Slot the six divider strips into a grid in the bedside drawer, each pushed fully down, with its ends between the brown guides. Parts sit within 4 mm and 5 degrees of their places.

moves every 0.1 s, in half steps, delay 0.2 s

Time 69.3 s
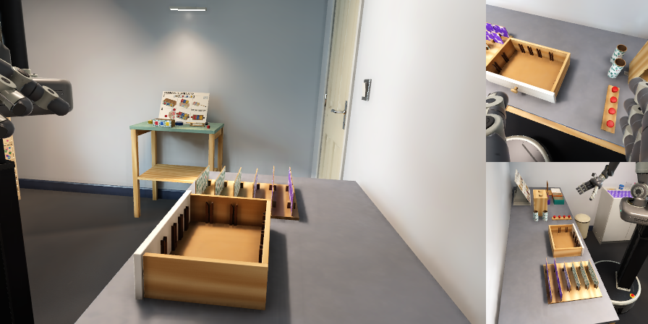C514 R433514356575565516519502402152t500408676i530590678m500590678r470590678e374387399

hold
B501500505
B504500518
B507500535
B510500550
R503500503 B512501560
B513501565
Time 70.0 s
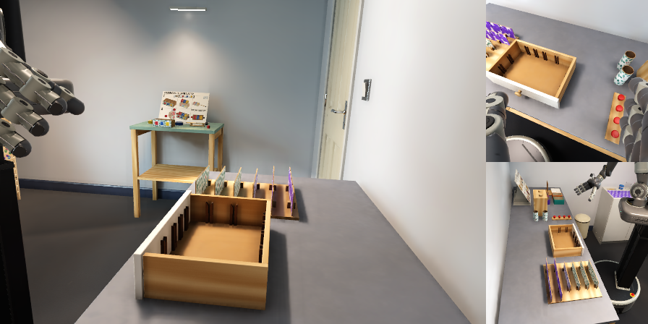C514 R440514362573565521526503403152t500408676i530590678m500590678r470590678e378387400

B512501564
B511501558
B509501547
B507500532
R499500498 B503500515
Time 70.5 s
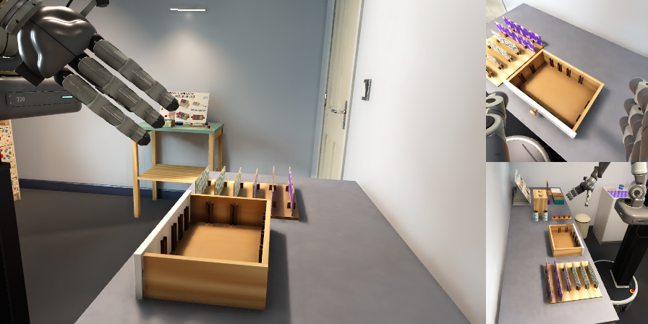C514 R460514384566565538548503412152t500408676i530590678m500590678r470590678e391387406

R497500497
hold
hold
hold
hold
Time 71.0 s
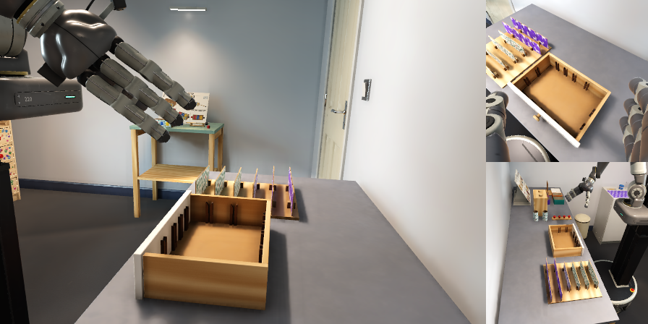C514 R463514388565565541551502414152t500408676i530590678m500590678r470590678e394387408

hold
R505500515498498501500t500506500i500494500m500494500r500494500
R513502534494496502500t500512500i500488500m500488500r500488500
R524506557489492504500i500489500m500489500r500489500
R531506578487490506500t500509499i500490499m500490499r500490499
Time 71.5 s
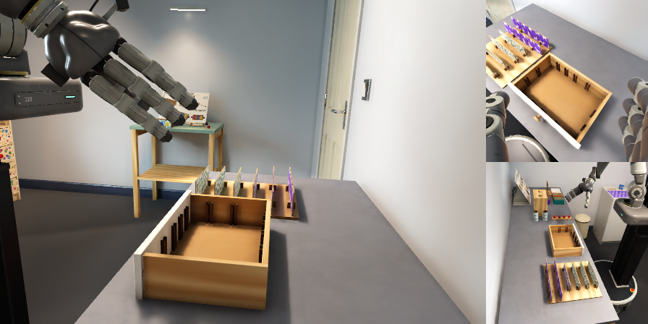C514 R464514390564565541552502415151t500411677i530586679m500586679r470586679e393386408

R537508591485490507500t500507499i500489499m500489499r500489499
R539508595483488505500t500507500i500489500m500489500r500489500
R537506595483488505500t500507500i500488500m500488500r500488500
R537506597483488505500t500507500i500495500m500495500r500495500
R539508597483488505500t500508500i500495500m500495500r500495500
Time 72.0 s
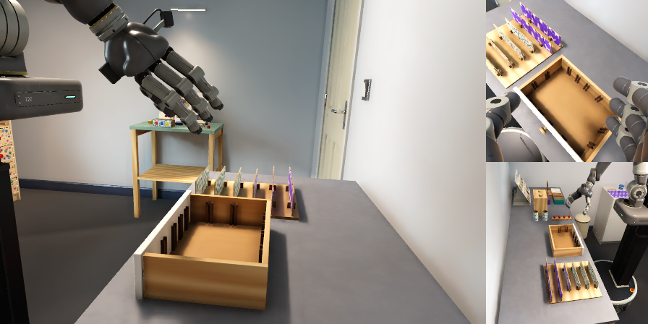C514 R474517412556574537561494421119t500425676i530567678m500567678r470567678e390384418

R539508597485488507500t500509499i500495500m500495500r500495500
R539508595485488507500t500507500i500499500m500499500r500499500
R539506595483488505500t500504500i500496500m500496500r500496500
R539506595485488505500t500501500i500498500m500498500r500498500
R536506593485488505500t500503500
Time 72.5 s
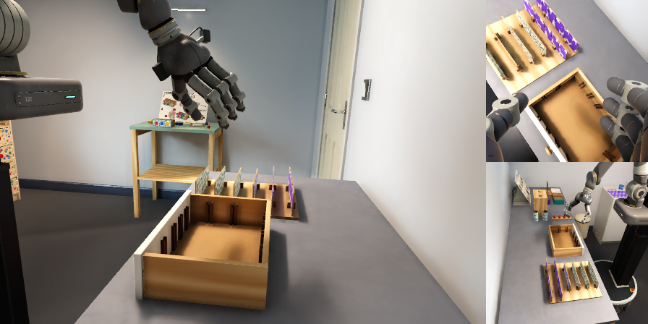C514 R485519439546583531570487430101t500436676i530560678m500560678r470560678e392384425

R535506585485490505500t500507500i500496500m500496500r500496500
R532506582487490504500t500502500i500500501m500500501r500500501
R532506582487490504500t500501500i500501500m500501500r500501500e534516548
R534506586487490504500e535518550
R535508585487490504500e535522556
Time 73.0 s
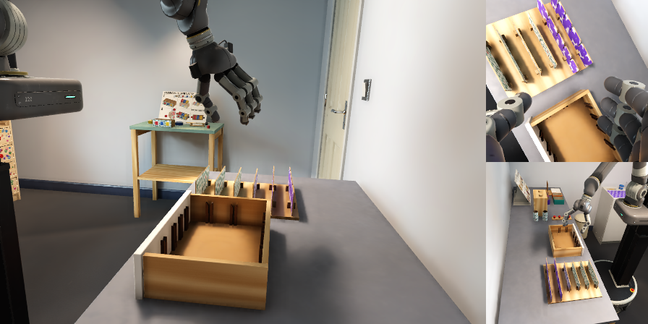C514 R495521463539589524578482441095t500440676i530558678m500558678r470558678e401387435

R536508587485490505500e532528567
R532508580487490504500e526528567
R523506558490494503500e518522551
R512502532494496502500
R506500511
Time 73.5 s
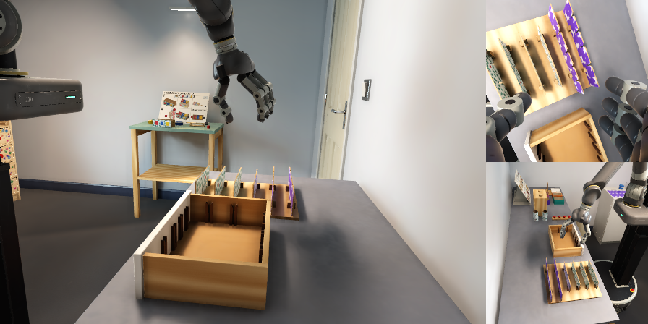C514 R504524486532594515585479451096t500439676i530559678m500559678r470559678e410394452

hold
hold
R498498501
R504502501t500506500i500493500m500493500r500493500
R516514505498496501500t500512500i500488500m500488500r500488500
R535532510496490499500i500488500m500488500r500488500
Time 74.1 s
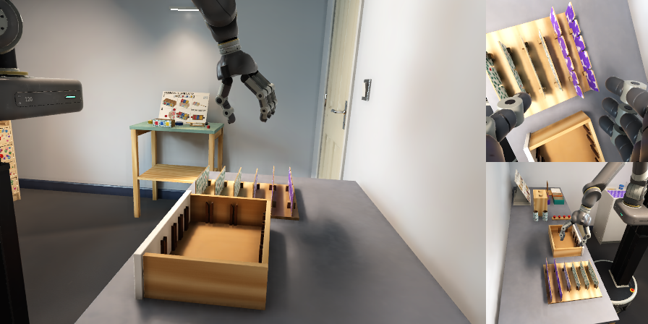C514 R506524488531594514585479452096t500439676i530559678m500559678r470559678e412395455

R555554516494484495500t500508500i500488500m500488500r500488500
R571568519495482491500t500510500i500488500m500488500r500488500
R576574522496480489500t500511500i500488500m500488500r500488500
R575576524495478491500t500512500i500488500m500488500r500488500
R574578523494480494500t500512500i500488500m500488500r500488500
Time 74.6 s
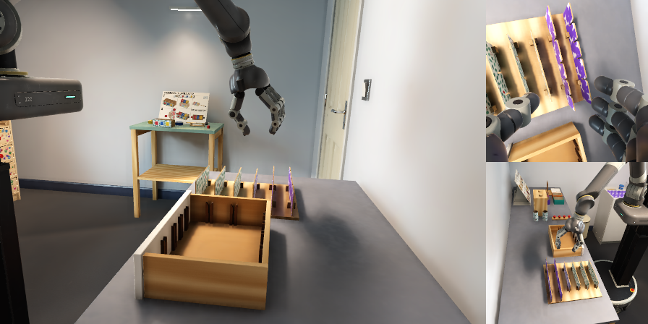C514 R517535492532594514589475463067t500452676i530542678m500542678r470542678e424405460

R569574520491482499500t500513500i500488500m500488500r500488500
R556562518485486513500t500513500i500495500m500495500r500495500
R542550514482490523500t500506500i500495500m500495500r500495500
R533544511482492523500t500506500i500497500m500497500r500497500
R528544510484494522500t500504498i500497499m500497499r500497499
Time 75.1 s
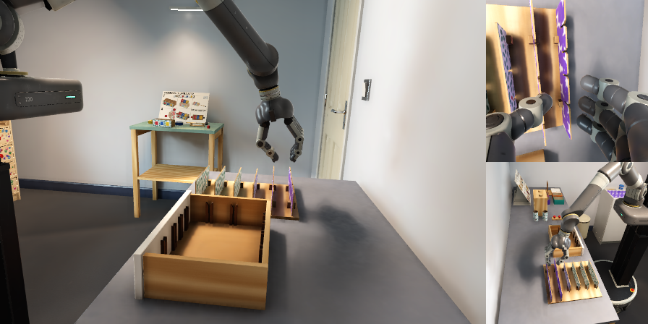C514 R536555497528595511595474482032t500470676i530525678m500525678r470525678e443428466

R521540508488496516500t500503500i500498500m500498500r500498500
R514540504494496508500t500504499i500498500m500498500r500498500
R507524502t500507498i500497499m500497499r500497499
R500508500t500500501i500501500m500501500r500501500
R500500500499500498500t500498500i500501500m500501500r500501500
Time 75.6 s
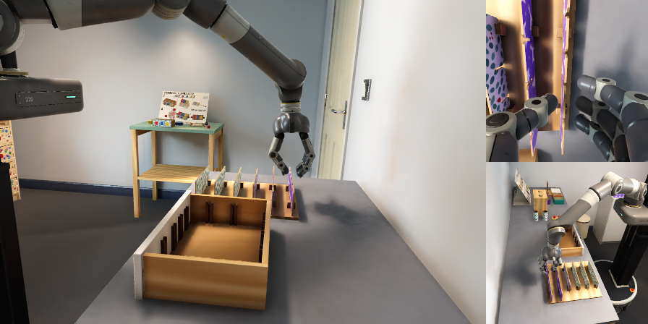C514 R543567499510599499599490489022t500476676i530522678m500522678r470522678e453452471

R500500500t500497501
R500500500t500502500i500499500m500499500r500499500
R500506500t500504500i500496500m500496500r500496500
R498516501t500504500
R498530501t500504500i500496500m500496500r500496500
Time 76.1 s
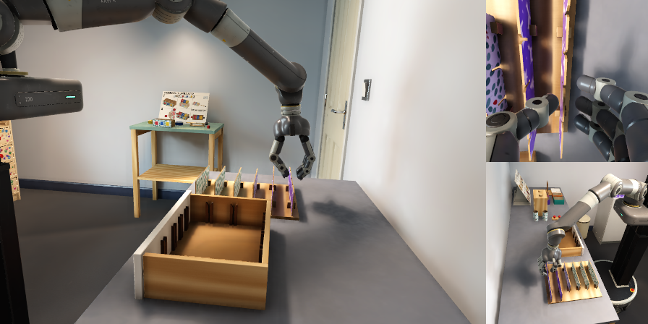C514 R543568499511599499599489490021t500477676i530521678m500521678r470521678e453453471

R500536500t500504500i500496500m500496500r500496500
R500532500t500504500i500496500m500496500r500496500
R500526500t500504500i500496500m500496500r500496500
R500514500t500504500i500496500m500496500r500496500
Rt500504500i500496500m500496500r500496500
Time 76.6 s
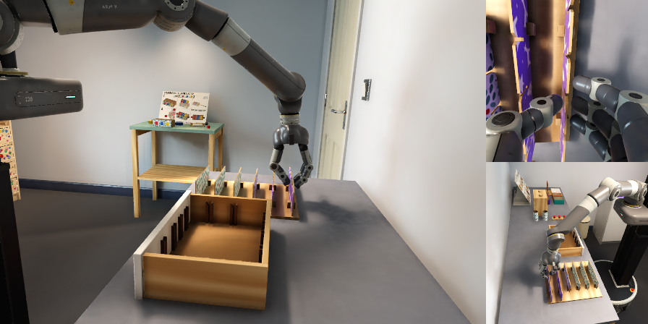C514 R543576499510599499599489490009t500483676i530515678m500515678r470515678e454459471

Rt500504500i500496500m500496500r500496500
Rt500504500i500496500m500496500r500496500
R500500500t500501500i500499500m500499500r500499500
Rt500510495i500496498m500496498r500496498
Rt500518491i500492496m500492496r500492496
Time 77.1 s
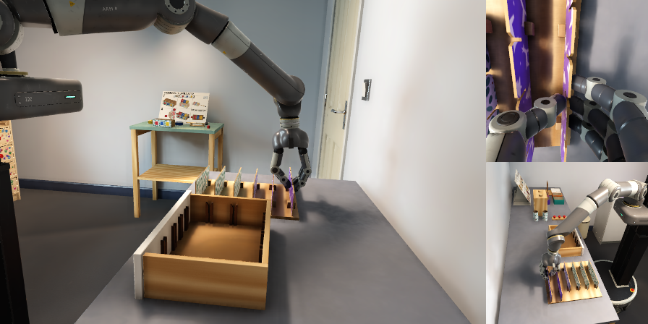C514 R543578499511599499599489490000t500487676i530510678m500510678r470510678e455460471

Rt500522488i500489495m500489495r500489495
R500498500t500520489
R500488500
R500472500t500520490
R500452500
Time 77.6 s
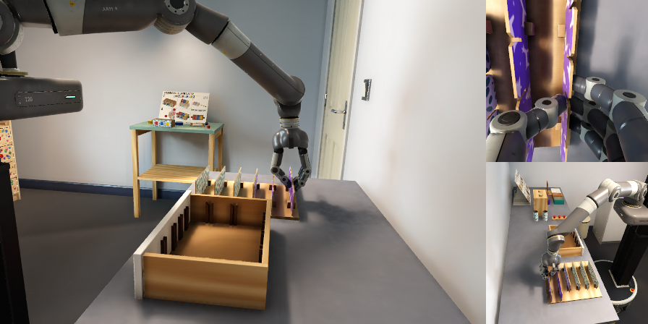C514 R543577499511599499599489490000t500489675i530510677m500510677r470510677e455460471

R499436498
R497424497
R496416493
R488432475503500495500
R475458455507500489500
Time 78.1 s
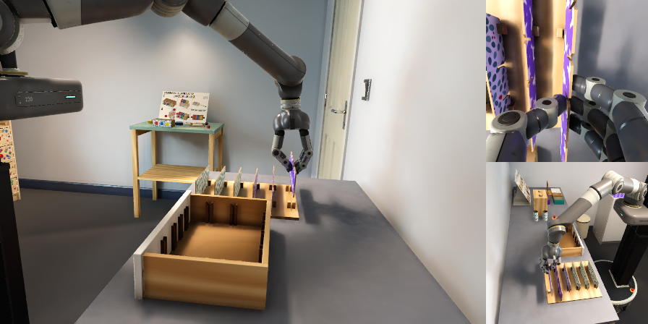C514 R543561499511599499599489490000t500489675i530510677m500510677r470510677e452450471

R470474445510500486500
R468480439511500482500
R465484436512500477500
R459486431510500478500
R455486418503500484500
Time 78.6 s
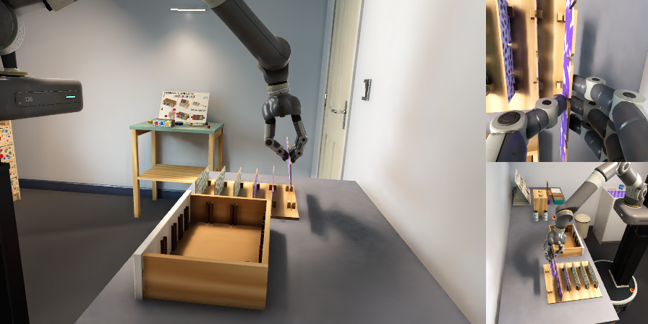C514 R536551486525597507596476489000t500489675i530510677m500510677r470510677e444426462

R453490410499500492500
R453492410496500499500
R454494408494500502500
R454496408494502502500
R452498408493502504500
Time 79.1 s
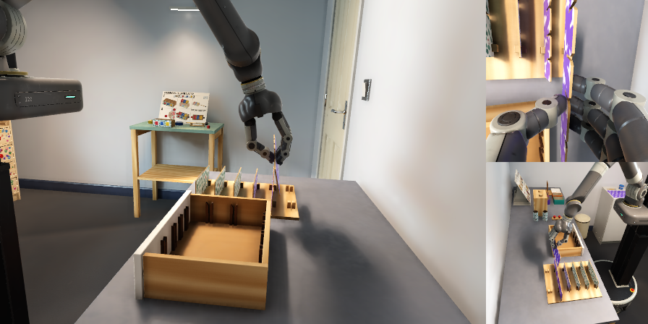C514 R523548463535593508593466488000t500489675i530510677m500510677r470510677e435410447

R452500408493500504500
R454502408495500504500
R454504408493502504500
R454506408495502510500
R455510411498500521500
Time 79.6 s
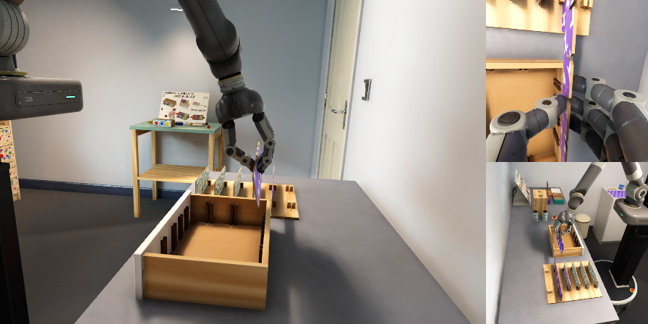C514 R509548437533594503594467489000t500489675i530510677m500510677r470510677e430402434

R459516410501500529500
R461522412503500529500
R465526429505500522500
R480526456504500511500
R490522480
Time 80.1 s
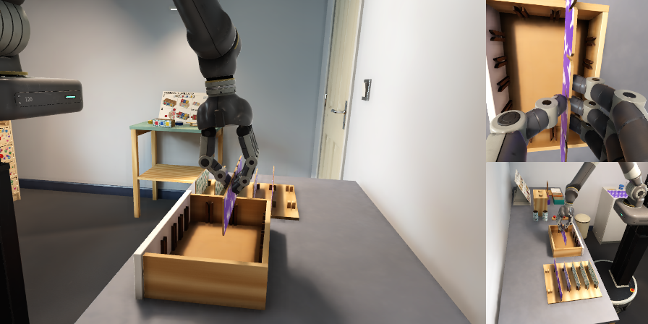C514 R496552413514599503599486489000t500489675i530510677m500510677r470510677e430403419

R498510494
hold
hold
R500500500
R498502501499500498500
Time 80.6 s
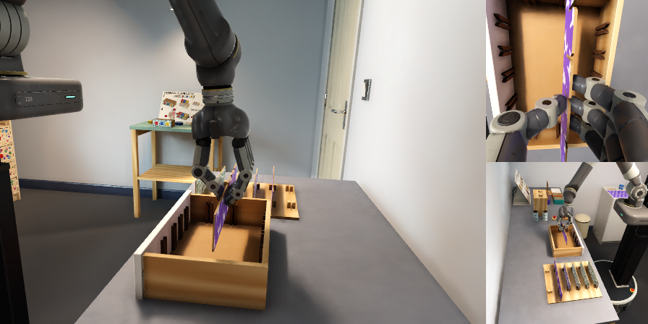C514 R494556409511599504599490489000t500489675i530510677m500510677r470510677e432405414

R496504499498500494500
R495506497498500492500
R497508499
R500512500
R500514500
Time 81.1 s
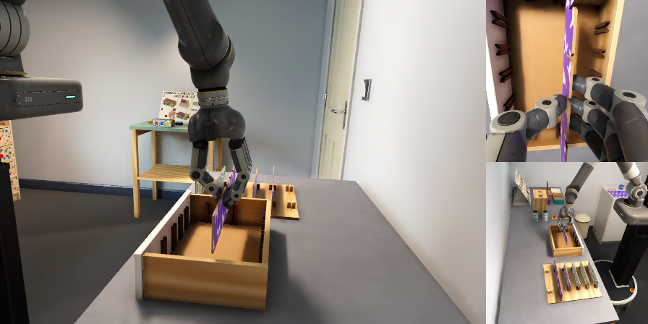C514 R493557409514599503598486489000t500489675i530510677m500510677r470510677e431405414

R499512496
R499508490
R499508492
R501510497498500501500
R499514498496500499500
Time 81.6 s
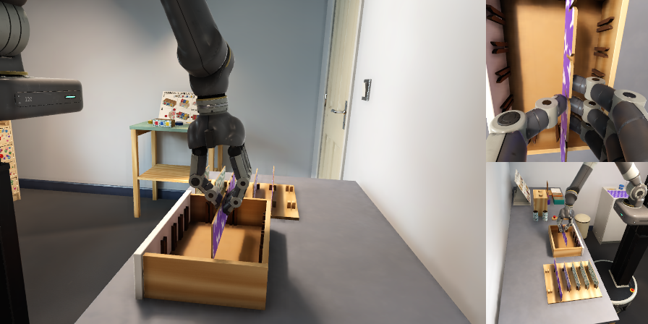C514 R493560408514599503598486490000t500489675i530510677m500510677r470510677e433407413

R500516500494500500500
R501520502494500500500
R501526502
R499532503498500501500
R501536502
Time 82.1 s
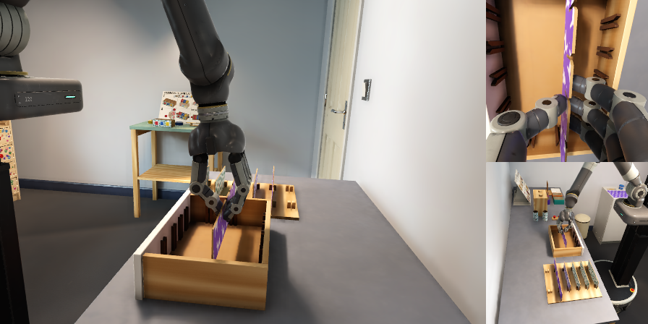C514 R494565408514599499598486490000t500489675i530510677m500510677r470510677e437409417

R501538502
R499540503
R498536501
R500528500
R500518500t500519491i500488495m500489495r500489495
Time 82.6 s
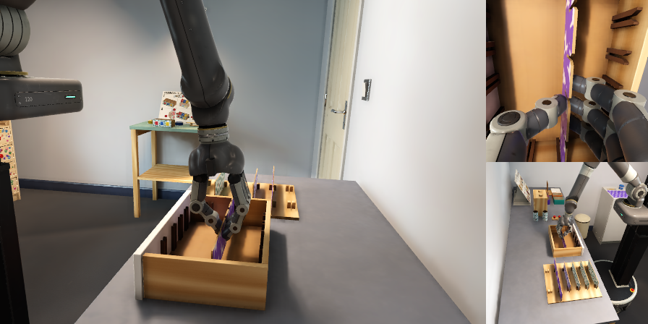C514 R494575409514599498599486490000t500489675i530510677m500510677r470509677e443416417

R500512500
R500508500
hold
hold
hold
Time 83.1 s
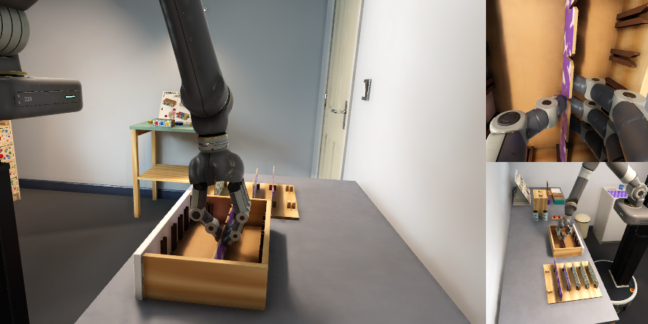C514 R494578409514599498598486490000t500489675i530509677m500509677r470509677e446419416

R498506501t500511496i500494498m500494498r500494498
Rt500501500i500499500m500499500r500499500
R500504500t500499500i500501500m500501500r500501500
Rt500497500i500502500m500502500r500503500
R500500500t500496500i500503500m500503500r500504500
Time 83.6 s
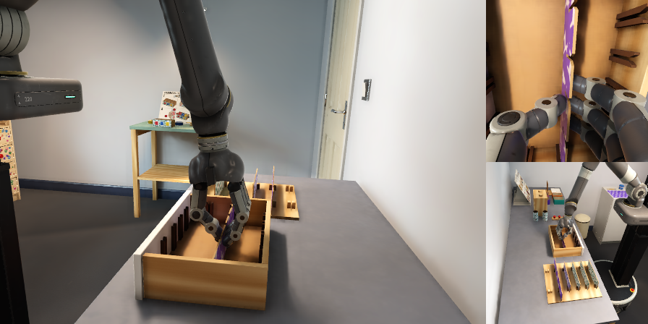C514 R494578409514599498598486490000t500488675i530510678m500510678r470510678e445419416

R498494501t500493500i500508500m500507500r500507500
R498478501t500490500i500509500m500509500r500509500
R501462504t500492500
R507446523499500498500i500504500m500505500
R515436548500500494500
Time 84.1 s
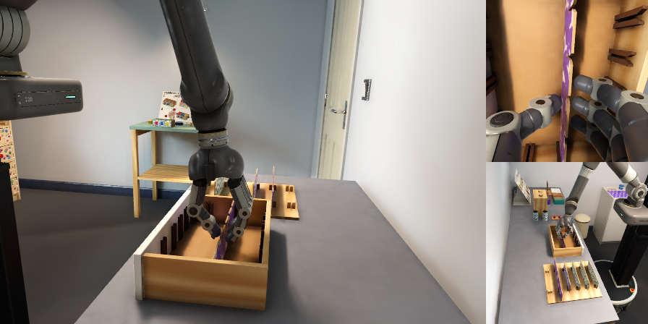C514 R494575409514599498599486490015t500480675i530519678m500518678r470519678e444418417

R524448576501500485500
R528468594503500476500
R530482602505500477500
R533486605507498483500
R535490604507498489500
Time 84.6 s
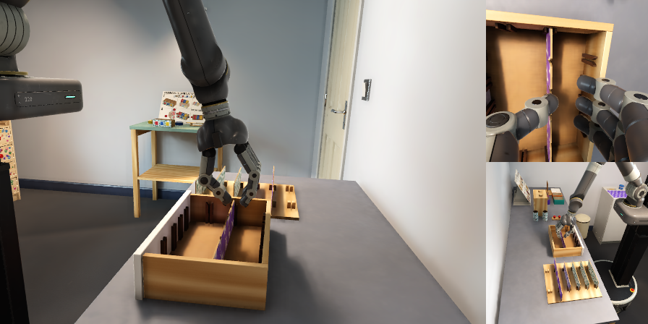C514 R500563427527596500596473490022t500476675i530521678m500522678r470521678e437408427

R535492604507498496500
R535494604508498499500
R535496604508500499500
R535500602508500498500
R537500604508498498500
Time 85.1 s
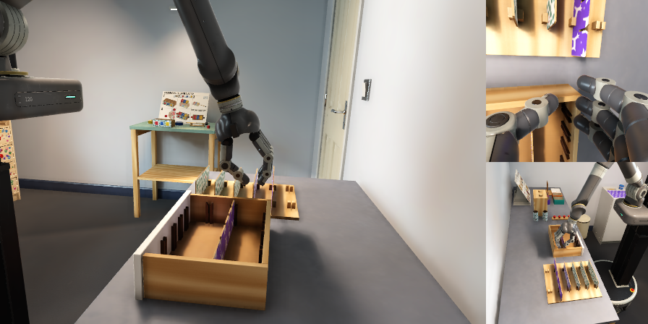C514 R510560456533594506594468489022t500476675i530521678m500522678r470521678e437410442

R537504604506498500500
R535506602503500503500
R535508598496500514500
R535510596490500522500
R531514585486500523500
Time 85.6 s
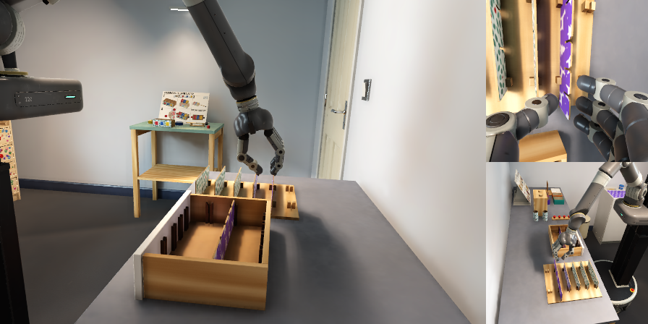C514 R521561485531595511595470488022t500476675i530521678m500522678r470521678e439418459

R527516573486500521500
R524520562488500516500
R516524543492500509500
R508524525
R503512510500500500500
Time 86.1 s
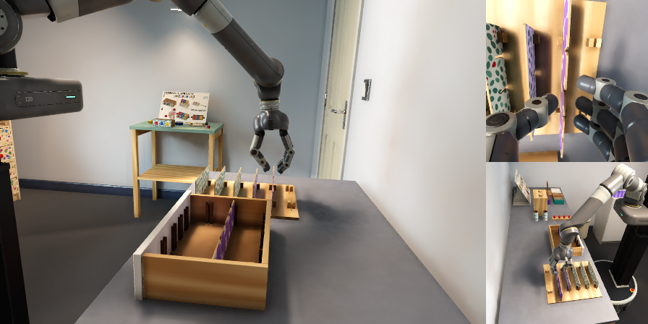C514 R529566505511599499599488490022t500476675i530521678m500522678r470521678e444439477

hold
hold
hold
R500508500t500504500i500496500m500496500r500496500
R500520500
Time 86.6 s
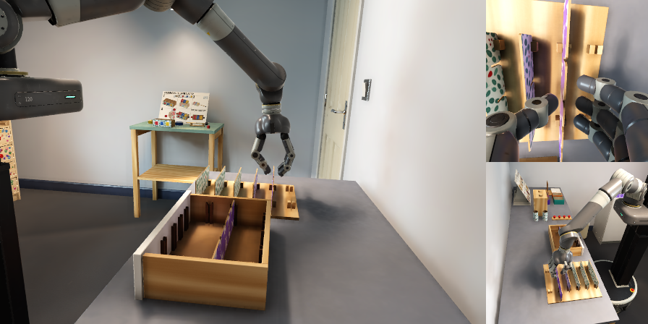C514 R529568507511599499599489490022t500476675i530521678m500522678r470521678e445445480

R500530500i500496500m500496500r500496500
R500534500t500504500i500496500m500496500r500496500
R498532501t500504500i500496500m500496500r500496500
R500524500t500504500i500496500m500496500r500496500
R500510500t500504500i500496500m500496500r500496500
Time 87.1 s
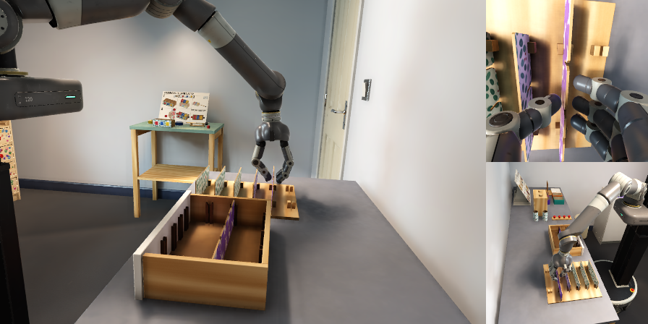C514 R529575507511599498599489490012t500481675i530516678m500517678r470516678e446449480

Rt500504500i500496500m500496500r500496500
R500500500t500504500i500496500m500496500r500496500
Rt500504500i500496500m500496500r500496500
Rt500499500i500496500m500496500r500496500
Rt500503498i500498499m500499499r500499499
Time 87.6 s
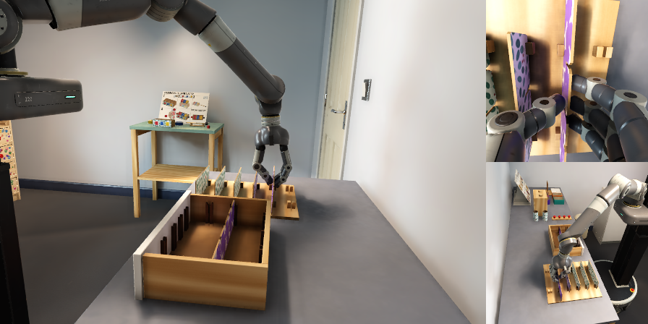C514 R529578507511599499599489490001t500486675i530511678m500511678r470511678e447451480

Rt500512494i500495497m500495497r500495497
Rt500520490i500492496m500492496r500492496
R500496500t500521490i500490496m500491496r500490496
R500482500i500490496m500491496
R500466500
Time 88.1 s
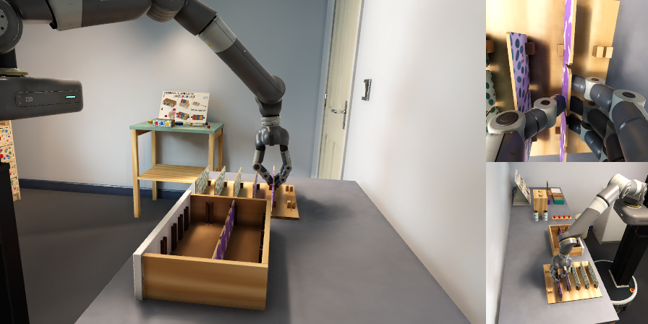C514 R529578507511599499599489490000t500488674i530509677m500509677r470509677e447451480

R498446501
R499428498
R498412494501504502500
R494406489503510501500
R488422476504520499500
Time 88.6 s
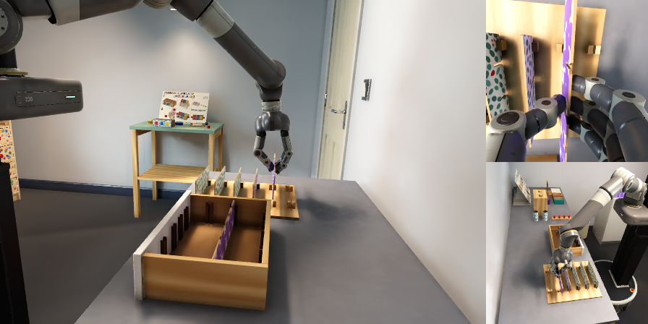C514 R529564507511599499599489489000t500489674i530509677m500509677r470509677e444443479

R482444464508530498500
R479464460511534494500e467444488
R478474459512536492500
R477480461512534490500
R480482462513532489500
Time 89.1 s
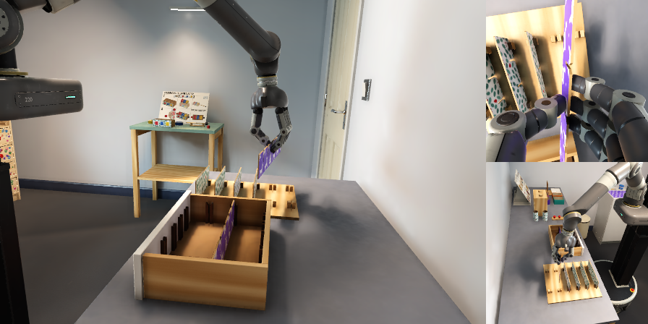C514 R525547499515599503593487465000t500489674i530509677m500509677r470509677e436426475

R480486462515532489500
R481488460515532489500
R479488460516534491500
R479490460515534493500
R479492460513534496500
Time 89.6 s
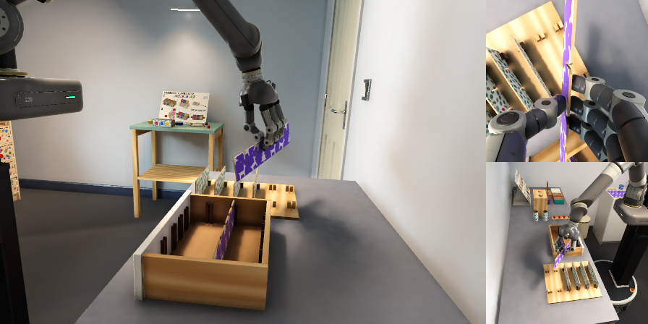C514 R519543489528595510575485436000t500489674i530509677m500509677r470509677e428412469

R478492459513534500500
R478492459511536503500
R478494459510536505500
R479494460510536505500
R479494460510536505500
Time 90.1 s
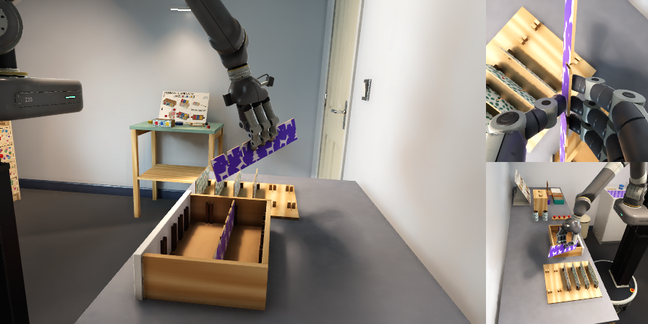C514 R513540478534593512548493413000t500489674i530509677m500509677r470509677e423405462

R478496457510536505500
R478498459510534505500
R480498458508536506500
R480498458508536506500
R479498460509536503500
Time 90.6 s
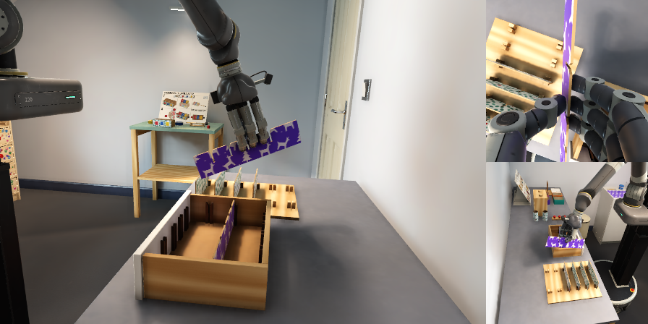C514 R507539466533594510516505401000t500489674i530509677m500509677r470509677e419401459

R478500459509536503500
R478500459508536504500
R479502460508536504500
R479502460509536503500t500518491i500489495r500489495
R480502456509536503500
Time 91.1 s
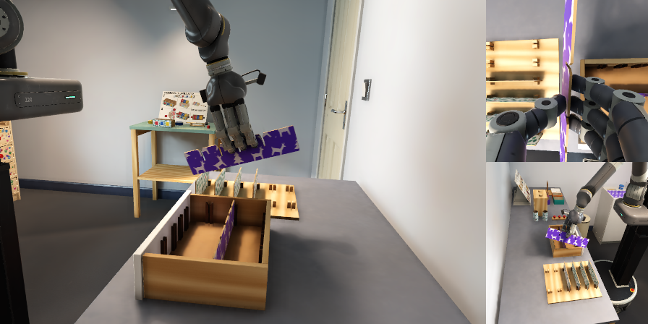C514 R501539455533594506481513403000t500489674i530509677m500509677r470509677e415398458

R480502456509536503500
R479504460509536503500
R479504460508536504500
R478506459508536504500
R480506458509538501500
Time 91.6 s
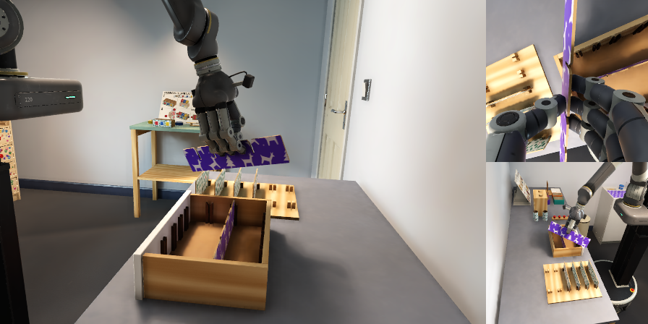C514 R495540444532595504448521417000t500489674i530509677m500509677r470509677e414397455

R478506459509538503500
R480506458506536506500
R482508462506534511500
R483510466505534515500
R484510463502532520500
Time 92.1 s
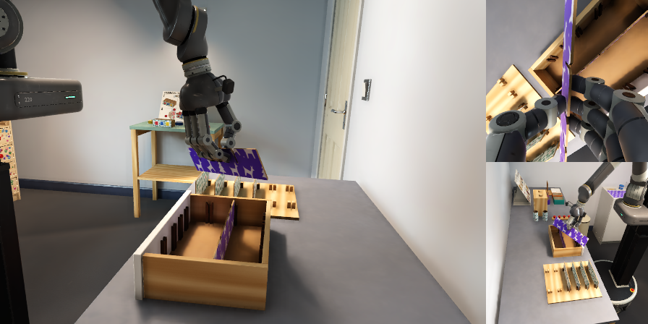C514 R489542432529596501422524443000t500489674i530509677m500509677r470509677e414396455

R485510465500532521500
R487510466500532521500
R487512466500530521500
R485514467498530521500
R485516467498532521500
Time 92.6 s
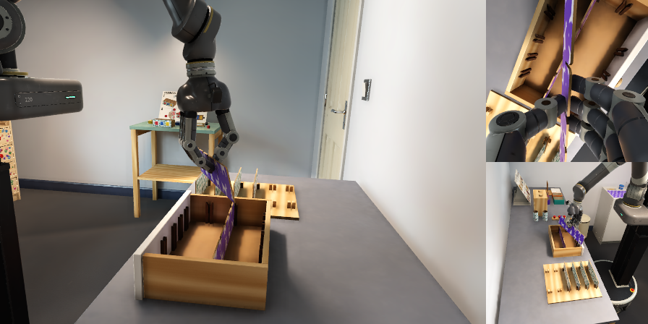C514 R484544423510599497405509471000t500489674i530509677m500509677r470509677e420404464

R485520465498532520500
R484526463499532515500
R485532465497532511500
R490534474498524507500
R493534485499514503500
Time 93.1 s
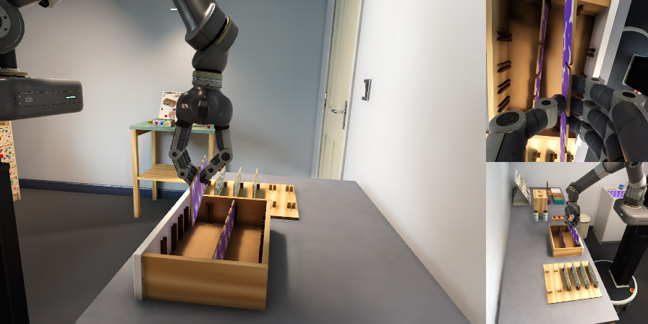C514 R479550413492600496400492502000t500489674i530509677m500509677r470509677e431415469

R496520493
hold
hold
hold
R504506499499500498500
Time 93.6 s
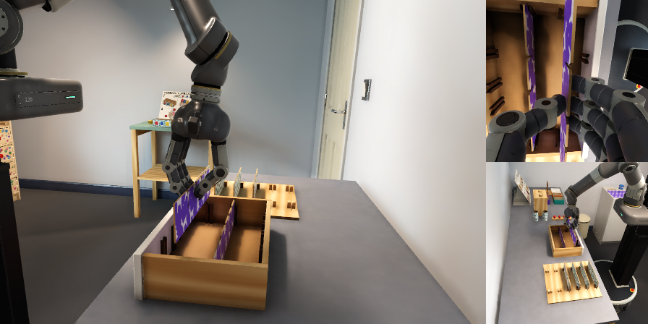C514 R478556410489599496401490511000t500489674i530509677m500509677r470509677e437421469

R503510497497500497500
R502512499
R501512502
R502510506
R501510508
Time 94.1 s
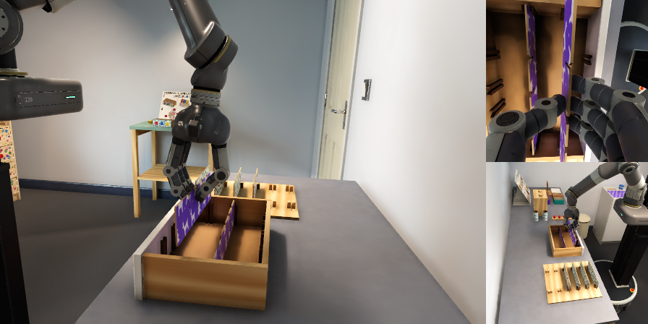C514 R478558410491599495401491511000t500489674i530509677m500509677r470509677e437422469

R499510504502500499500
R499512498504500501500
R501516496506500500500
R501518496506500498500
R499522496506500498500
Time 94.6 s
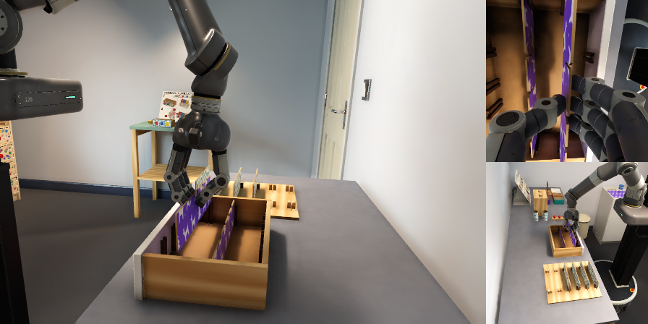C514 R479561411490599497401491511000t500489674i530509677m500509677r470509677e439424469

R499528496
R501536496
R499540498
R499540498
R500536500
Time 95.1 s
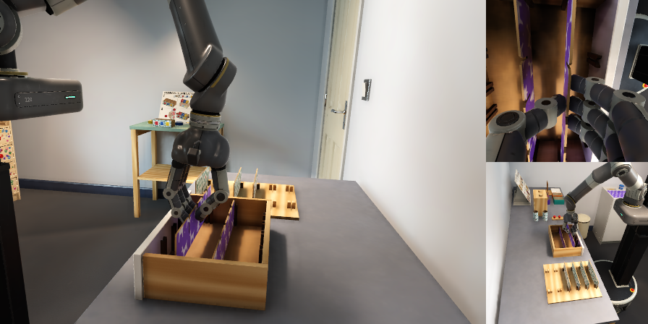C514 R478569410491600500401491510000t500488674i530509677m500509677r470509677e444428464

R500530500
R500522500
R502514499
R502510499
hold
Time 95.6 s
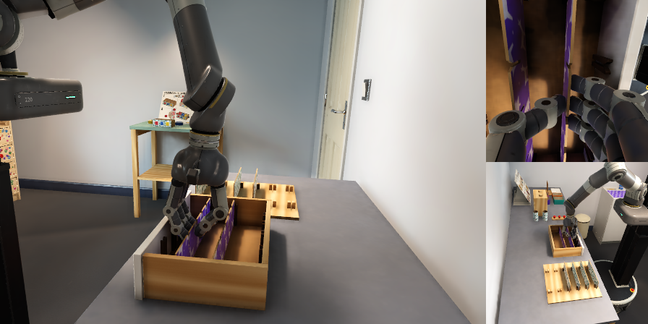C514 R478578410491600500401491510000t500489674i530509677m500509677r470509677e448434463

hold
R502502499t500509496i500494498m500495498r500494498
Rt500499500i500499500m500499500r500499500
R502500499t500498500i500501500m500501500r500501500
Rt500497500i500503500m500503500r500503500
R500498500t500497500i500504500m500504500r500504500
R500492500t500492500i500509500m500509500r500509500
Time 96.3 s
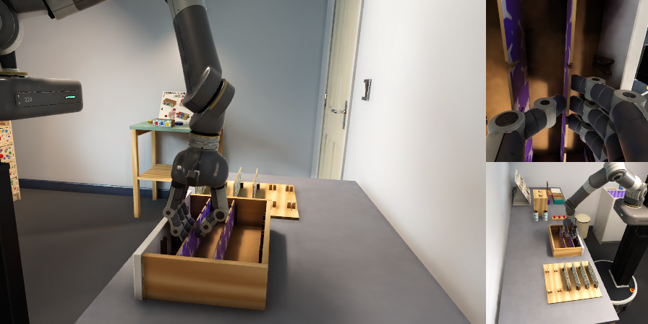C514 R478578410491600500401491510000t500487675i530510678m500510677r470510678e449434463

R500480500t500492501i500509500m500509500r500509500
R501466502t500493501
R502448518501500496500m500503501
R505438536499500492500
R507450554500500481500
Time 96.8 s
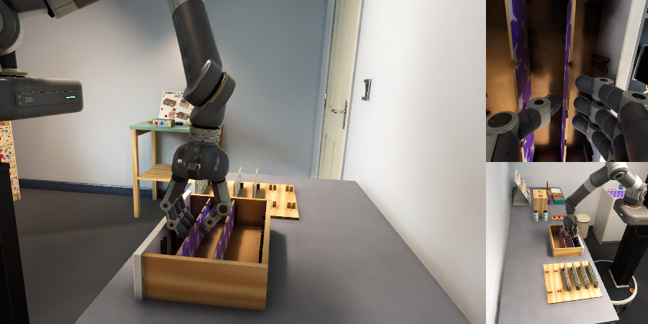C514 R479574410491600500401492510018t500479675i530520678m500520677r470520677e446431464

R509472562501500470500
R507486556500500468500t500499500r500501501
R506490546501500470500e464444467
R506492553502500474500e472448457
R510490570505500475500e469470495
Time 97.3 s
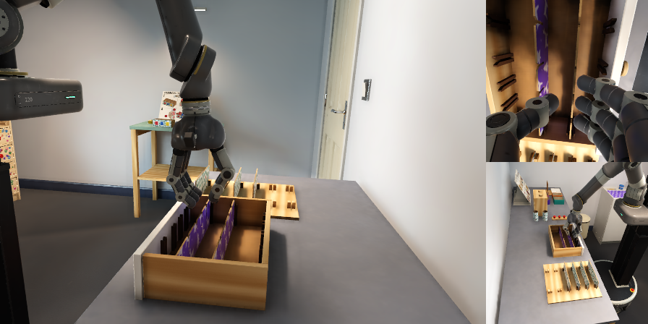C514 R481563424512599500401512510021t500477676i530521678m500521678r470521678e432416468

R513490588507500481500
R519490599508500491500
R522492602510498497500
R521496600508498499500
R522498602508498499500
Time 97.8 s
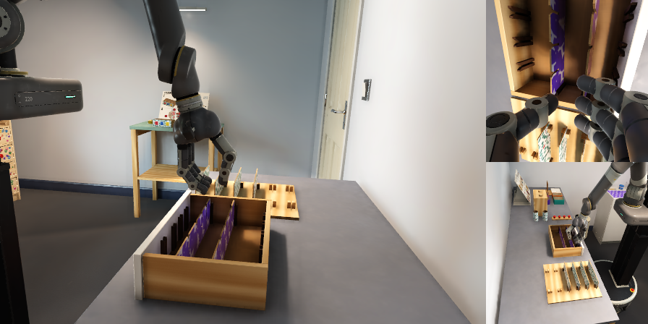C514 R486560445530595504405530511022t500476676i530521678m500521678r470522678e424408467

R522500602506498500500
R521502600507498502500
R521504600507498502500e486524549
R521504592504500507500e482534562
R516506570500500515500e481546571
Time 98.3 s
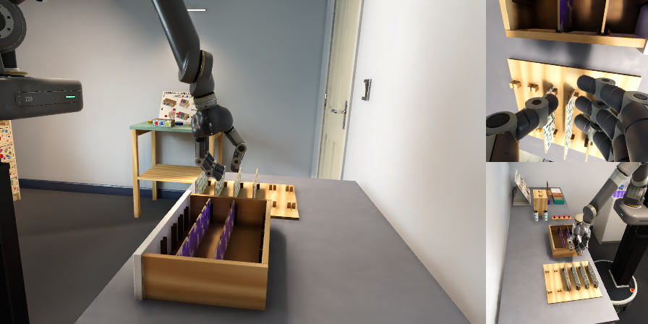C514 R492560473530595511405529512022t500476676i530521678m500521678r470522678e421410474

R514504550496500520500e484552568
R512504544493498523500e493558559
R513506548492498528500e505570555
R515512554489500533500
R517520562488500533500
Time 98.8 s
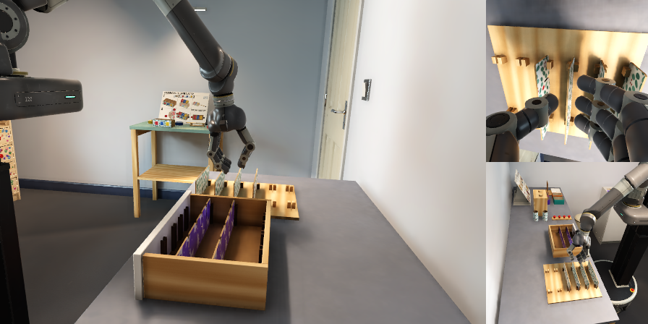C514 R496561492515598510402514511022t500476676i530521678m500521678r470522678e417423492

R516524556490500526500m500501500
R508526539496500514500
R502522520499500504500e509534510
R501512508e501520508
Re499504503
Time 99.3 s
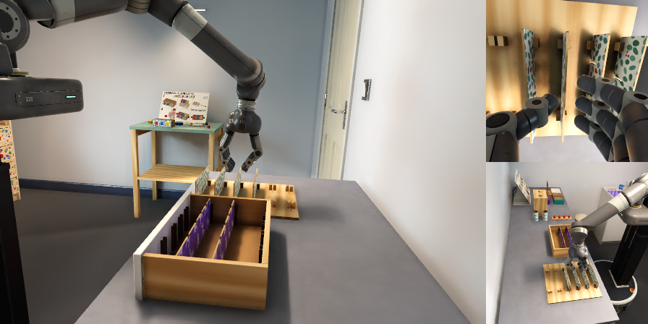C514 R500567506490600501401490511022t500476676i530521678m500522678r470522678e424443501

hold
hold
R499508498t500504500i500496500m500494500r500494500
R499518498
R500528500t500504500i500496500r500494499
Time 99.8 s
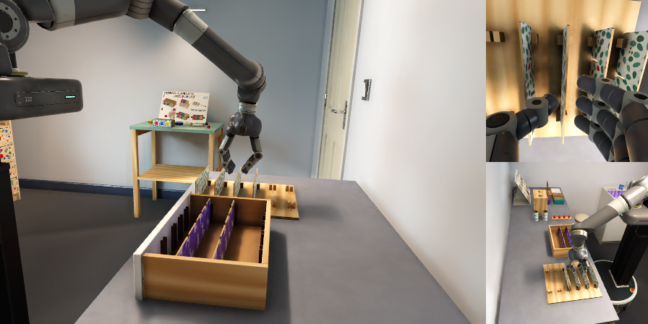C514 R500568507490599501401490511023t500476676i530521678m500522678r470522678e424446502

R502534499t500504500i500495500m500494499r500494499
R501530497t500504500m500494500r500495500
R500522500502500499500t500504500i500495500m500495500r500496500
R500510500t500504500i500495500m500495500r500495500
R499504498t500504500i500495500m500495500r500495500
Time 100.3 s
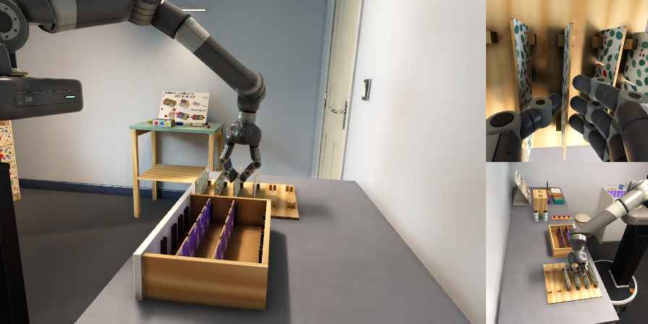C514 R500576507490599501401490511008t500482676i530515678m500513678r470514678e426450502

Rt500504500i500495500m500496500r500495500
Rt500501500i500500499m500499500r500500499
Rt500508497i500497498m500496498r500497498
Rt500516492i500493496m500492495r500492496
Rt500521489i500490496m500488494r500489495
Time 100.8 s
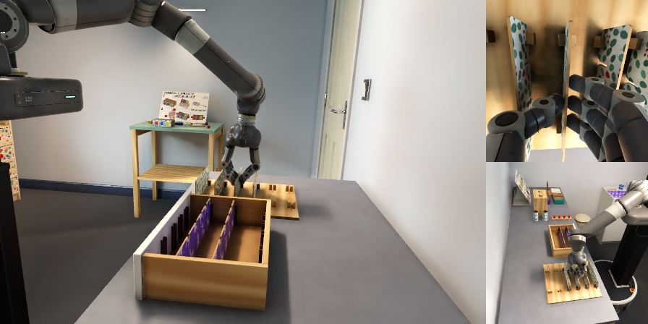C514 R500577507490599502401490510000t500485676i530510678m500509679r470509678e426451502

hold
R500496500i500490496r500489495
R500484500
R500468500m500488495
R500446500
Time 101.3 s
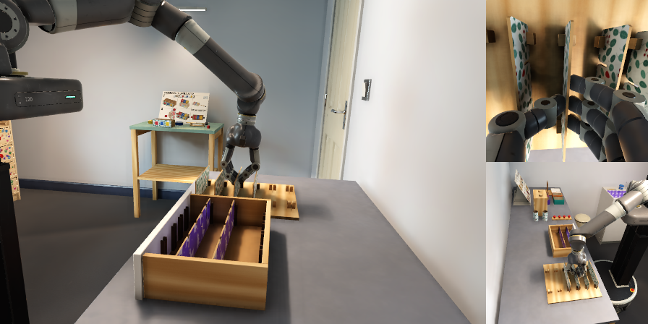C514 R500577507490599502401490510000t500488675i530508677m500508677r470508677e426451502

R499430498
R499418490500496500500
R498416480501492497500
R496436459503484491500
R493464444507478481500
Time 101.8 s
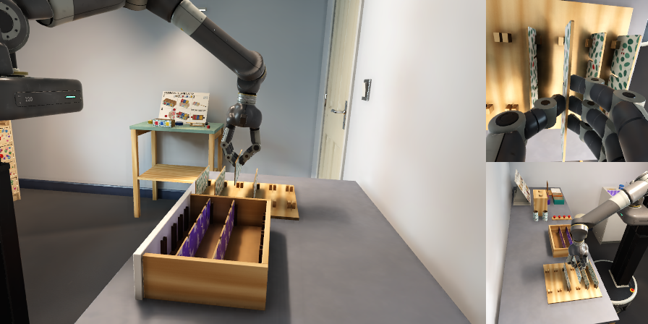C514 R500559506491600502401491508000t500488675i530508677m500508678r470508677e422440500

R492480442509478474500
R491486446507480470500
R491490446505480469500
R493490444505480469500
R493492437502478472500
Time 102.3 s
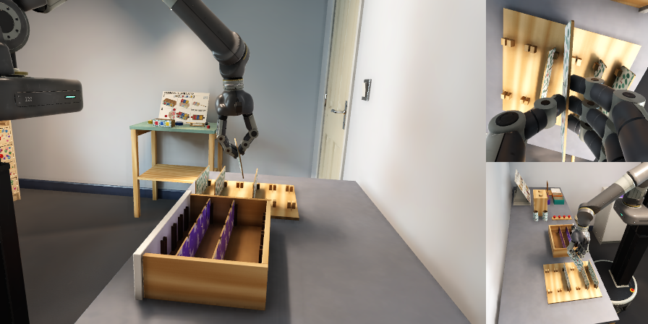C514 R498551491512599509401513489000t500488675i530508677m500508678r470508677e415421492

R491492432498476475500
R490490423490472482500
R492490414484468490500
R494494414484466495500e511480450
R493496412482468497500e512484452
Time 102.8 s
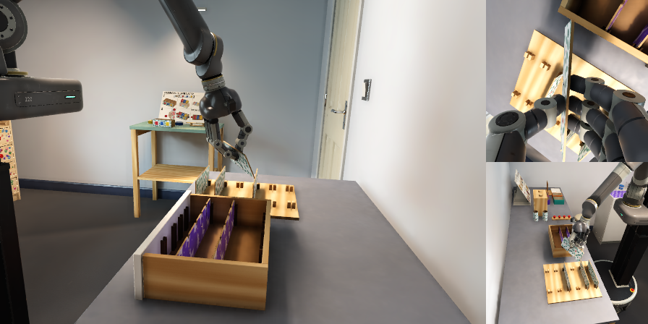C514 R496548472531594511412533465000t500488675i530508677m500508678r470508677e415405473

R493496412482468497500e511484450
R494496414482468497500
R491498413483468499500
R492500414483468499500
R493502412483468499500
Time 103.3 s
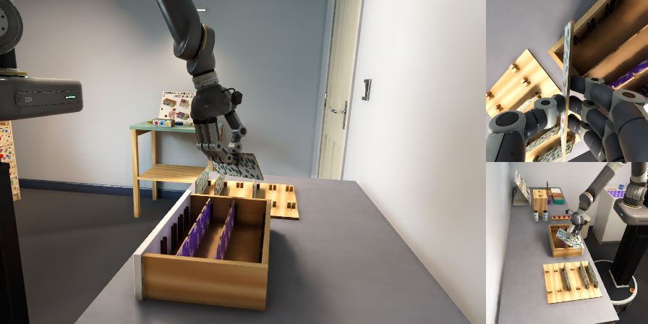C514 R494547448532595505429527435000t500488675i530508677m500508678r470508677e418400458

R493502412483468499500
R494502414482468504500
R493504418482470508500
R496506428483472514500
R498506435485476519500
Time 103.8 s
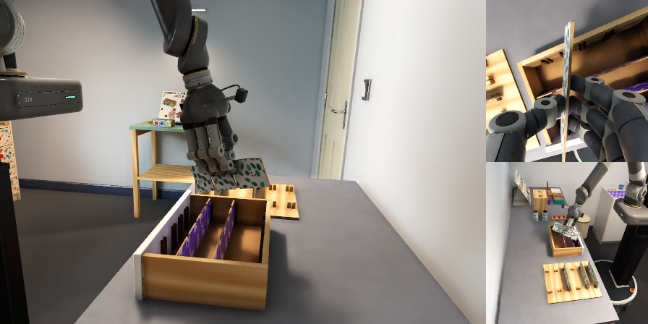C514 R491547424530596499453514413000t500488675i530508677m500508678r470508677e421398444

R498508435485476526500
R499510437488476527500
R498516434489476525500
R497520432492476519500
R496524449495482510500
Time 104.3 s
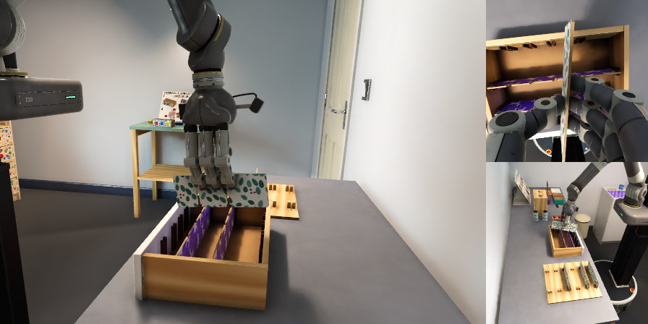C514 R490550405510599492476495403000t500488675i530508677m500508678r470508677e429404447

R497524471497488503500
R498514488498494501500
hold
hold
hold
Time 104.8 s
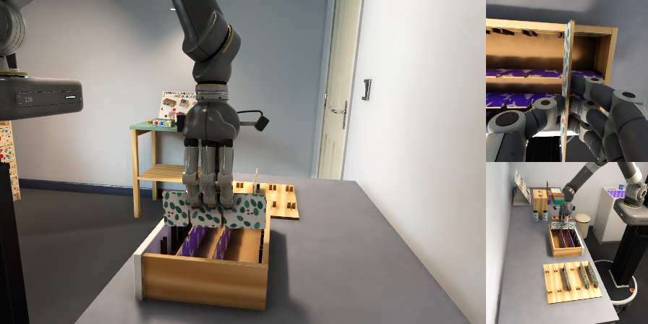C514 R489555395504599490489490401000t500488675i530508677m500508678r470508677e437410443

R500504500498500501500
R501510502
R499514503
R498512501
R494510500r500490496
R492508501
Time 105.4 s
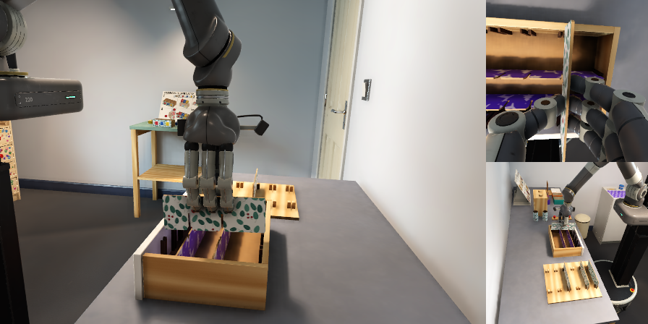C514 R489557396504599489489489401000t500488675i530508677m500508678r470508677e438412443

R494508502501500502500
R500510500499500504500
R504514499500500506500
R504518501
R504522501501500504500
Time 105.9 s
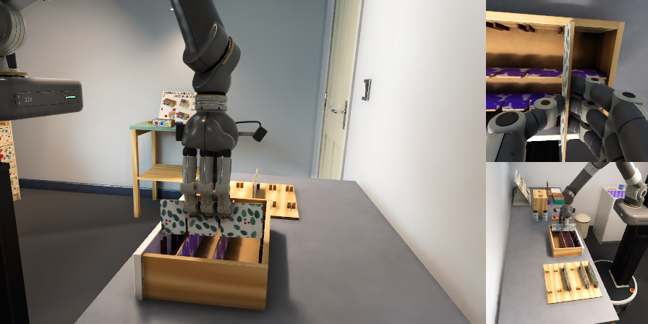C514 R488560396502599489490489401000t500488675i530508677m500508678r470508677e440413443

R504526499
R504536499
R502544499
R500546500500500500500
R500544500
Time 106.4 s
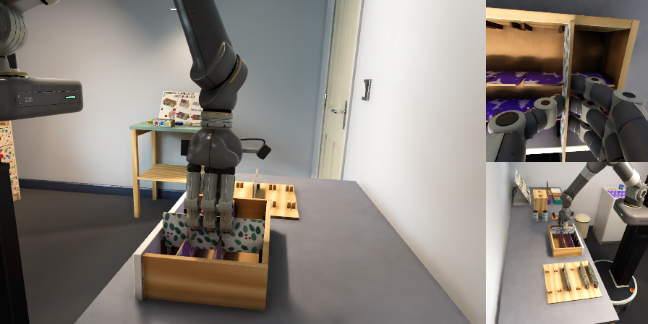C514 R489568396499599489490489401000t500488675i530508677m500508678r470508677e445419443

R501534502
R500522500
R500514500
R500510500
hold
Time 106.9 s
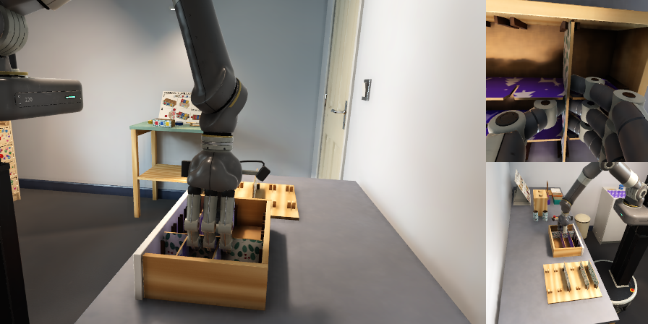C514 R489578396498599489490489401000t500488675i530508677m500508678r470508677e450426441

hold
R500504500t500510496i500495498m500494497r500495498
R500502500t500500501i500499500m500499500r500499500
Rt500498500i500501500m500501500r500501500
R500500500t500497500i500503500m500503500r500503500
R500498500t500497500i500504500m500504500r500504500
R500494500t500492500i500509500m500511500r500510500
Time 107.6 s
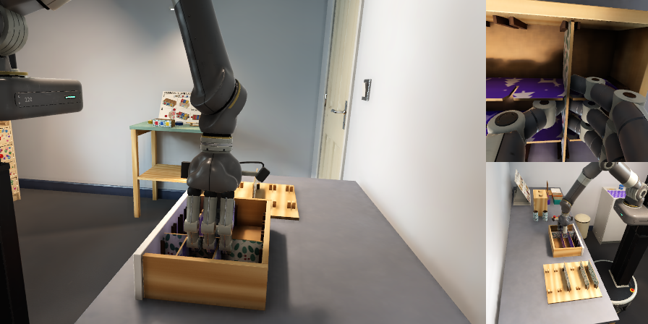C514 R489578396499599489490489401001t500486675i530510677m500509678r470509678e450426440

R500480500t500492500i500509500m500510500r500510500
R501466504500498500500i500508500m500508500
R502450520501492497500i500504501r500504501
R506442538503484495500i500502501
R510454551502478487500t500499501
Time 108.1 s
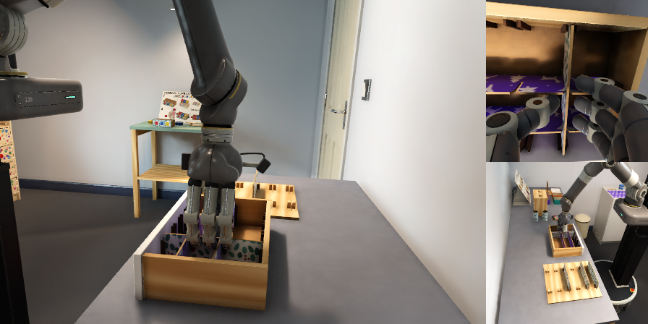C514 R489572397499599489491489401020t500477675i530520677m500521678r470520677e448423442

R511474560502474480500
R509486560503474478500
R508490558505476475500
R510490558505474475500
R511490562504474480500
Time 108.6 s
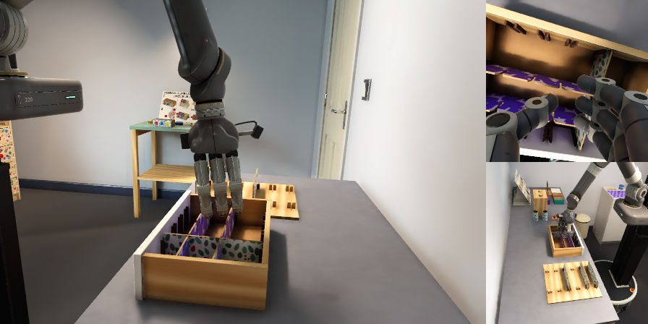C514 R492563412518598493512491401022t500476676i530521678m500522678r470522678e437410440

R515490573501470485500
R518492584499466492500
R520494588497464497500
R520496588495464497500
R520496588495466497500
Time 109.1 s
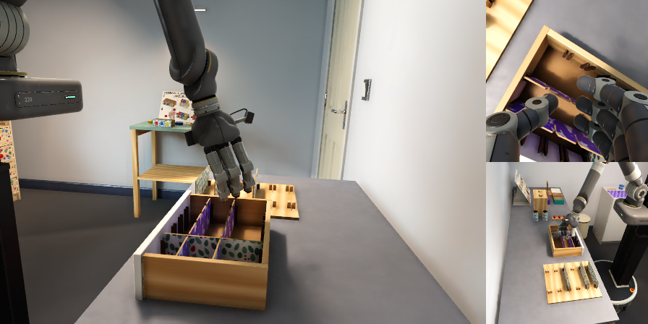C514 R497561432532595501539488409022t500476676i530521678m500522678r470522678e433405430

R518496589496466499500
R520498588495464497500
R520500588495464497500
R519500586494466495500
R518502589494466495500
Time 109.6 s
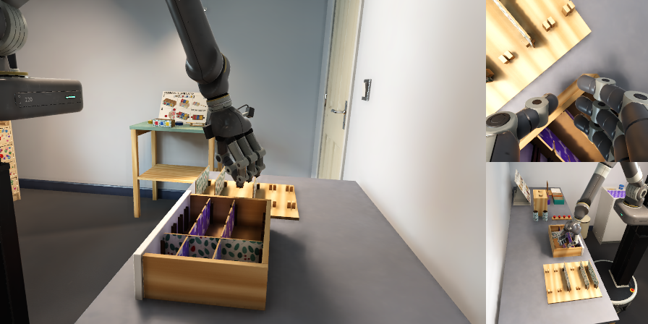C514 R503560457532594507567482428022t500476676i530521678m500522678r470522678e434407444

R518504589495464497500
R519506586492466501500
R521504579489470506500
R517506574485472513500
R515508569483474518500
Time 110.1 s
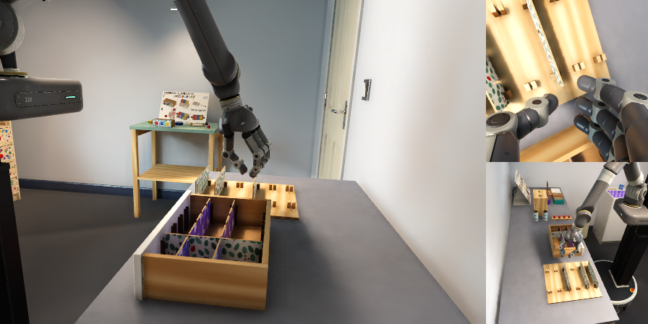C514 R508561481530595511586478455022t500476676i530521678m500522678r470522678e434413459

R517510566483474518500
R517514566484474516500
R516520564485474513500
R512524551492480507500
R506524532496488501500
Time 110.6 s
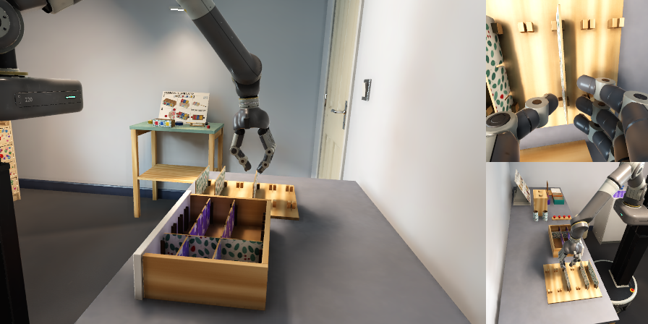C514 R513564500512599501598488481022t500476676i530521678m500522678r470522678e435426477

R502514512
R501504502
R502500499502500499500
hold
R500500500t500504500i500497500m500497500r500496500
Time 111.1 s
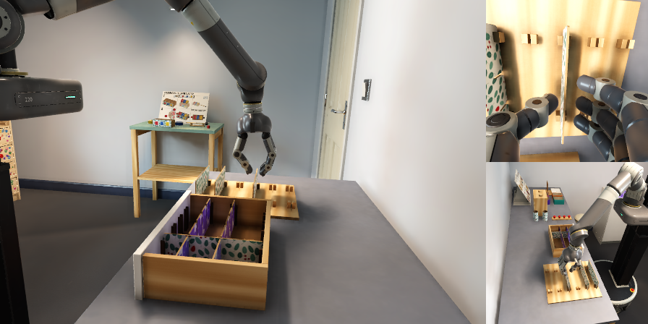C514 R514568506510599499599490490022t500476676i530521678m500522678r470522678e437434482

R498508501t500506500i500495500m500496500r500494500
R500518500i500495500m500496500
R500528500t500506500i500495500m500496500r500494500
R500532500t500506500i500495500m500496500r500494500
R500530500t500506500i500495500m500496500r500494500
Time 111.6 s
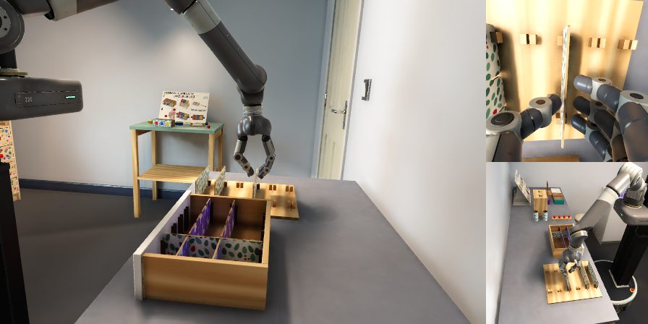C514 R515571506510599499599489490014t500481676i530517678m500518678r470516678e438435482

R500522500t500506500i500495500m500495500r500494500
R498512501t500506500i500495500m500495500r500495500
R497504499t500500499i500495500m500495500r500499499
R499502498i500500499m500495500
Rt500506498i500498499m500499500r500495499
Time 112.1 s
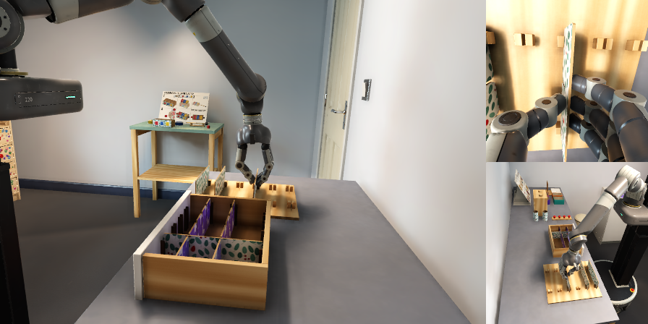C514 R514577506511599499599489490001t500488677i530511679m500512678r470510679e440440483

Rt500515494i500494497m500497498r500492497
Rt500522490i500489496m500492496r500488496
Rt500524488i500487495m500489495r500486494
Rm500489495
R500498500
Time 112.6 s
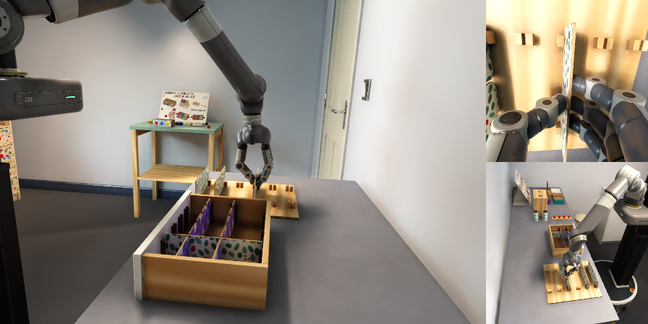C514 R514577506510599499599489490000t500489676i530510678m500510678r470510679e440440483

R500486500t500522489
R500470500
R500450500
R500434500
R498420494500502500500
R496414487500506500500
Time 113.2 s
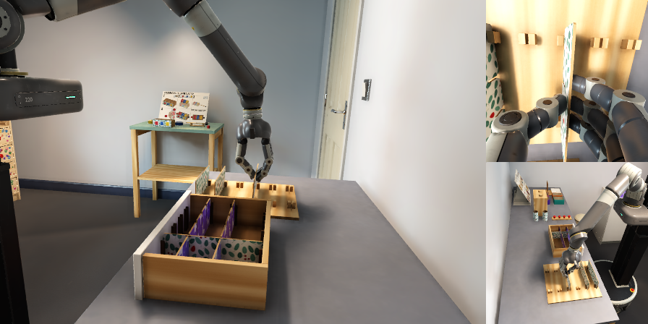C514 R514571506511599499599489490000t500489676i530510678m500510678r470509679e438435482

R492428467505516496500e466440479
R487454445512526490500e468436470
R484474438516528484500
R484482438518526484500
R483488440518526484500
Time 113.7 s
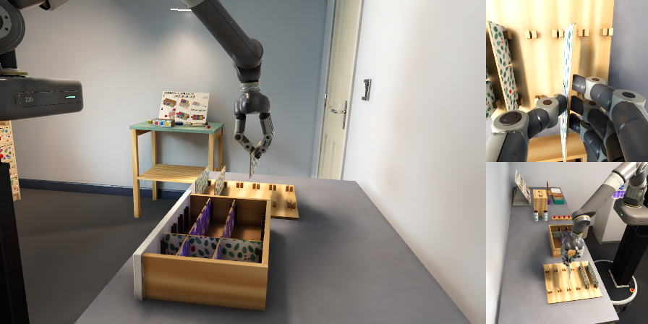C514 R513552499515599503596486478000t500490676i530510678m500510678r470509679e430419476

R484488438518526484500
R483490432514530491500
R481490426512532498500
R481492426509534501500
R482494424508536504500
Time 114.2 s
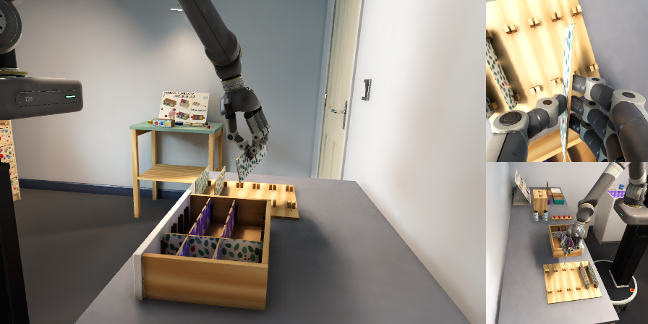C514 R508548481531594512584478450000t500490676i530510678m500510678r470509679e425406461

R482496424506536506500
R481498422506536506500
R482498424506536505500
R482498424505534503500
R482500424507534502500
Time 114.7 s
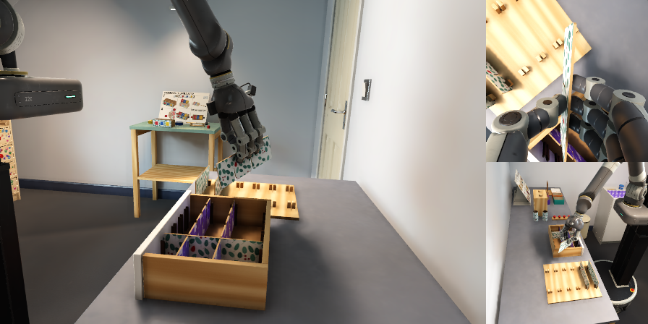C514 R503546460532594508563485423000t500490676i530510678m500510678r470509679e423401451

R481502422507536502500
R481504422506536505500
R483506428502534508500
R485508433500532513500
R487508439495530518500
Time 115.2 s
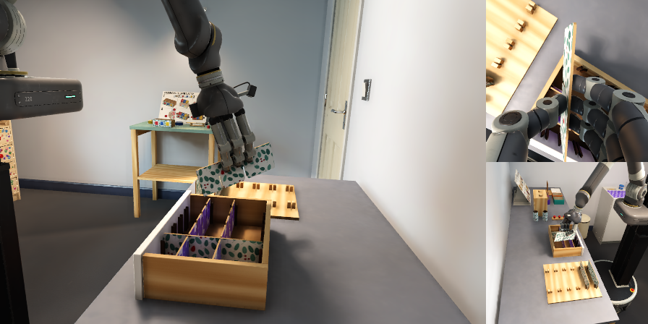C514 R497546439532595504533492406000t500490676i530510678m500510678r470509679e422398443

R491508444495530523500
R491510446493528523500
R491516444492528521500
R491520444493528517500
R493524458495522510500
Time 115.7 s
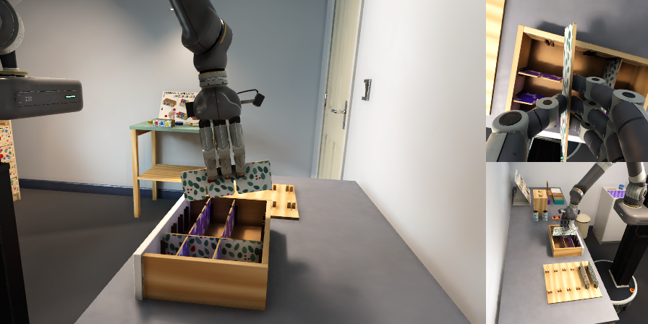C514 R493549422515599494506493400000t500490676i530510678m500510678r470509679e427404452

R493526473497512505500
R496516487499506503500t500521489i500487494m500488494r500486494
hold
hold
hold
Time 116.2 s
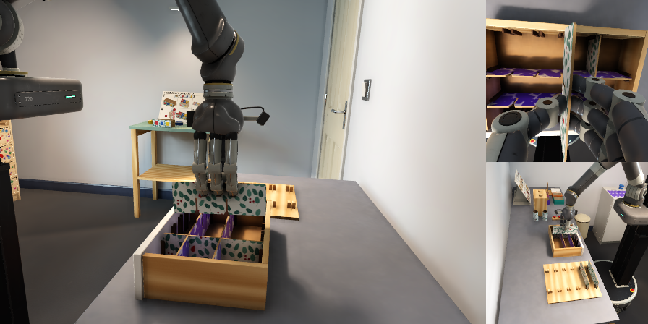C514 R491555412504599490489490401000t500489676i530510678m500510678r470509679e434411455

hold
R501506502497500499500
R501510504495500497500
R501512504
R498512501
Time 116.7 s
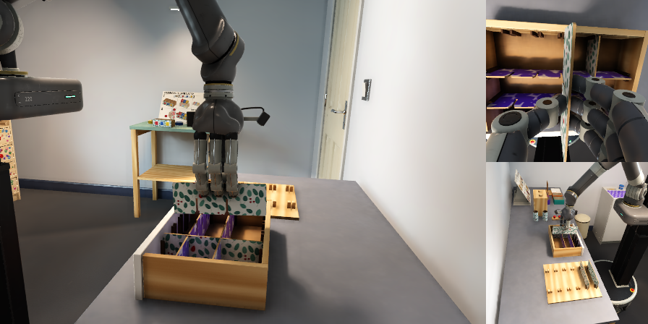C514 R491555412504599489489489401000t500489676i530510678m500510678r470509679e434411456

R494512500
R490510501
R494508500501500502500
R502508499501500504500
R504514501502500506500
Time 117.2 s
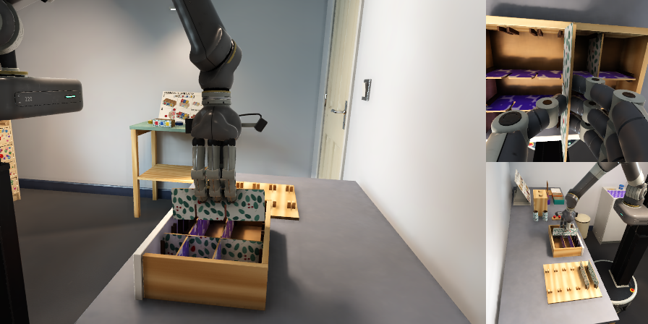C514 R490558413505599487489488401000t500489676i530510678m500510678r470509679e435413457

R504518501500500506500
R504522499499500504500
R504526499501500502500
R504536499501500502500
R504544499
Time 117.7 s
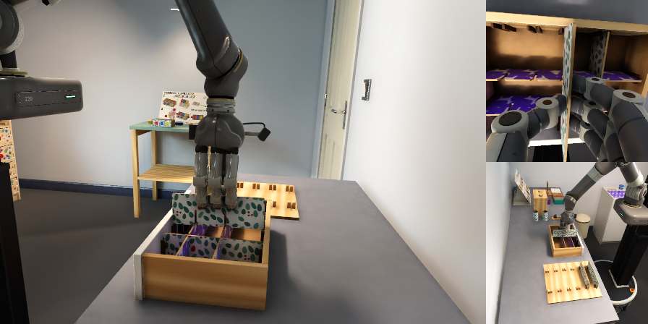C514 R490562413500599488490488401000t500489676i530510678m500510678r470509679e439417458

R501546502
R500544500
R500534500
R500524500
R500514500
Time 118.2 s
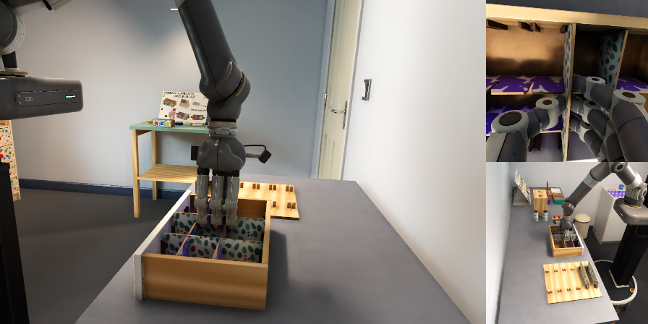C514 R491574413499599488490488401000t500489676i530510678m500510678r470509679e446425456

R498508501
hold
R500506500
hold
hold
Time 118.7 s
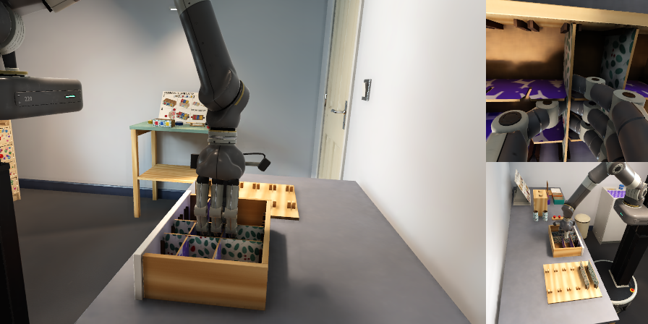C514 R491577413500599488490488401000t500490675i530510678m500510677r470509679e447427456

R500504500t500511495i500493497m500494497r500493497
Rt500501500i500499500m500499500r500499500
R500502500t500499500i500501500m500501500r500501500
Rt500497500i500503500m500503500r500503500
R500500500t500496500i500504500m500504500r500504500
R500494500t500491500i500508500m500508500r500509500
R500478500t500487500i500509500m500509500r500510499
R499462503500498500500t500487500m500506500r500507499
R496448520503490497500t500494500
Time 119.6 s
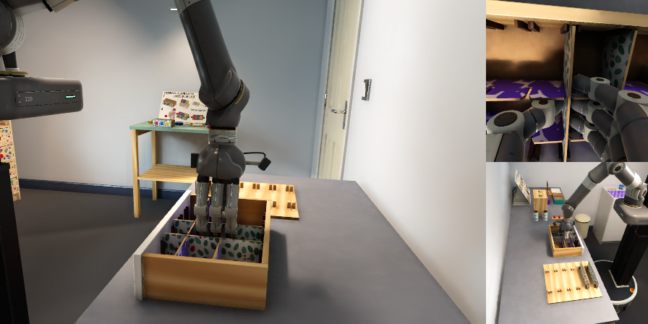C514 R491576413500599488490488401011t500483676i530517678m500517678r470517679e447427456

R495442537504482492500t500499500m500501500
R493456551506476486500t500502500
R492476555508472479500
R494488548508474479500
R495490544506478479500
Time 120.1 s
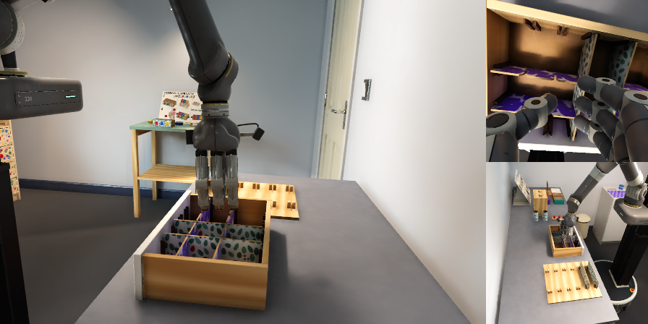C514 R490564422510599492504492400023t500475676i530522678m500521678r470522678e437414455

R494492546507478481500
R493492551505476484500
R494492554504472486500
R494492567501468491500
R495490577496464495500
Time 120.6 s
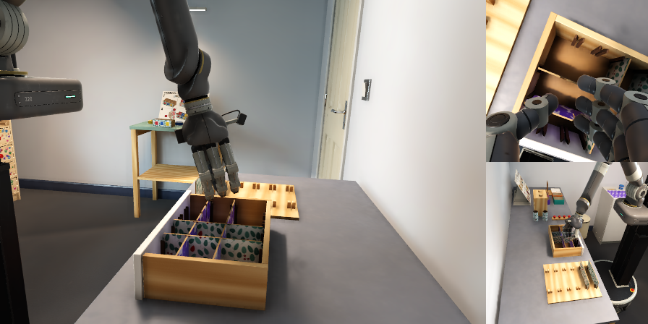C514 R489562435528596501526493404022t500476676i530522678m500521678r470522678e432404436

R495494583495462497500
R495496583496462499500
R494498580496462499500
R493500582495464497500
R495500583495464497500
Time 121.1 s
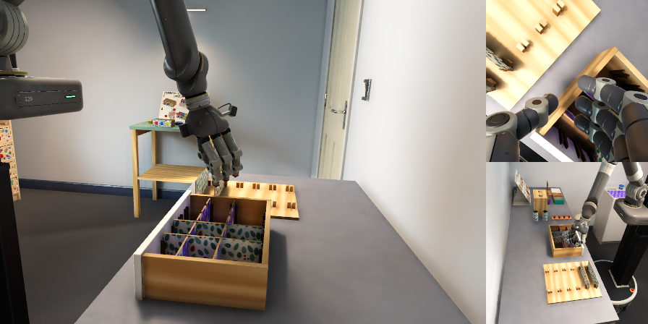C514 R488560457530595508557488419022t500476676i530522678m500521678r470522678e430403440

R494502582495462497500
R494504582494462495500
R494504580493464498500
R495504571492468502500
R498504559489474506500
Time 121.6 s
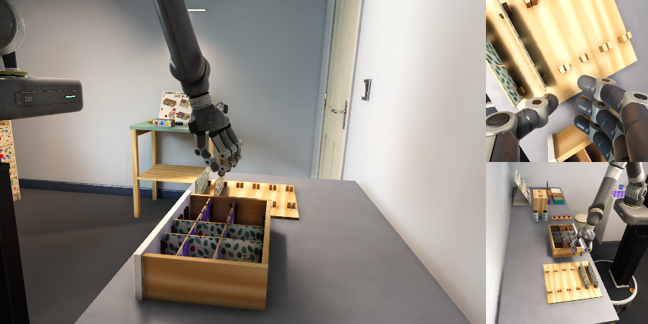C514 R487560480529595513582482445022t500476676i530522678m500521678r470522678e428405453

R498506553486476509500
R497508558481476514500
R499512561480474515500
R498516566481472512500
R497522558484474509500
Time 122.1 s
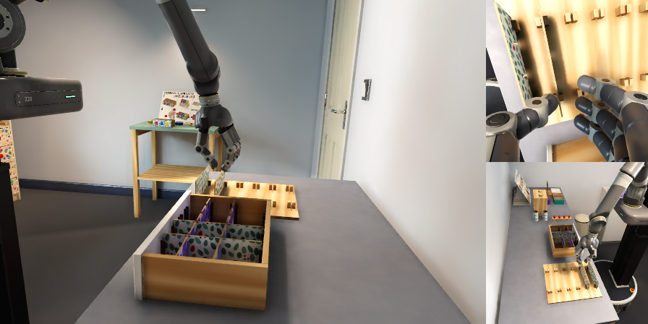C514 R486562497517598507594485471022t500476676i530522678m500521678r470522678e422411475

R497526543491480505500
R499524523496488501500
R499512509
hold
hold
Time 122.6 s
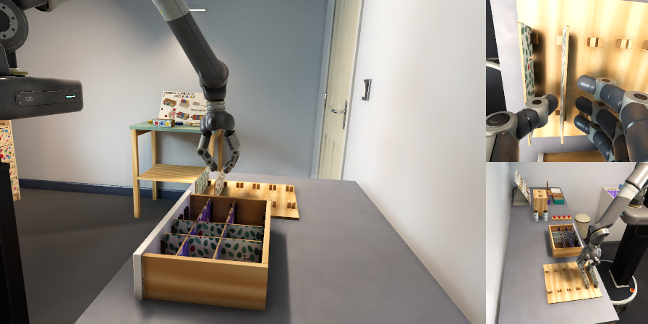C514 R486568509511599499599489490022t500476676i530522678m500521678r470522678e420422489

hold
R501510497t500505500i500495500m500496500r500495500
R501520497
R500528500t500505500i500494500m500496500r500495500
R500534500t500505500i500494500m500496500r500495500
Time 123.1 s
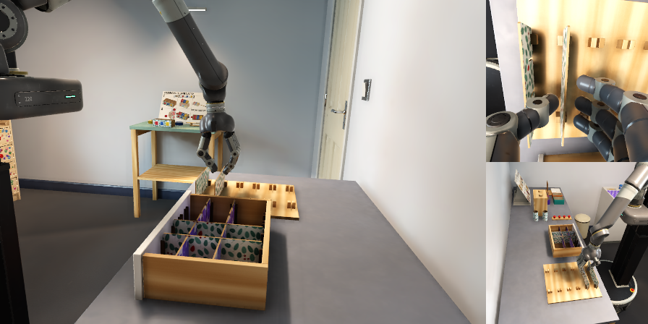C514 R486570509511599499599489490018t500478676i530520678m500520678r470520678e421422489

R500530500t500505500i500494500m500496500r500495500
R500522500t500505500i500494500m500496500r500495500
R500510500t500505500i500494500m500495500r500495500
Rt500505500i500495500m500495500r500495500
R499500498t500502500i500499499m500495500r500495500
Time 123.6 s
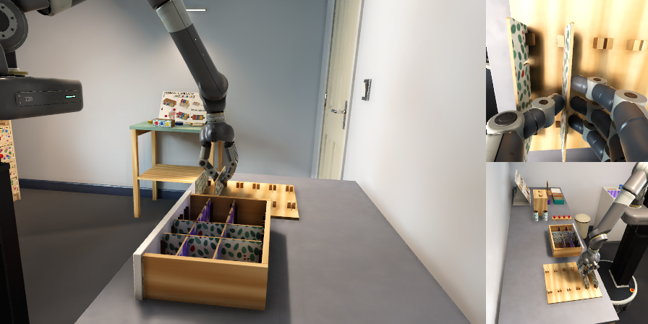C514 R486577509511599499599489490005t500485676i530511678m500514678r470512678e424428491

Rt500499500i500499499m500495500r500499500
Rt500509496i500494497m500497498r500496498
Rt500517492i500489496m500494497r500492496
Rt500524488i500487495m500491495r500489495
hold
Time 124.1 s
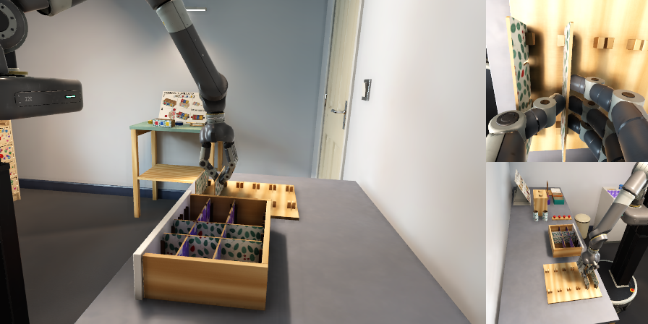C514 R486577509511599499599489490000t500487676i530509678m500509678r470509678e424428490

R500496500r500489495
R500484500t500521489
R500468500i500487495
R500448500
R499434498
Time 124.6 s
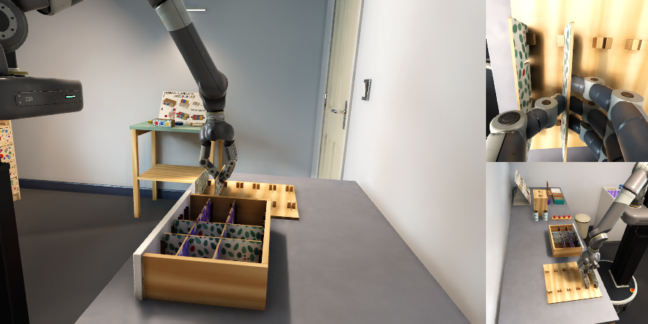C514 R486575509511599499599489490000t500488675i530508678m500509677r470509678e424427490

R500420494501502502500
R500414487500508500500
R502432468505518496500
R503456449512526492500
R505474442517528488500
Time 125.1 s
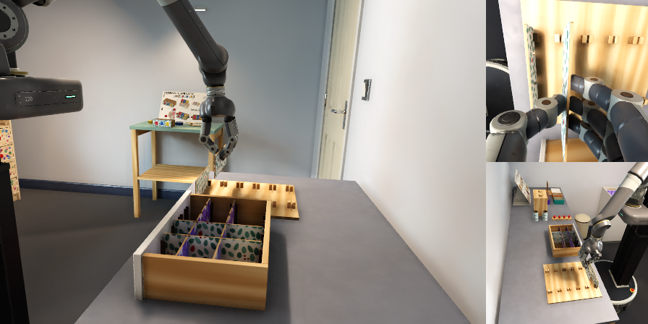C514 R486555507512599500598488485000t500488675i530508678m500509677r470509678e416415485

R503482444521526487500
R502488447521526487500
R503490442519528488500
R505490437515530493500
R506490433510534499500
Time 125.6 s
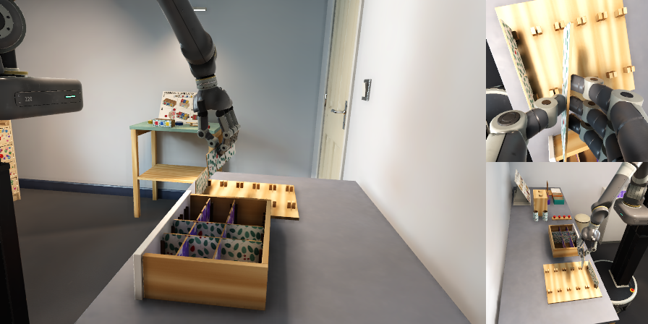C514 R486549491525596513589482458000t500488675i530508678m500509677r470509678e415402468

R506492433507536502500
R504494434506534505500
R505494431506536505500
R507496431505536503500
R506498433505534503500
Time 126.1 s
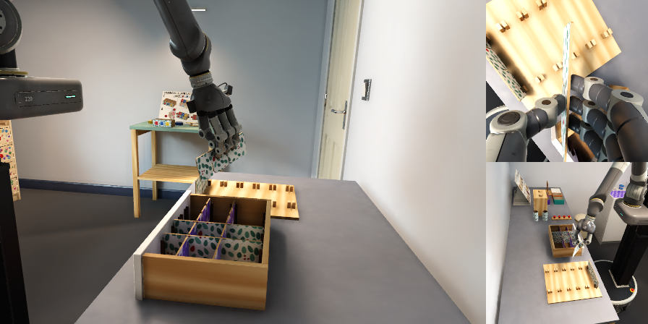C514 R488547473530595512570487430000t500488675i530508678m500509677r470509678e416398456

R505500431505536503500
R507502431507536502500
R506502433505536503500
R506504433504536505500
R505506437502534506500
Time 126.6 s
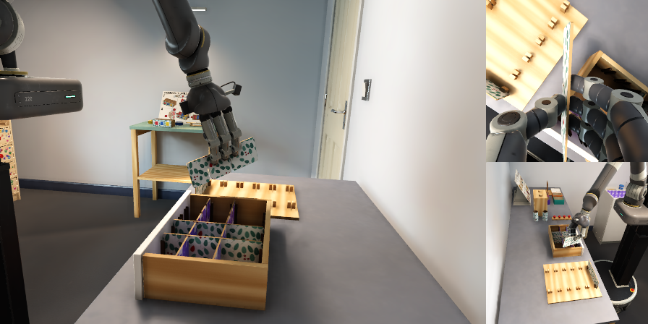C514 R489546454531595507542493410000t500488675i530508678m500509677r470509678e417396449

R507508441499532511500
R508508445495530518500
R510508451492528521500
R509510455490526522500
R508516451490528520500
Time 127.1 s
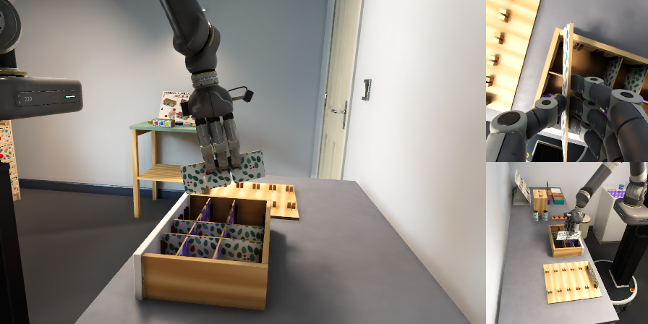C514 R491548437521598499513496401000t500488675i530508678m500509677r470509678e420400454

R508520451490528516500
R505524463495520510500
R503526476497512505500
R501516489498506501500
hold
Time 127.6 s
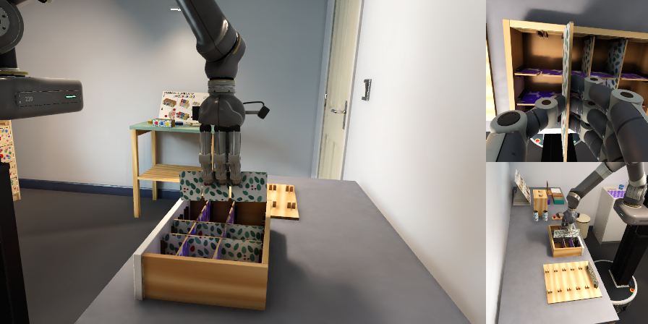C514 R492553425504599490491490401000t500488675i530508678m500509677r470509678e429412465

hold
hold
R500504500498502501500
R500510500496502499500
R501512502
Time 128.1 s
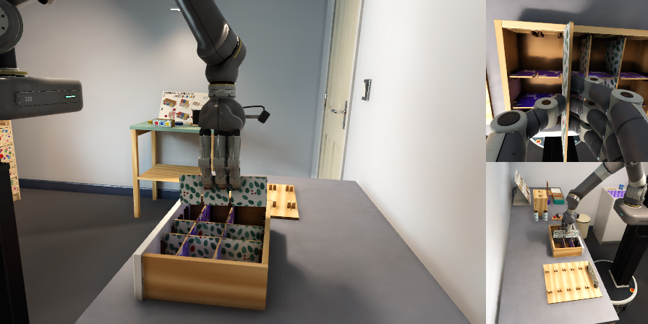C514 R492555424504599489489489401000t500488675i530508678m500509677r470509678e431413466

R498512501
R494510500500502500500
R490510501
R494510502501500502500
R500510500502500506500
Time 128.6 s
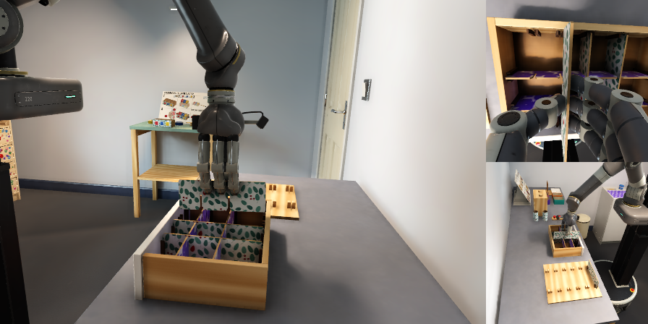C514 R491558425504599487487488402000t500488675i530508678m500509677r470509678e432416468

R502514499500500506500
R502518499500500506500
R502522499
R502528499501500504500
R502536499
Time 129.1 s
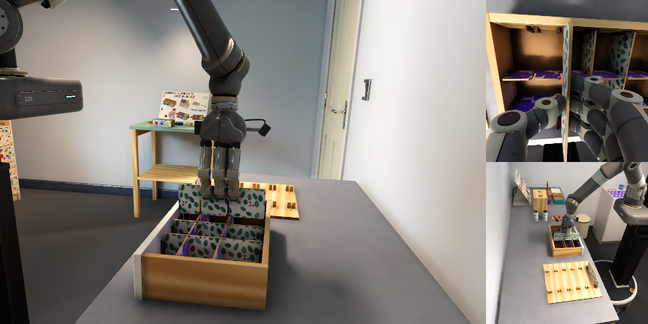C514 R491562425500599487488487402000t500488675i530508678m500509677r470509678e435419468

R502542499
R502546499
R500544500
R500534500
R500522500
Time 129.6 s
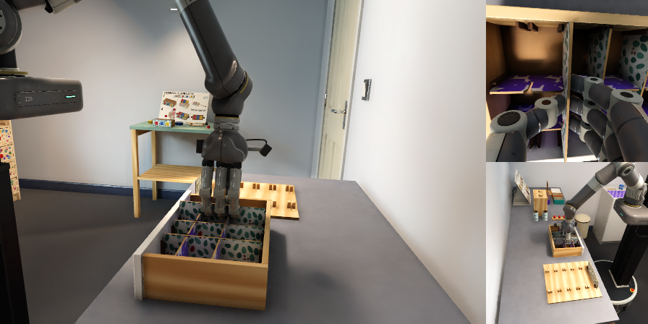C514 R492573425498599488488488401000t500488675i530508678m500509677r470509678e441426468

R500514500
R499510498
hold
hold
hold
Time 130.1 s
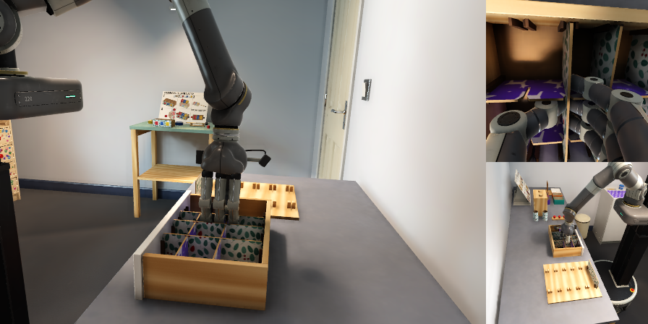C514 R492578425499599488488488401000t500488675i530508678m500509677r470509678e444430467

hold
R500502500t500511495i500494497m500495498r500494497
Rt500501500i500499500m500499500r500499500
R500500500t500498500i500501500m500501500r500501500
Rt500497500i500503500m500503500r500503500
R500498500t500497500i500504500m500504500r500504500
R500492500t500492500i500510500m500508500r500508500
R499480498t500491500i500511500m500509500r500509500
R498466501500498500500
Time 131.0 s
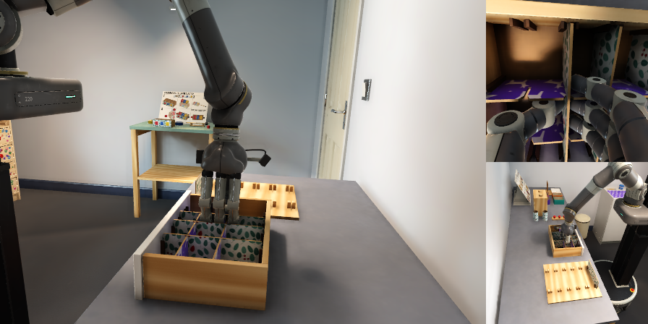C514 R492577425499599488488488401005t500484676i530512678m500513678r470513678e444430467

R495450516501492497500r500504500
R491442530505484494500m500502501
R487454540507478487500
R485474545508474481500
R485486545510474478500
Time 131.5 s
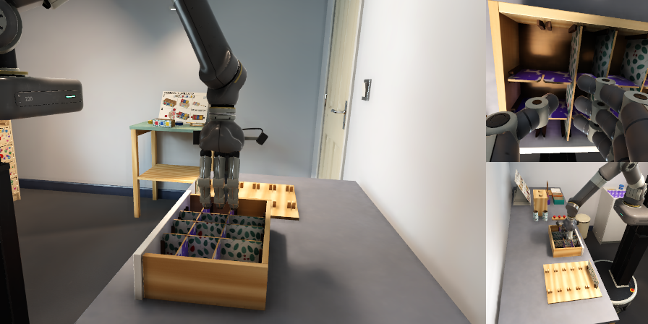C514 R491566429504599490496490401022t500476676i530522678m500521678r470521678e437420467

R486490540510476478500e483450421
R489494531507480483500e492466423
R491494524505486488500e498476429
R492498521505488490500e504484425
R492498521506488492500
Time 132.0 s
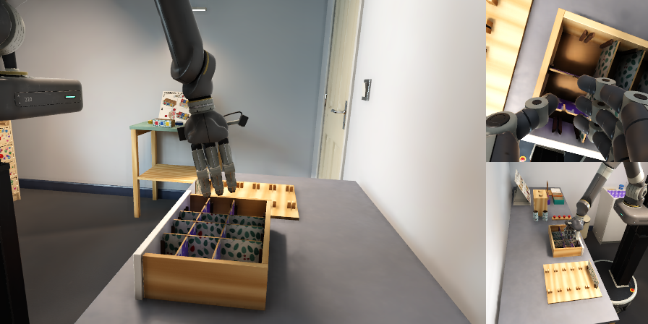C514 R488562440523597499517495402022t500476676i530522678m500522678r470521678e430406451

R490494528502484493500e504492425
R490488547500474494500e497492463
R485492566498466494500e494494500
R483494571497464497500e491496524
R481496567496464499500e490498535
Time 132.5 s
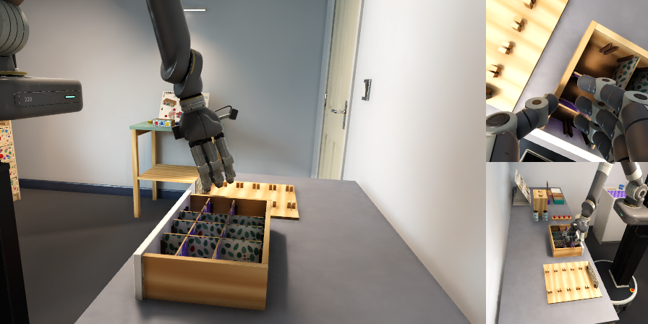C514 R485561450530595506535495406022t500476676i530522678m500522678r470521678e430403434

R483496564496466499500
R482498569495466497500
R482500569495464497500
R481500567495464497500
R481500567495464497500
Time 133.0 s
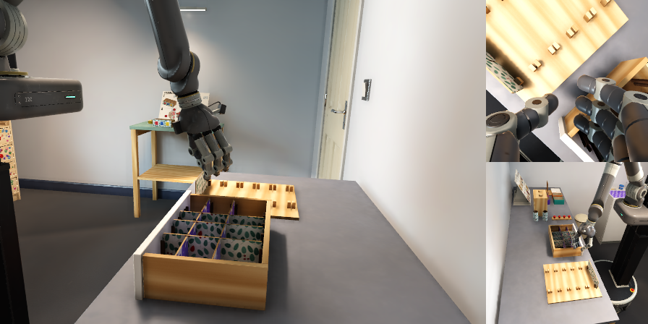C514 R481560469529595511564489424022t500476676i530522678m500522678r470521678e428402444

R484502568495464497500
R484504568493466498500
R485506559492470501500
R489506545490476503500
R492504534491482505500e467512567
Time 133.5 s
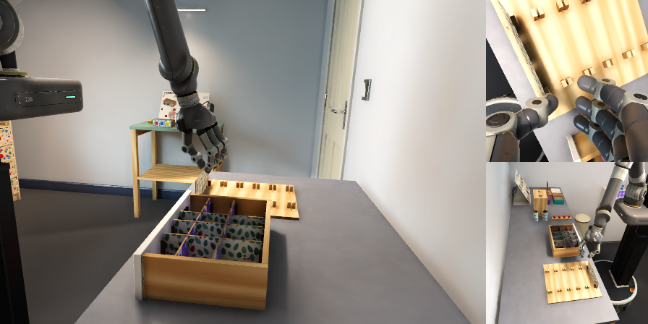C514 R476561488526595515585484450022t500476676i530522678m500522678r470521678e424404457

R493502532490486507500e469514560
R491506538484482509500e467522569
R490510547480476510500e464532579
R487516552480474510500e468540577
R488520554482474510500e475542567
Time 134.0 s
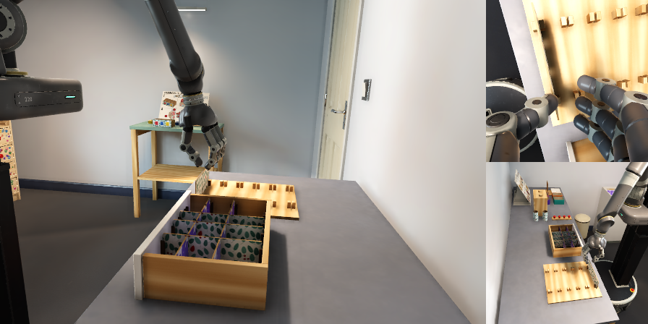C514 R474562499517598508594486470022t500476676i530522678m500522678r470521678e416408476

R490524541489480506500e489536545
R493526525494486502500
R497516511
hold
R500500500502500499500
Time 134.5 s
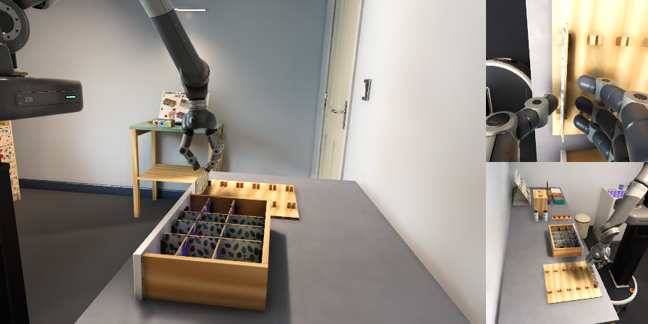C514 R471568510510599498599490489022t500476676i530522678m500522678r470521678e411418491

hold
Rt500502500i500497500m500497500r500497500
R500508500t500505500i500494500m500494500r500495500
R500516500r500495500
R500526500t500505500i500494500m500494500r500495500
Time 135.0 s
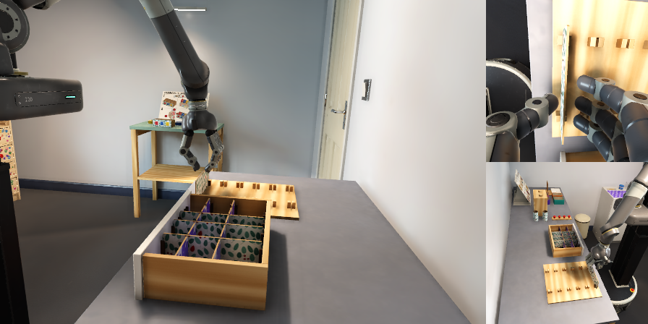C514 R471569510511599499599489489020t500477676i530521678m500520679r470520678e412418491

R500532500t500505500i500494500m500494500r500495500
R500532500t500505500i500494500m500494500r500495500
R499524498t500505500i500494500m500494500r500495500
R499514498t500505500i500494500m500495500r500495500
R500504500t500505500m500496499r500495500
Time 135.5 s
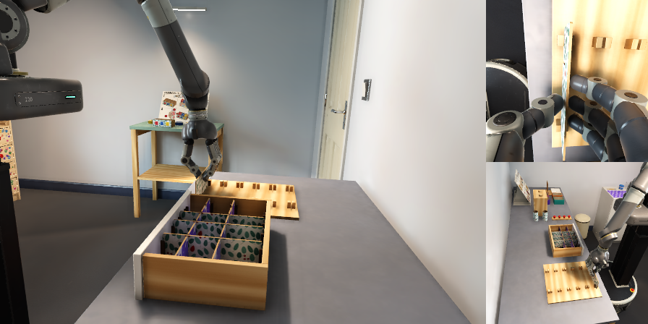C514 R471576510510599499599490489004t500484676i530511679m500511679r470513678e415423493

Rt500506498i500496498m500496498r500497499
Rt500514493i500492496m500491496r500494497
Rt500521488i500489494m500487494r500490494
Ri500489494
Rt500521489i500487494m500486494r500489495
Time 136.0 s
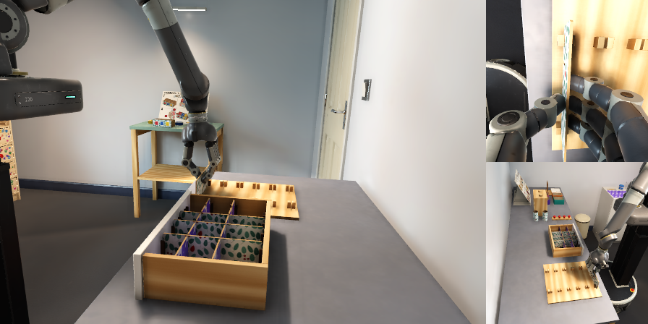C514 R471577510511599499599489489000t500487676i530508678m500509678r470509678e416424494

hold
hold
R500488500
R500472500
R499452498
R499436498
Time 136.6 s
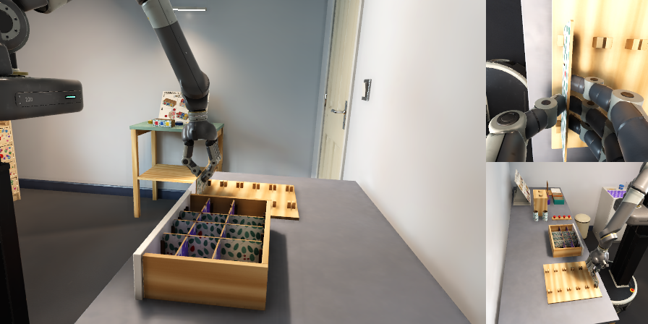C514 R471576510511599499599489489000t500488675i530508678m500508678r470509677e416423493

R501422496500498500500
R501414491500494500500
R507430475503484497500
R513456456508474493500
R517474446511472488500
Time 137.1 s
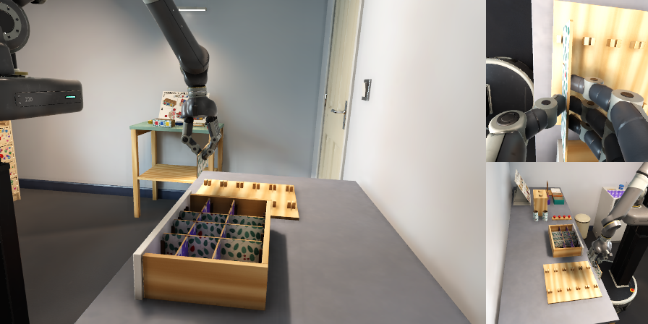C514 R471556509512599501599488493000t500488675i530508678m500508678r470509677e407411487

R515482449512472484500
R512488452509470482500
R513490450505470482500e521476428
R517488446499470484500e515482441
R516490445492468488500
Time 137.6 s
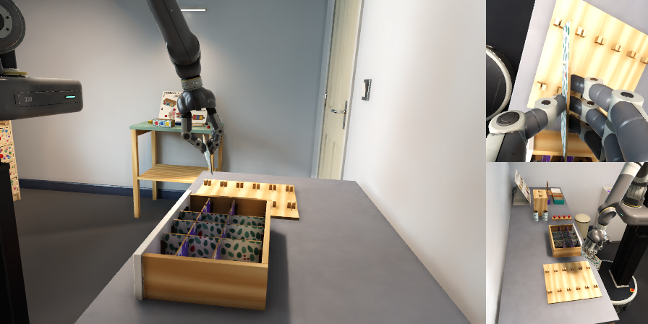C514 R475550495523596514595474519000t500488675i530508678m500508678r470509677e412400466

R516492445489468493500
R518494444487468493500
R517496442486468494500
R518496444486468494500
R518496444486468494500
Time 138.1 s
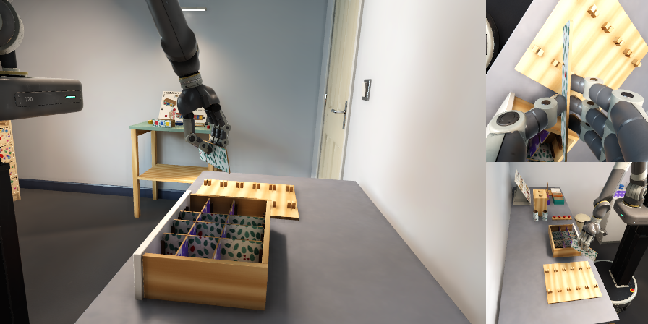C514 R480547480528595514581468550000t500488675i530508678m500508678r470509677e415396452

R518498444486468494500
R518500444486468494500
R518500444484468497500
R520502443484468497500
R520504443485468499500
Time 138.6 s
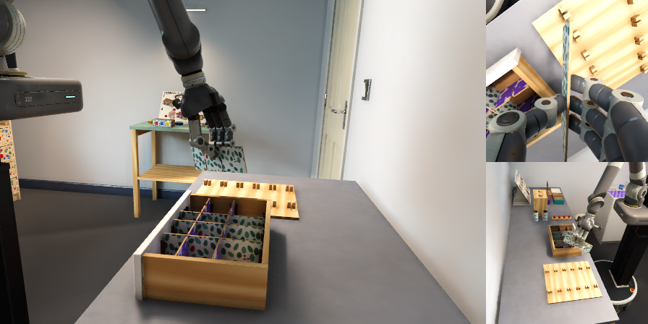C514 R485547464530595510559474576000t500488675i530508678m500508678r470509677e417395444

R518504446487468504500
R518506450489470512500
R518508452493472517500
R518510452496472520500
R516514453500472519500
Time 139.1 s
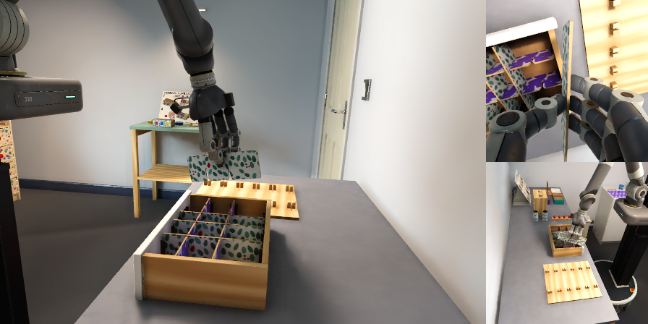C514 R489548449522597507534486593000t500488675i530508678m500508678r470509677e422397433

R517518455503472516500
R514522464502478512500
R508526479501486504500
R503518491500492500500
hold
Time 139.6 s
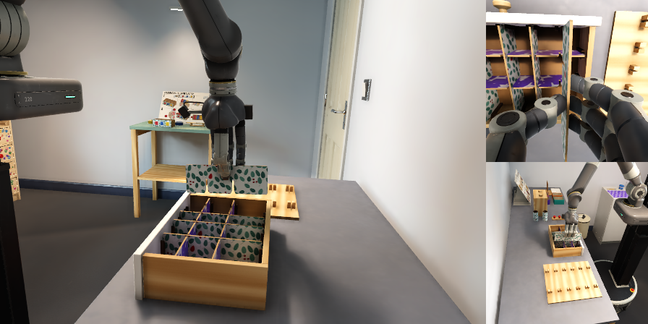C514 R493553438506599510512489599000t500488675i530508678m500508678r470509677e431404418

hold
hold
R498500501498502501500
R497500499496504499500
R498504501496504499500
R498508501
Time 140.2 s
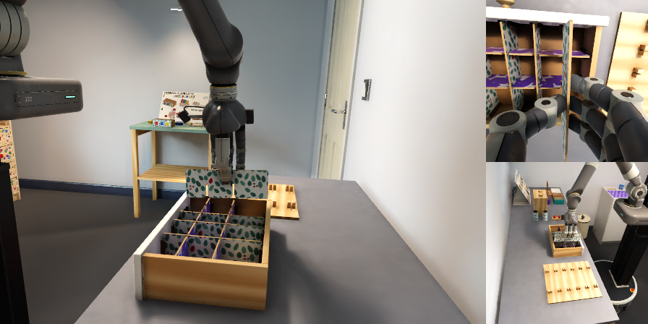C514 R493555437506599510510490599000t500488675i530508678m500508678r470509677e433406417

R500512500
R497514499
R494512500i500488496m500485494
R490508501
R494508500501500502500
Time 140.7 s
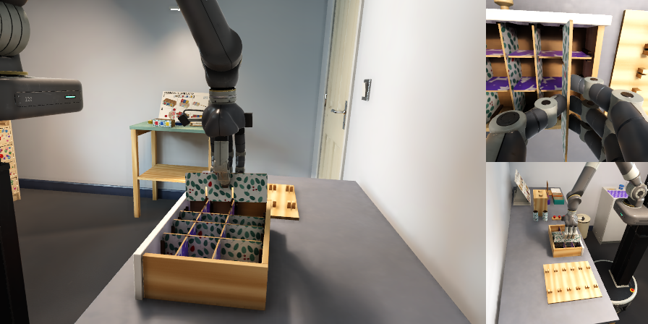C514 R493557437506600508512492599000t500488675i530508678m500508678r470509677e434407419

R500510500502500506500
R502514499500500506500
R502518499500500506500e516516505
R503522501e520520504
R504528501501500504500e521522502
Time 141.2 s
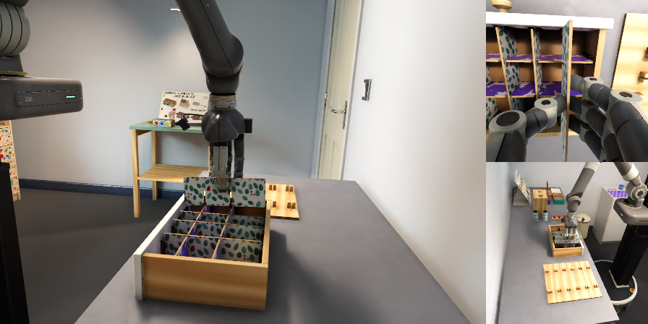C514 R492560437503600508512492599000t500488675i530507679m500508678r470509677e437409418

R504536499e525526500
R502544499e525530500
R500548500e526530502
R499544498
R499534498
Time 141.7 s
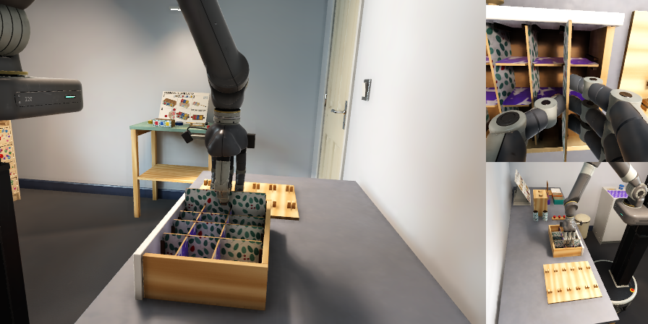C514 R493569437500600509512491599000t500488675i530507679m500508678r470509677e443416419

R500524500
R500514500
R499508498
hold
R500504500i500488494r500490496
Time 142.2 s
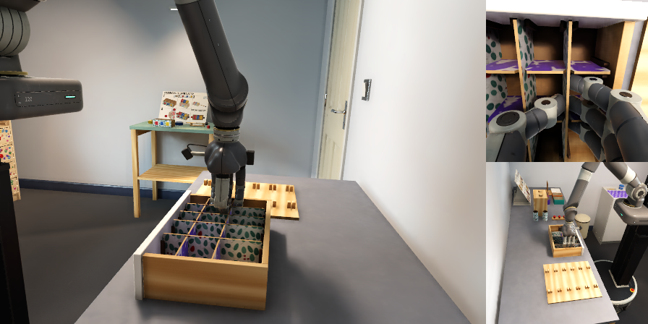C514 R493578437500600509512491599000t500488675i530507679m500508678r470509677e448422419

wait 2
R499502498t500516493i500491496m500489495r500492497
Rt500505498i500497499m500496499r500497499
R500500500t500499500i500501500m500501500r500501500
R500498500t500498500i500502500m500502500r500502500
R500498500t500497500i500503500m500503500r500503500
R500494500t500496500i500504500m500504500r500504500
R500480500t500487500i500514500m500514500r500512500
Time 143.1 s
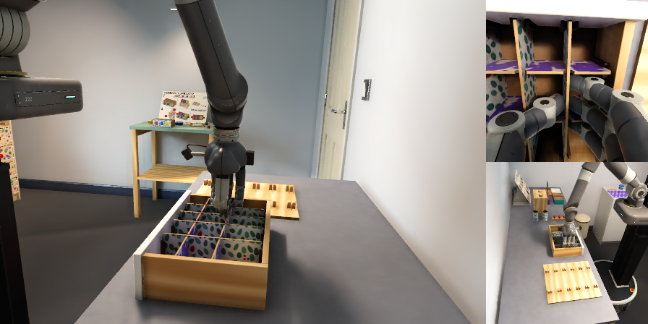C514 R493578437501600509512491599001t500486676i530509679m500510679r470511678e448422419

R499466498t500480500i500520500m500515499r500517500
R494442494499500498500t500477500m500521499r500518500
R486420490498500494500t500484500i500517500m500518500r500517500
R472412479496500489500
R459414469495500485500t500497500
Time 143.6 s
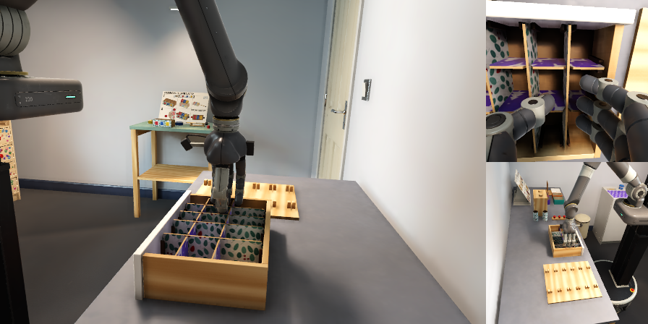C514 R492570436501600508512491599035t500468676i530528678m500526678r470527678e443416418

R452420461494502481500
R447424458491502480500
R447428458491502480500
R452434461494502481500
R466450471496500487500
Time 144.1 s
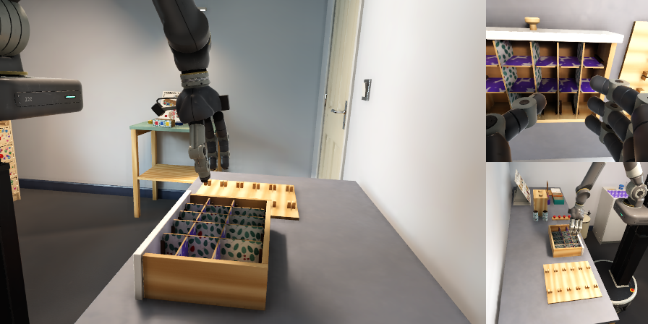C514 R481547428518598503512495599056t500460676i530538679m500538678r470538678e418394420

R480468483496500493500
R494486494
hold
R500500500500500500500
R500500500
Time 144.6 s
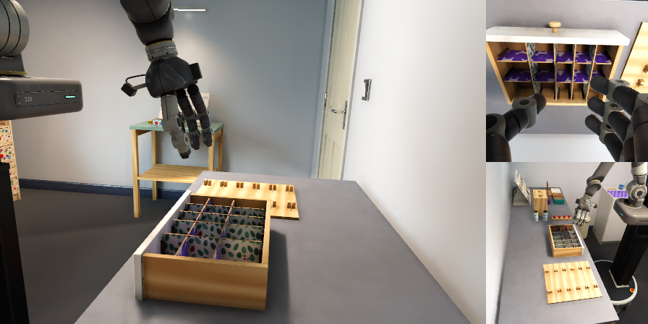C514 R473534421529596498512498599056t500460676i530538679m500539678r470538678e399386422

hold
hold
hold
hold
hold
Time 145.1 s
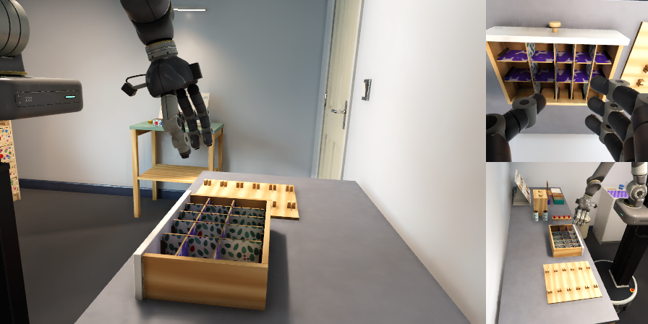C514 R473535421529596498512498599056t500460676i530538679m500539678r470538678e399386422

hold
hold
hold
hold
hold
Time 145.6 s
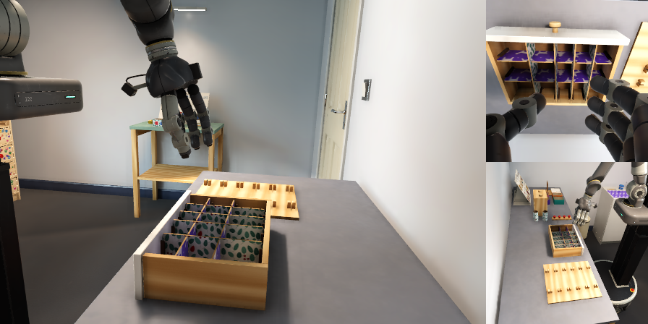C514 R473535421529596498512498599056t500460676i530538679m500539678r470538678e399386422

done
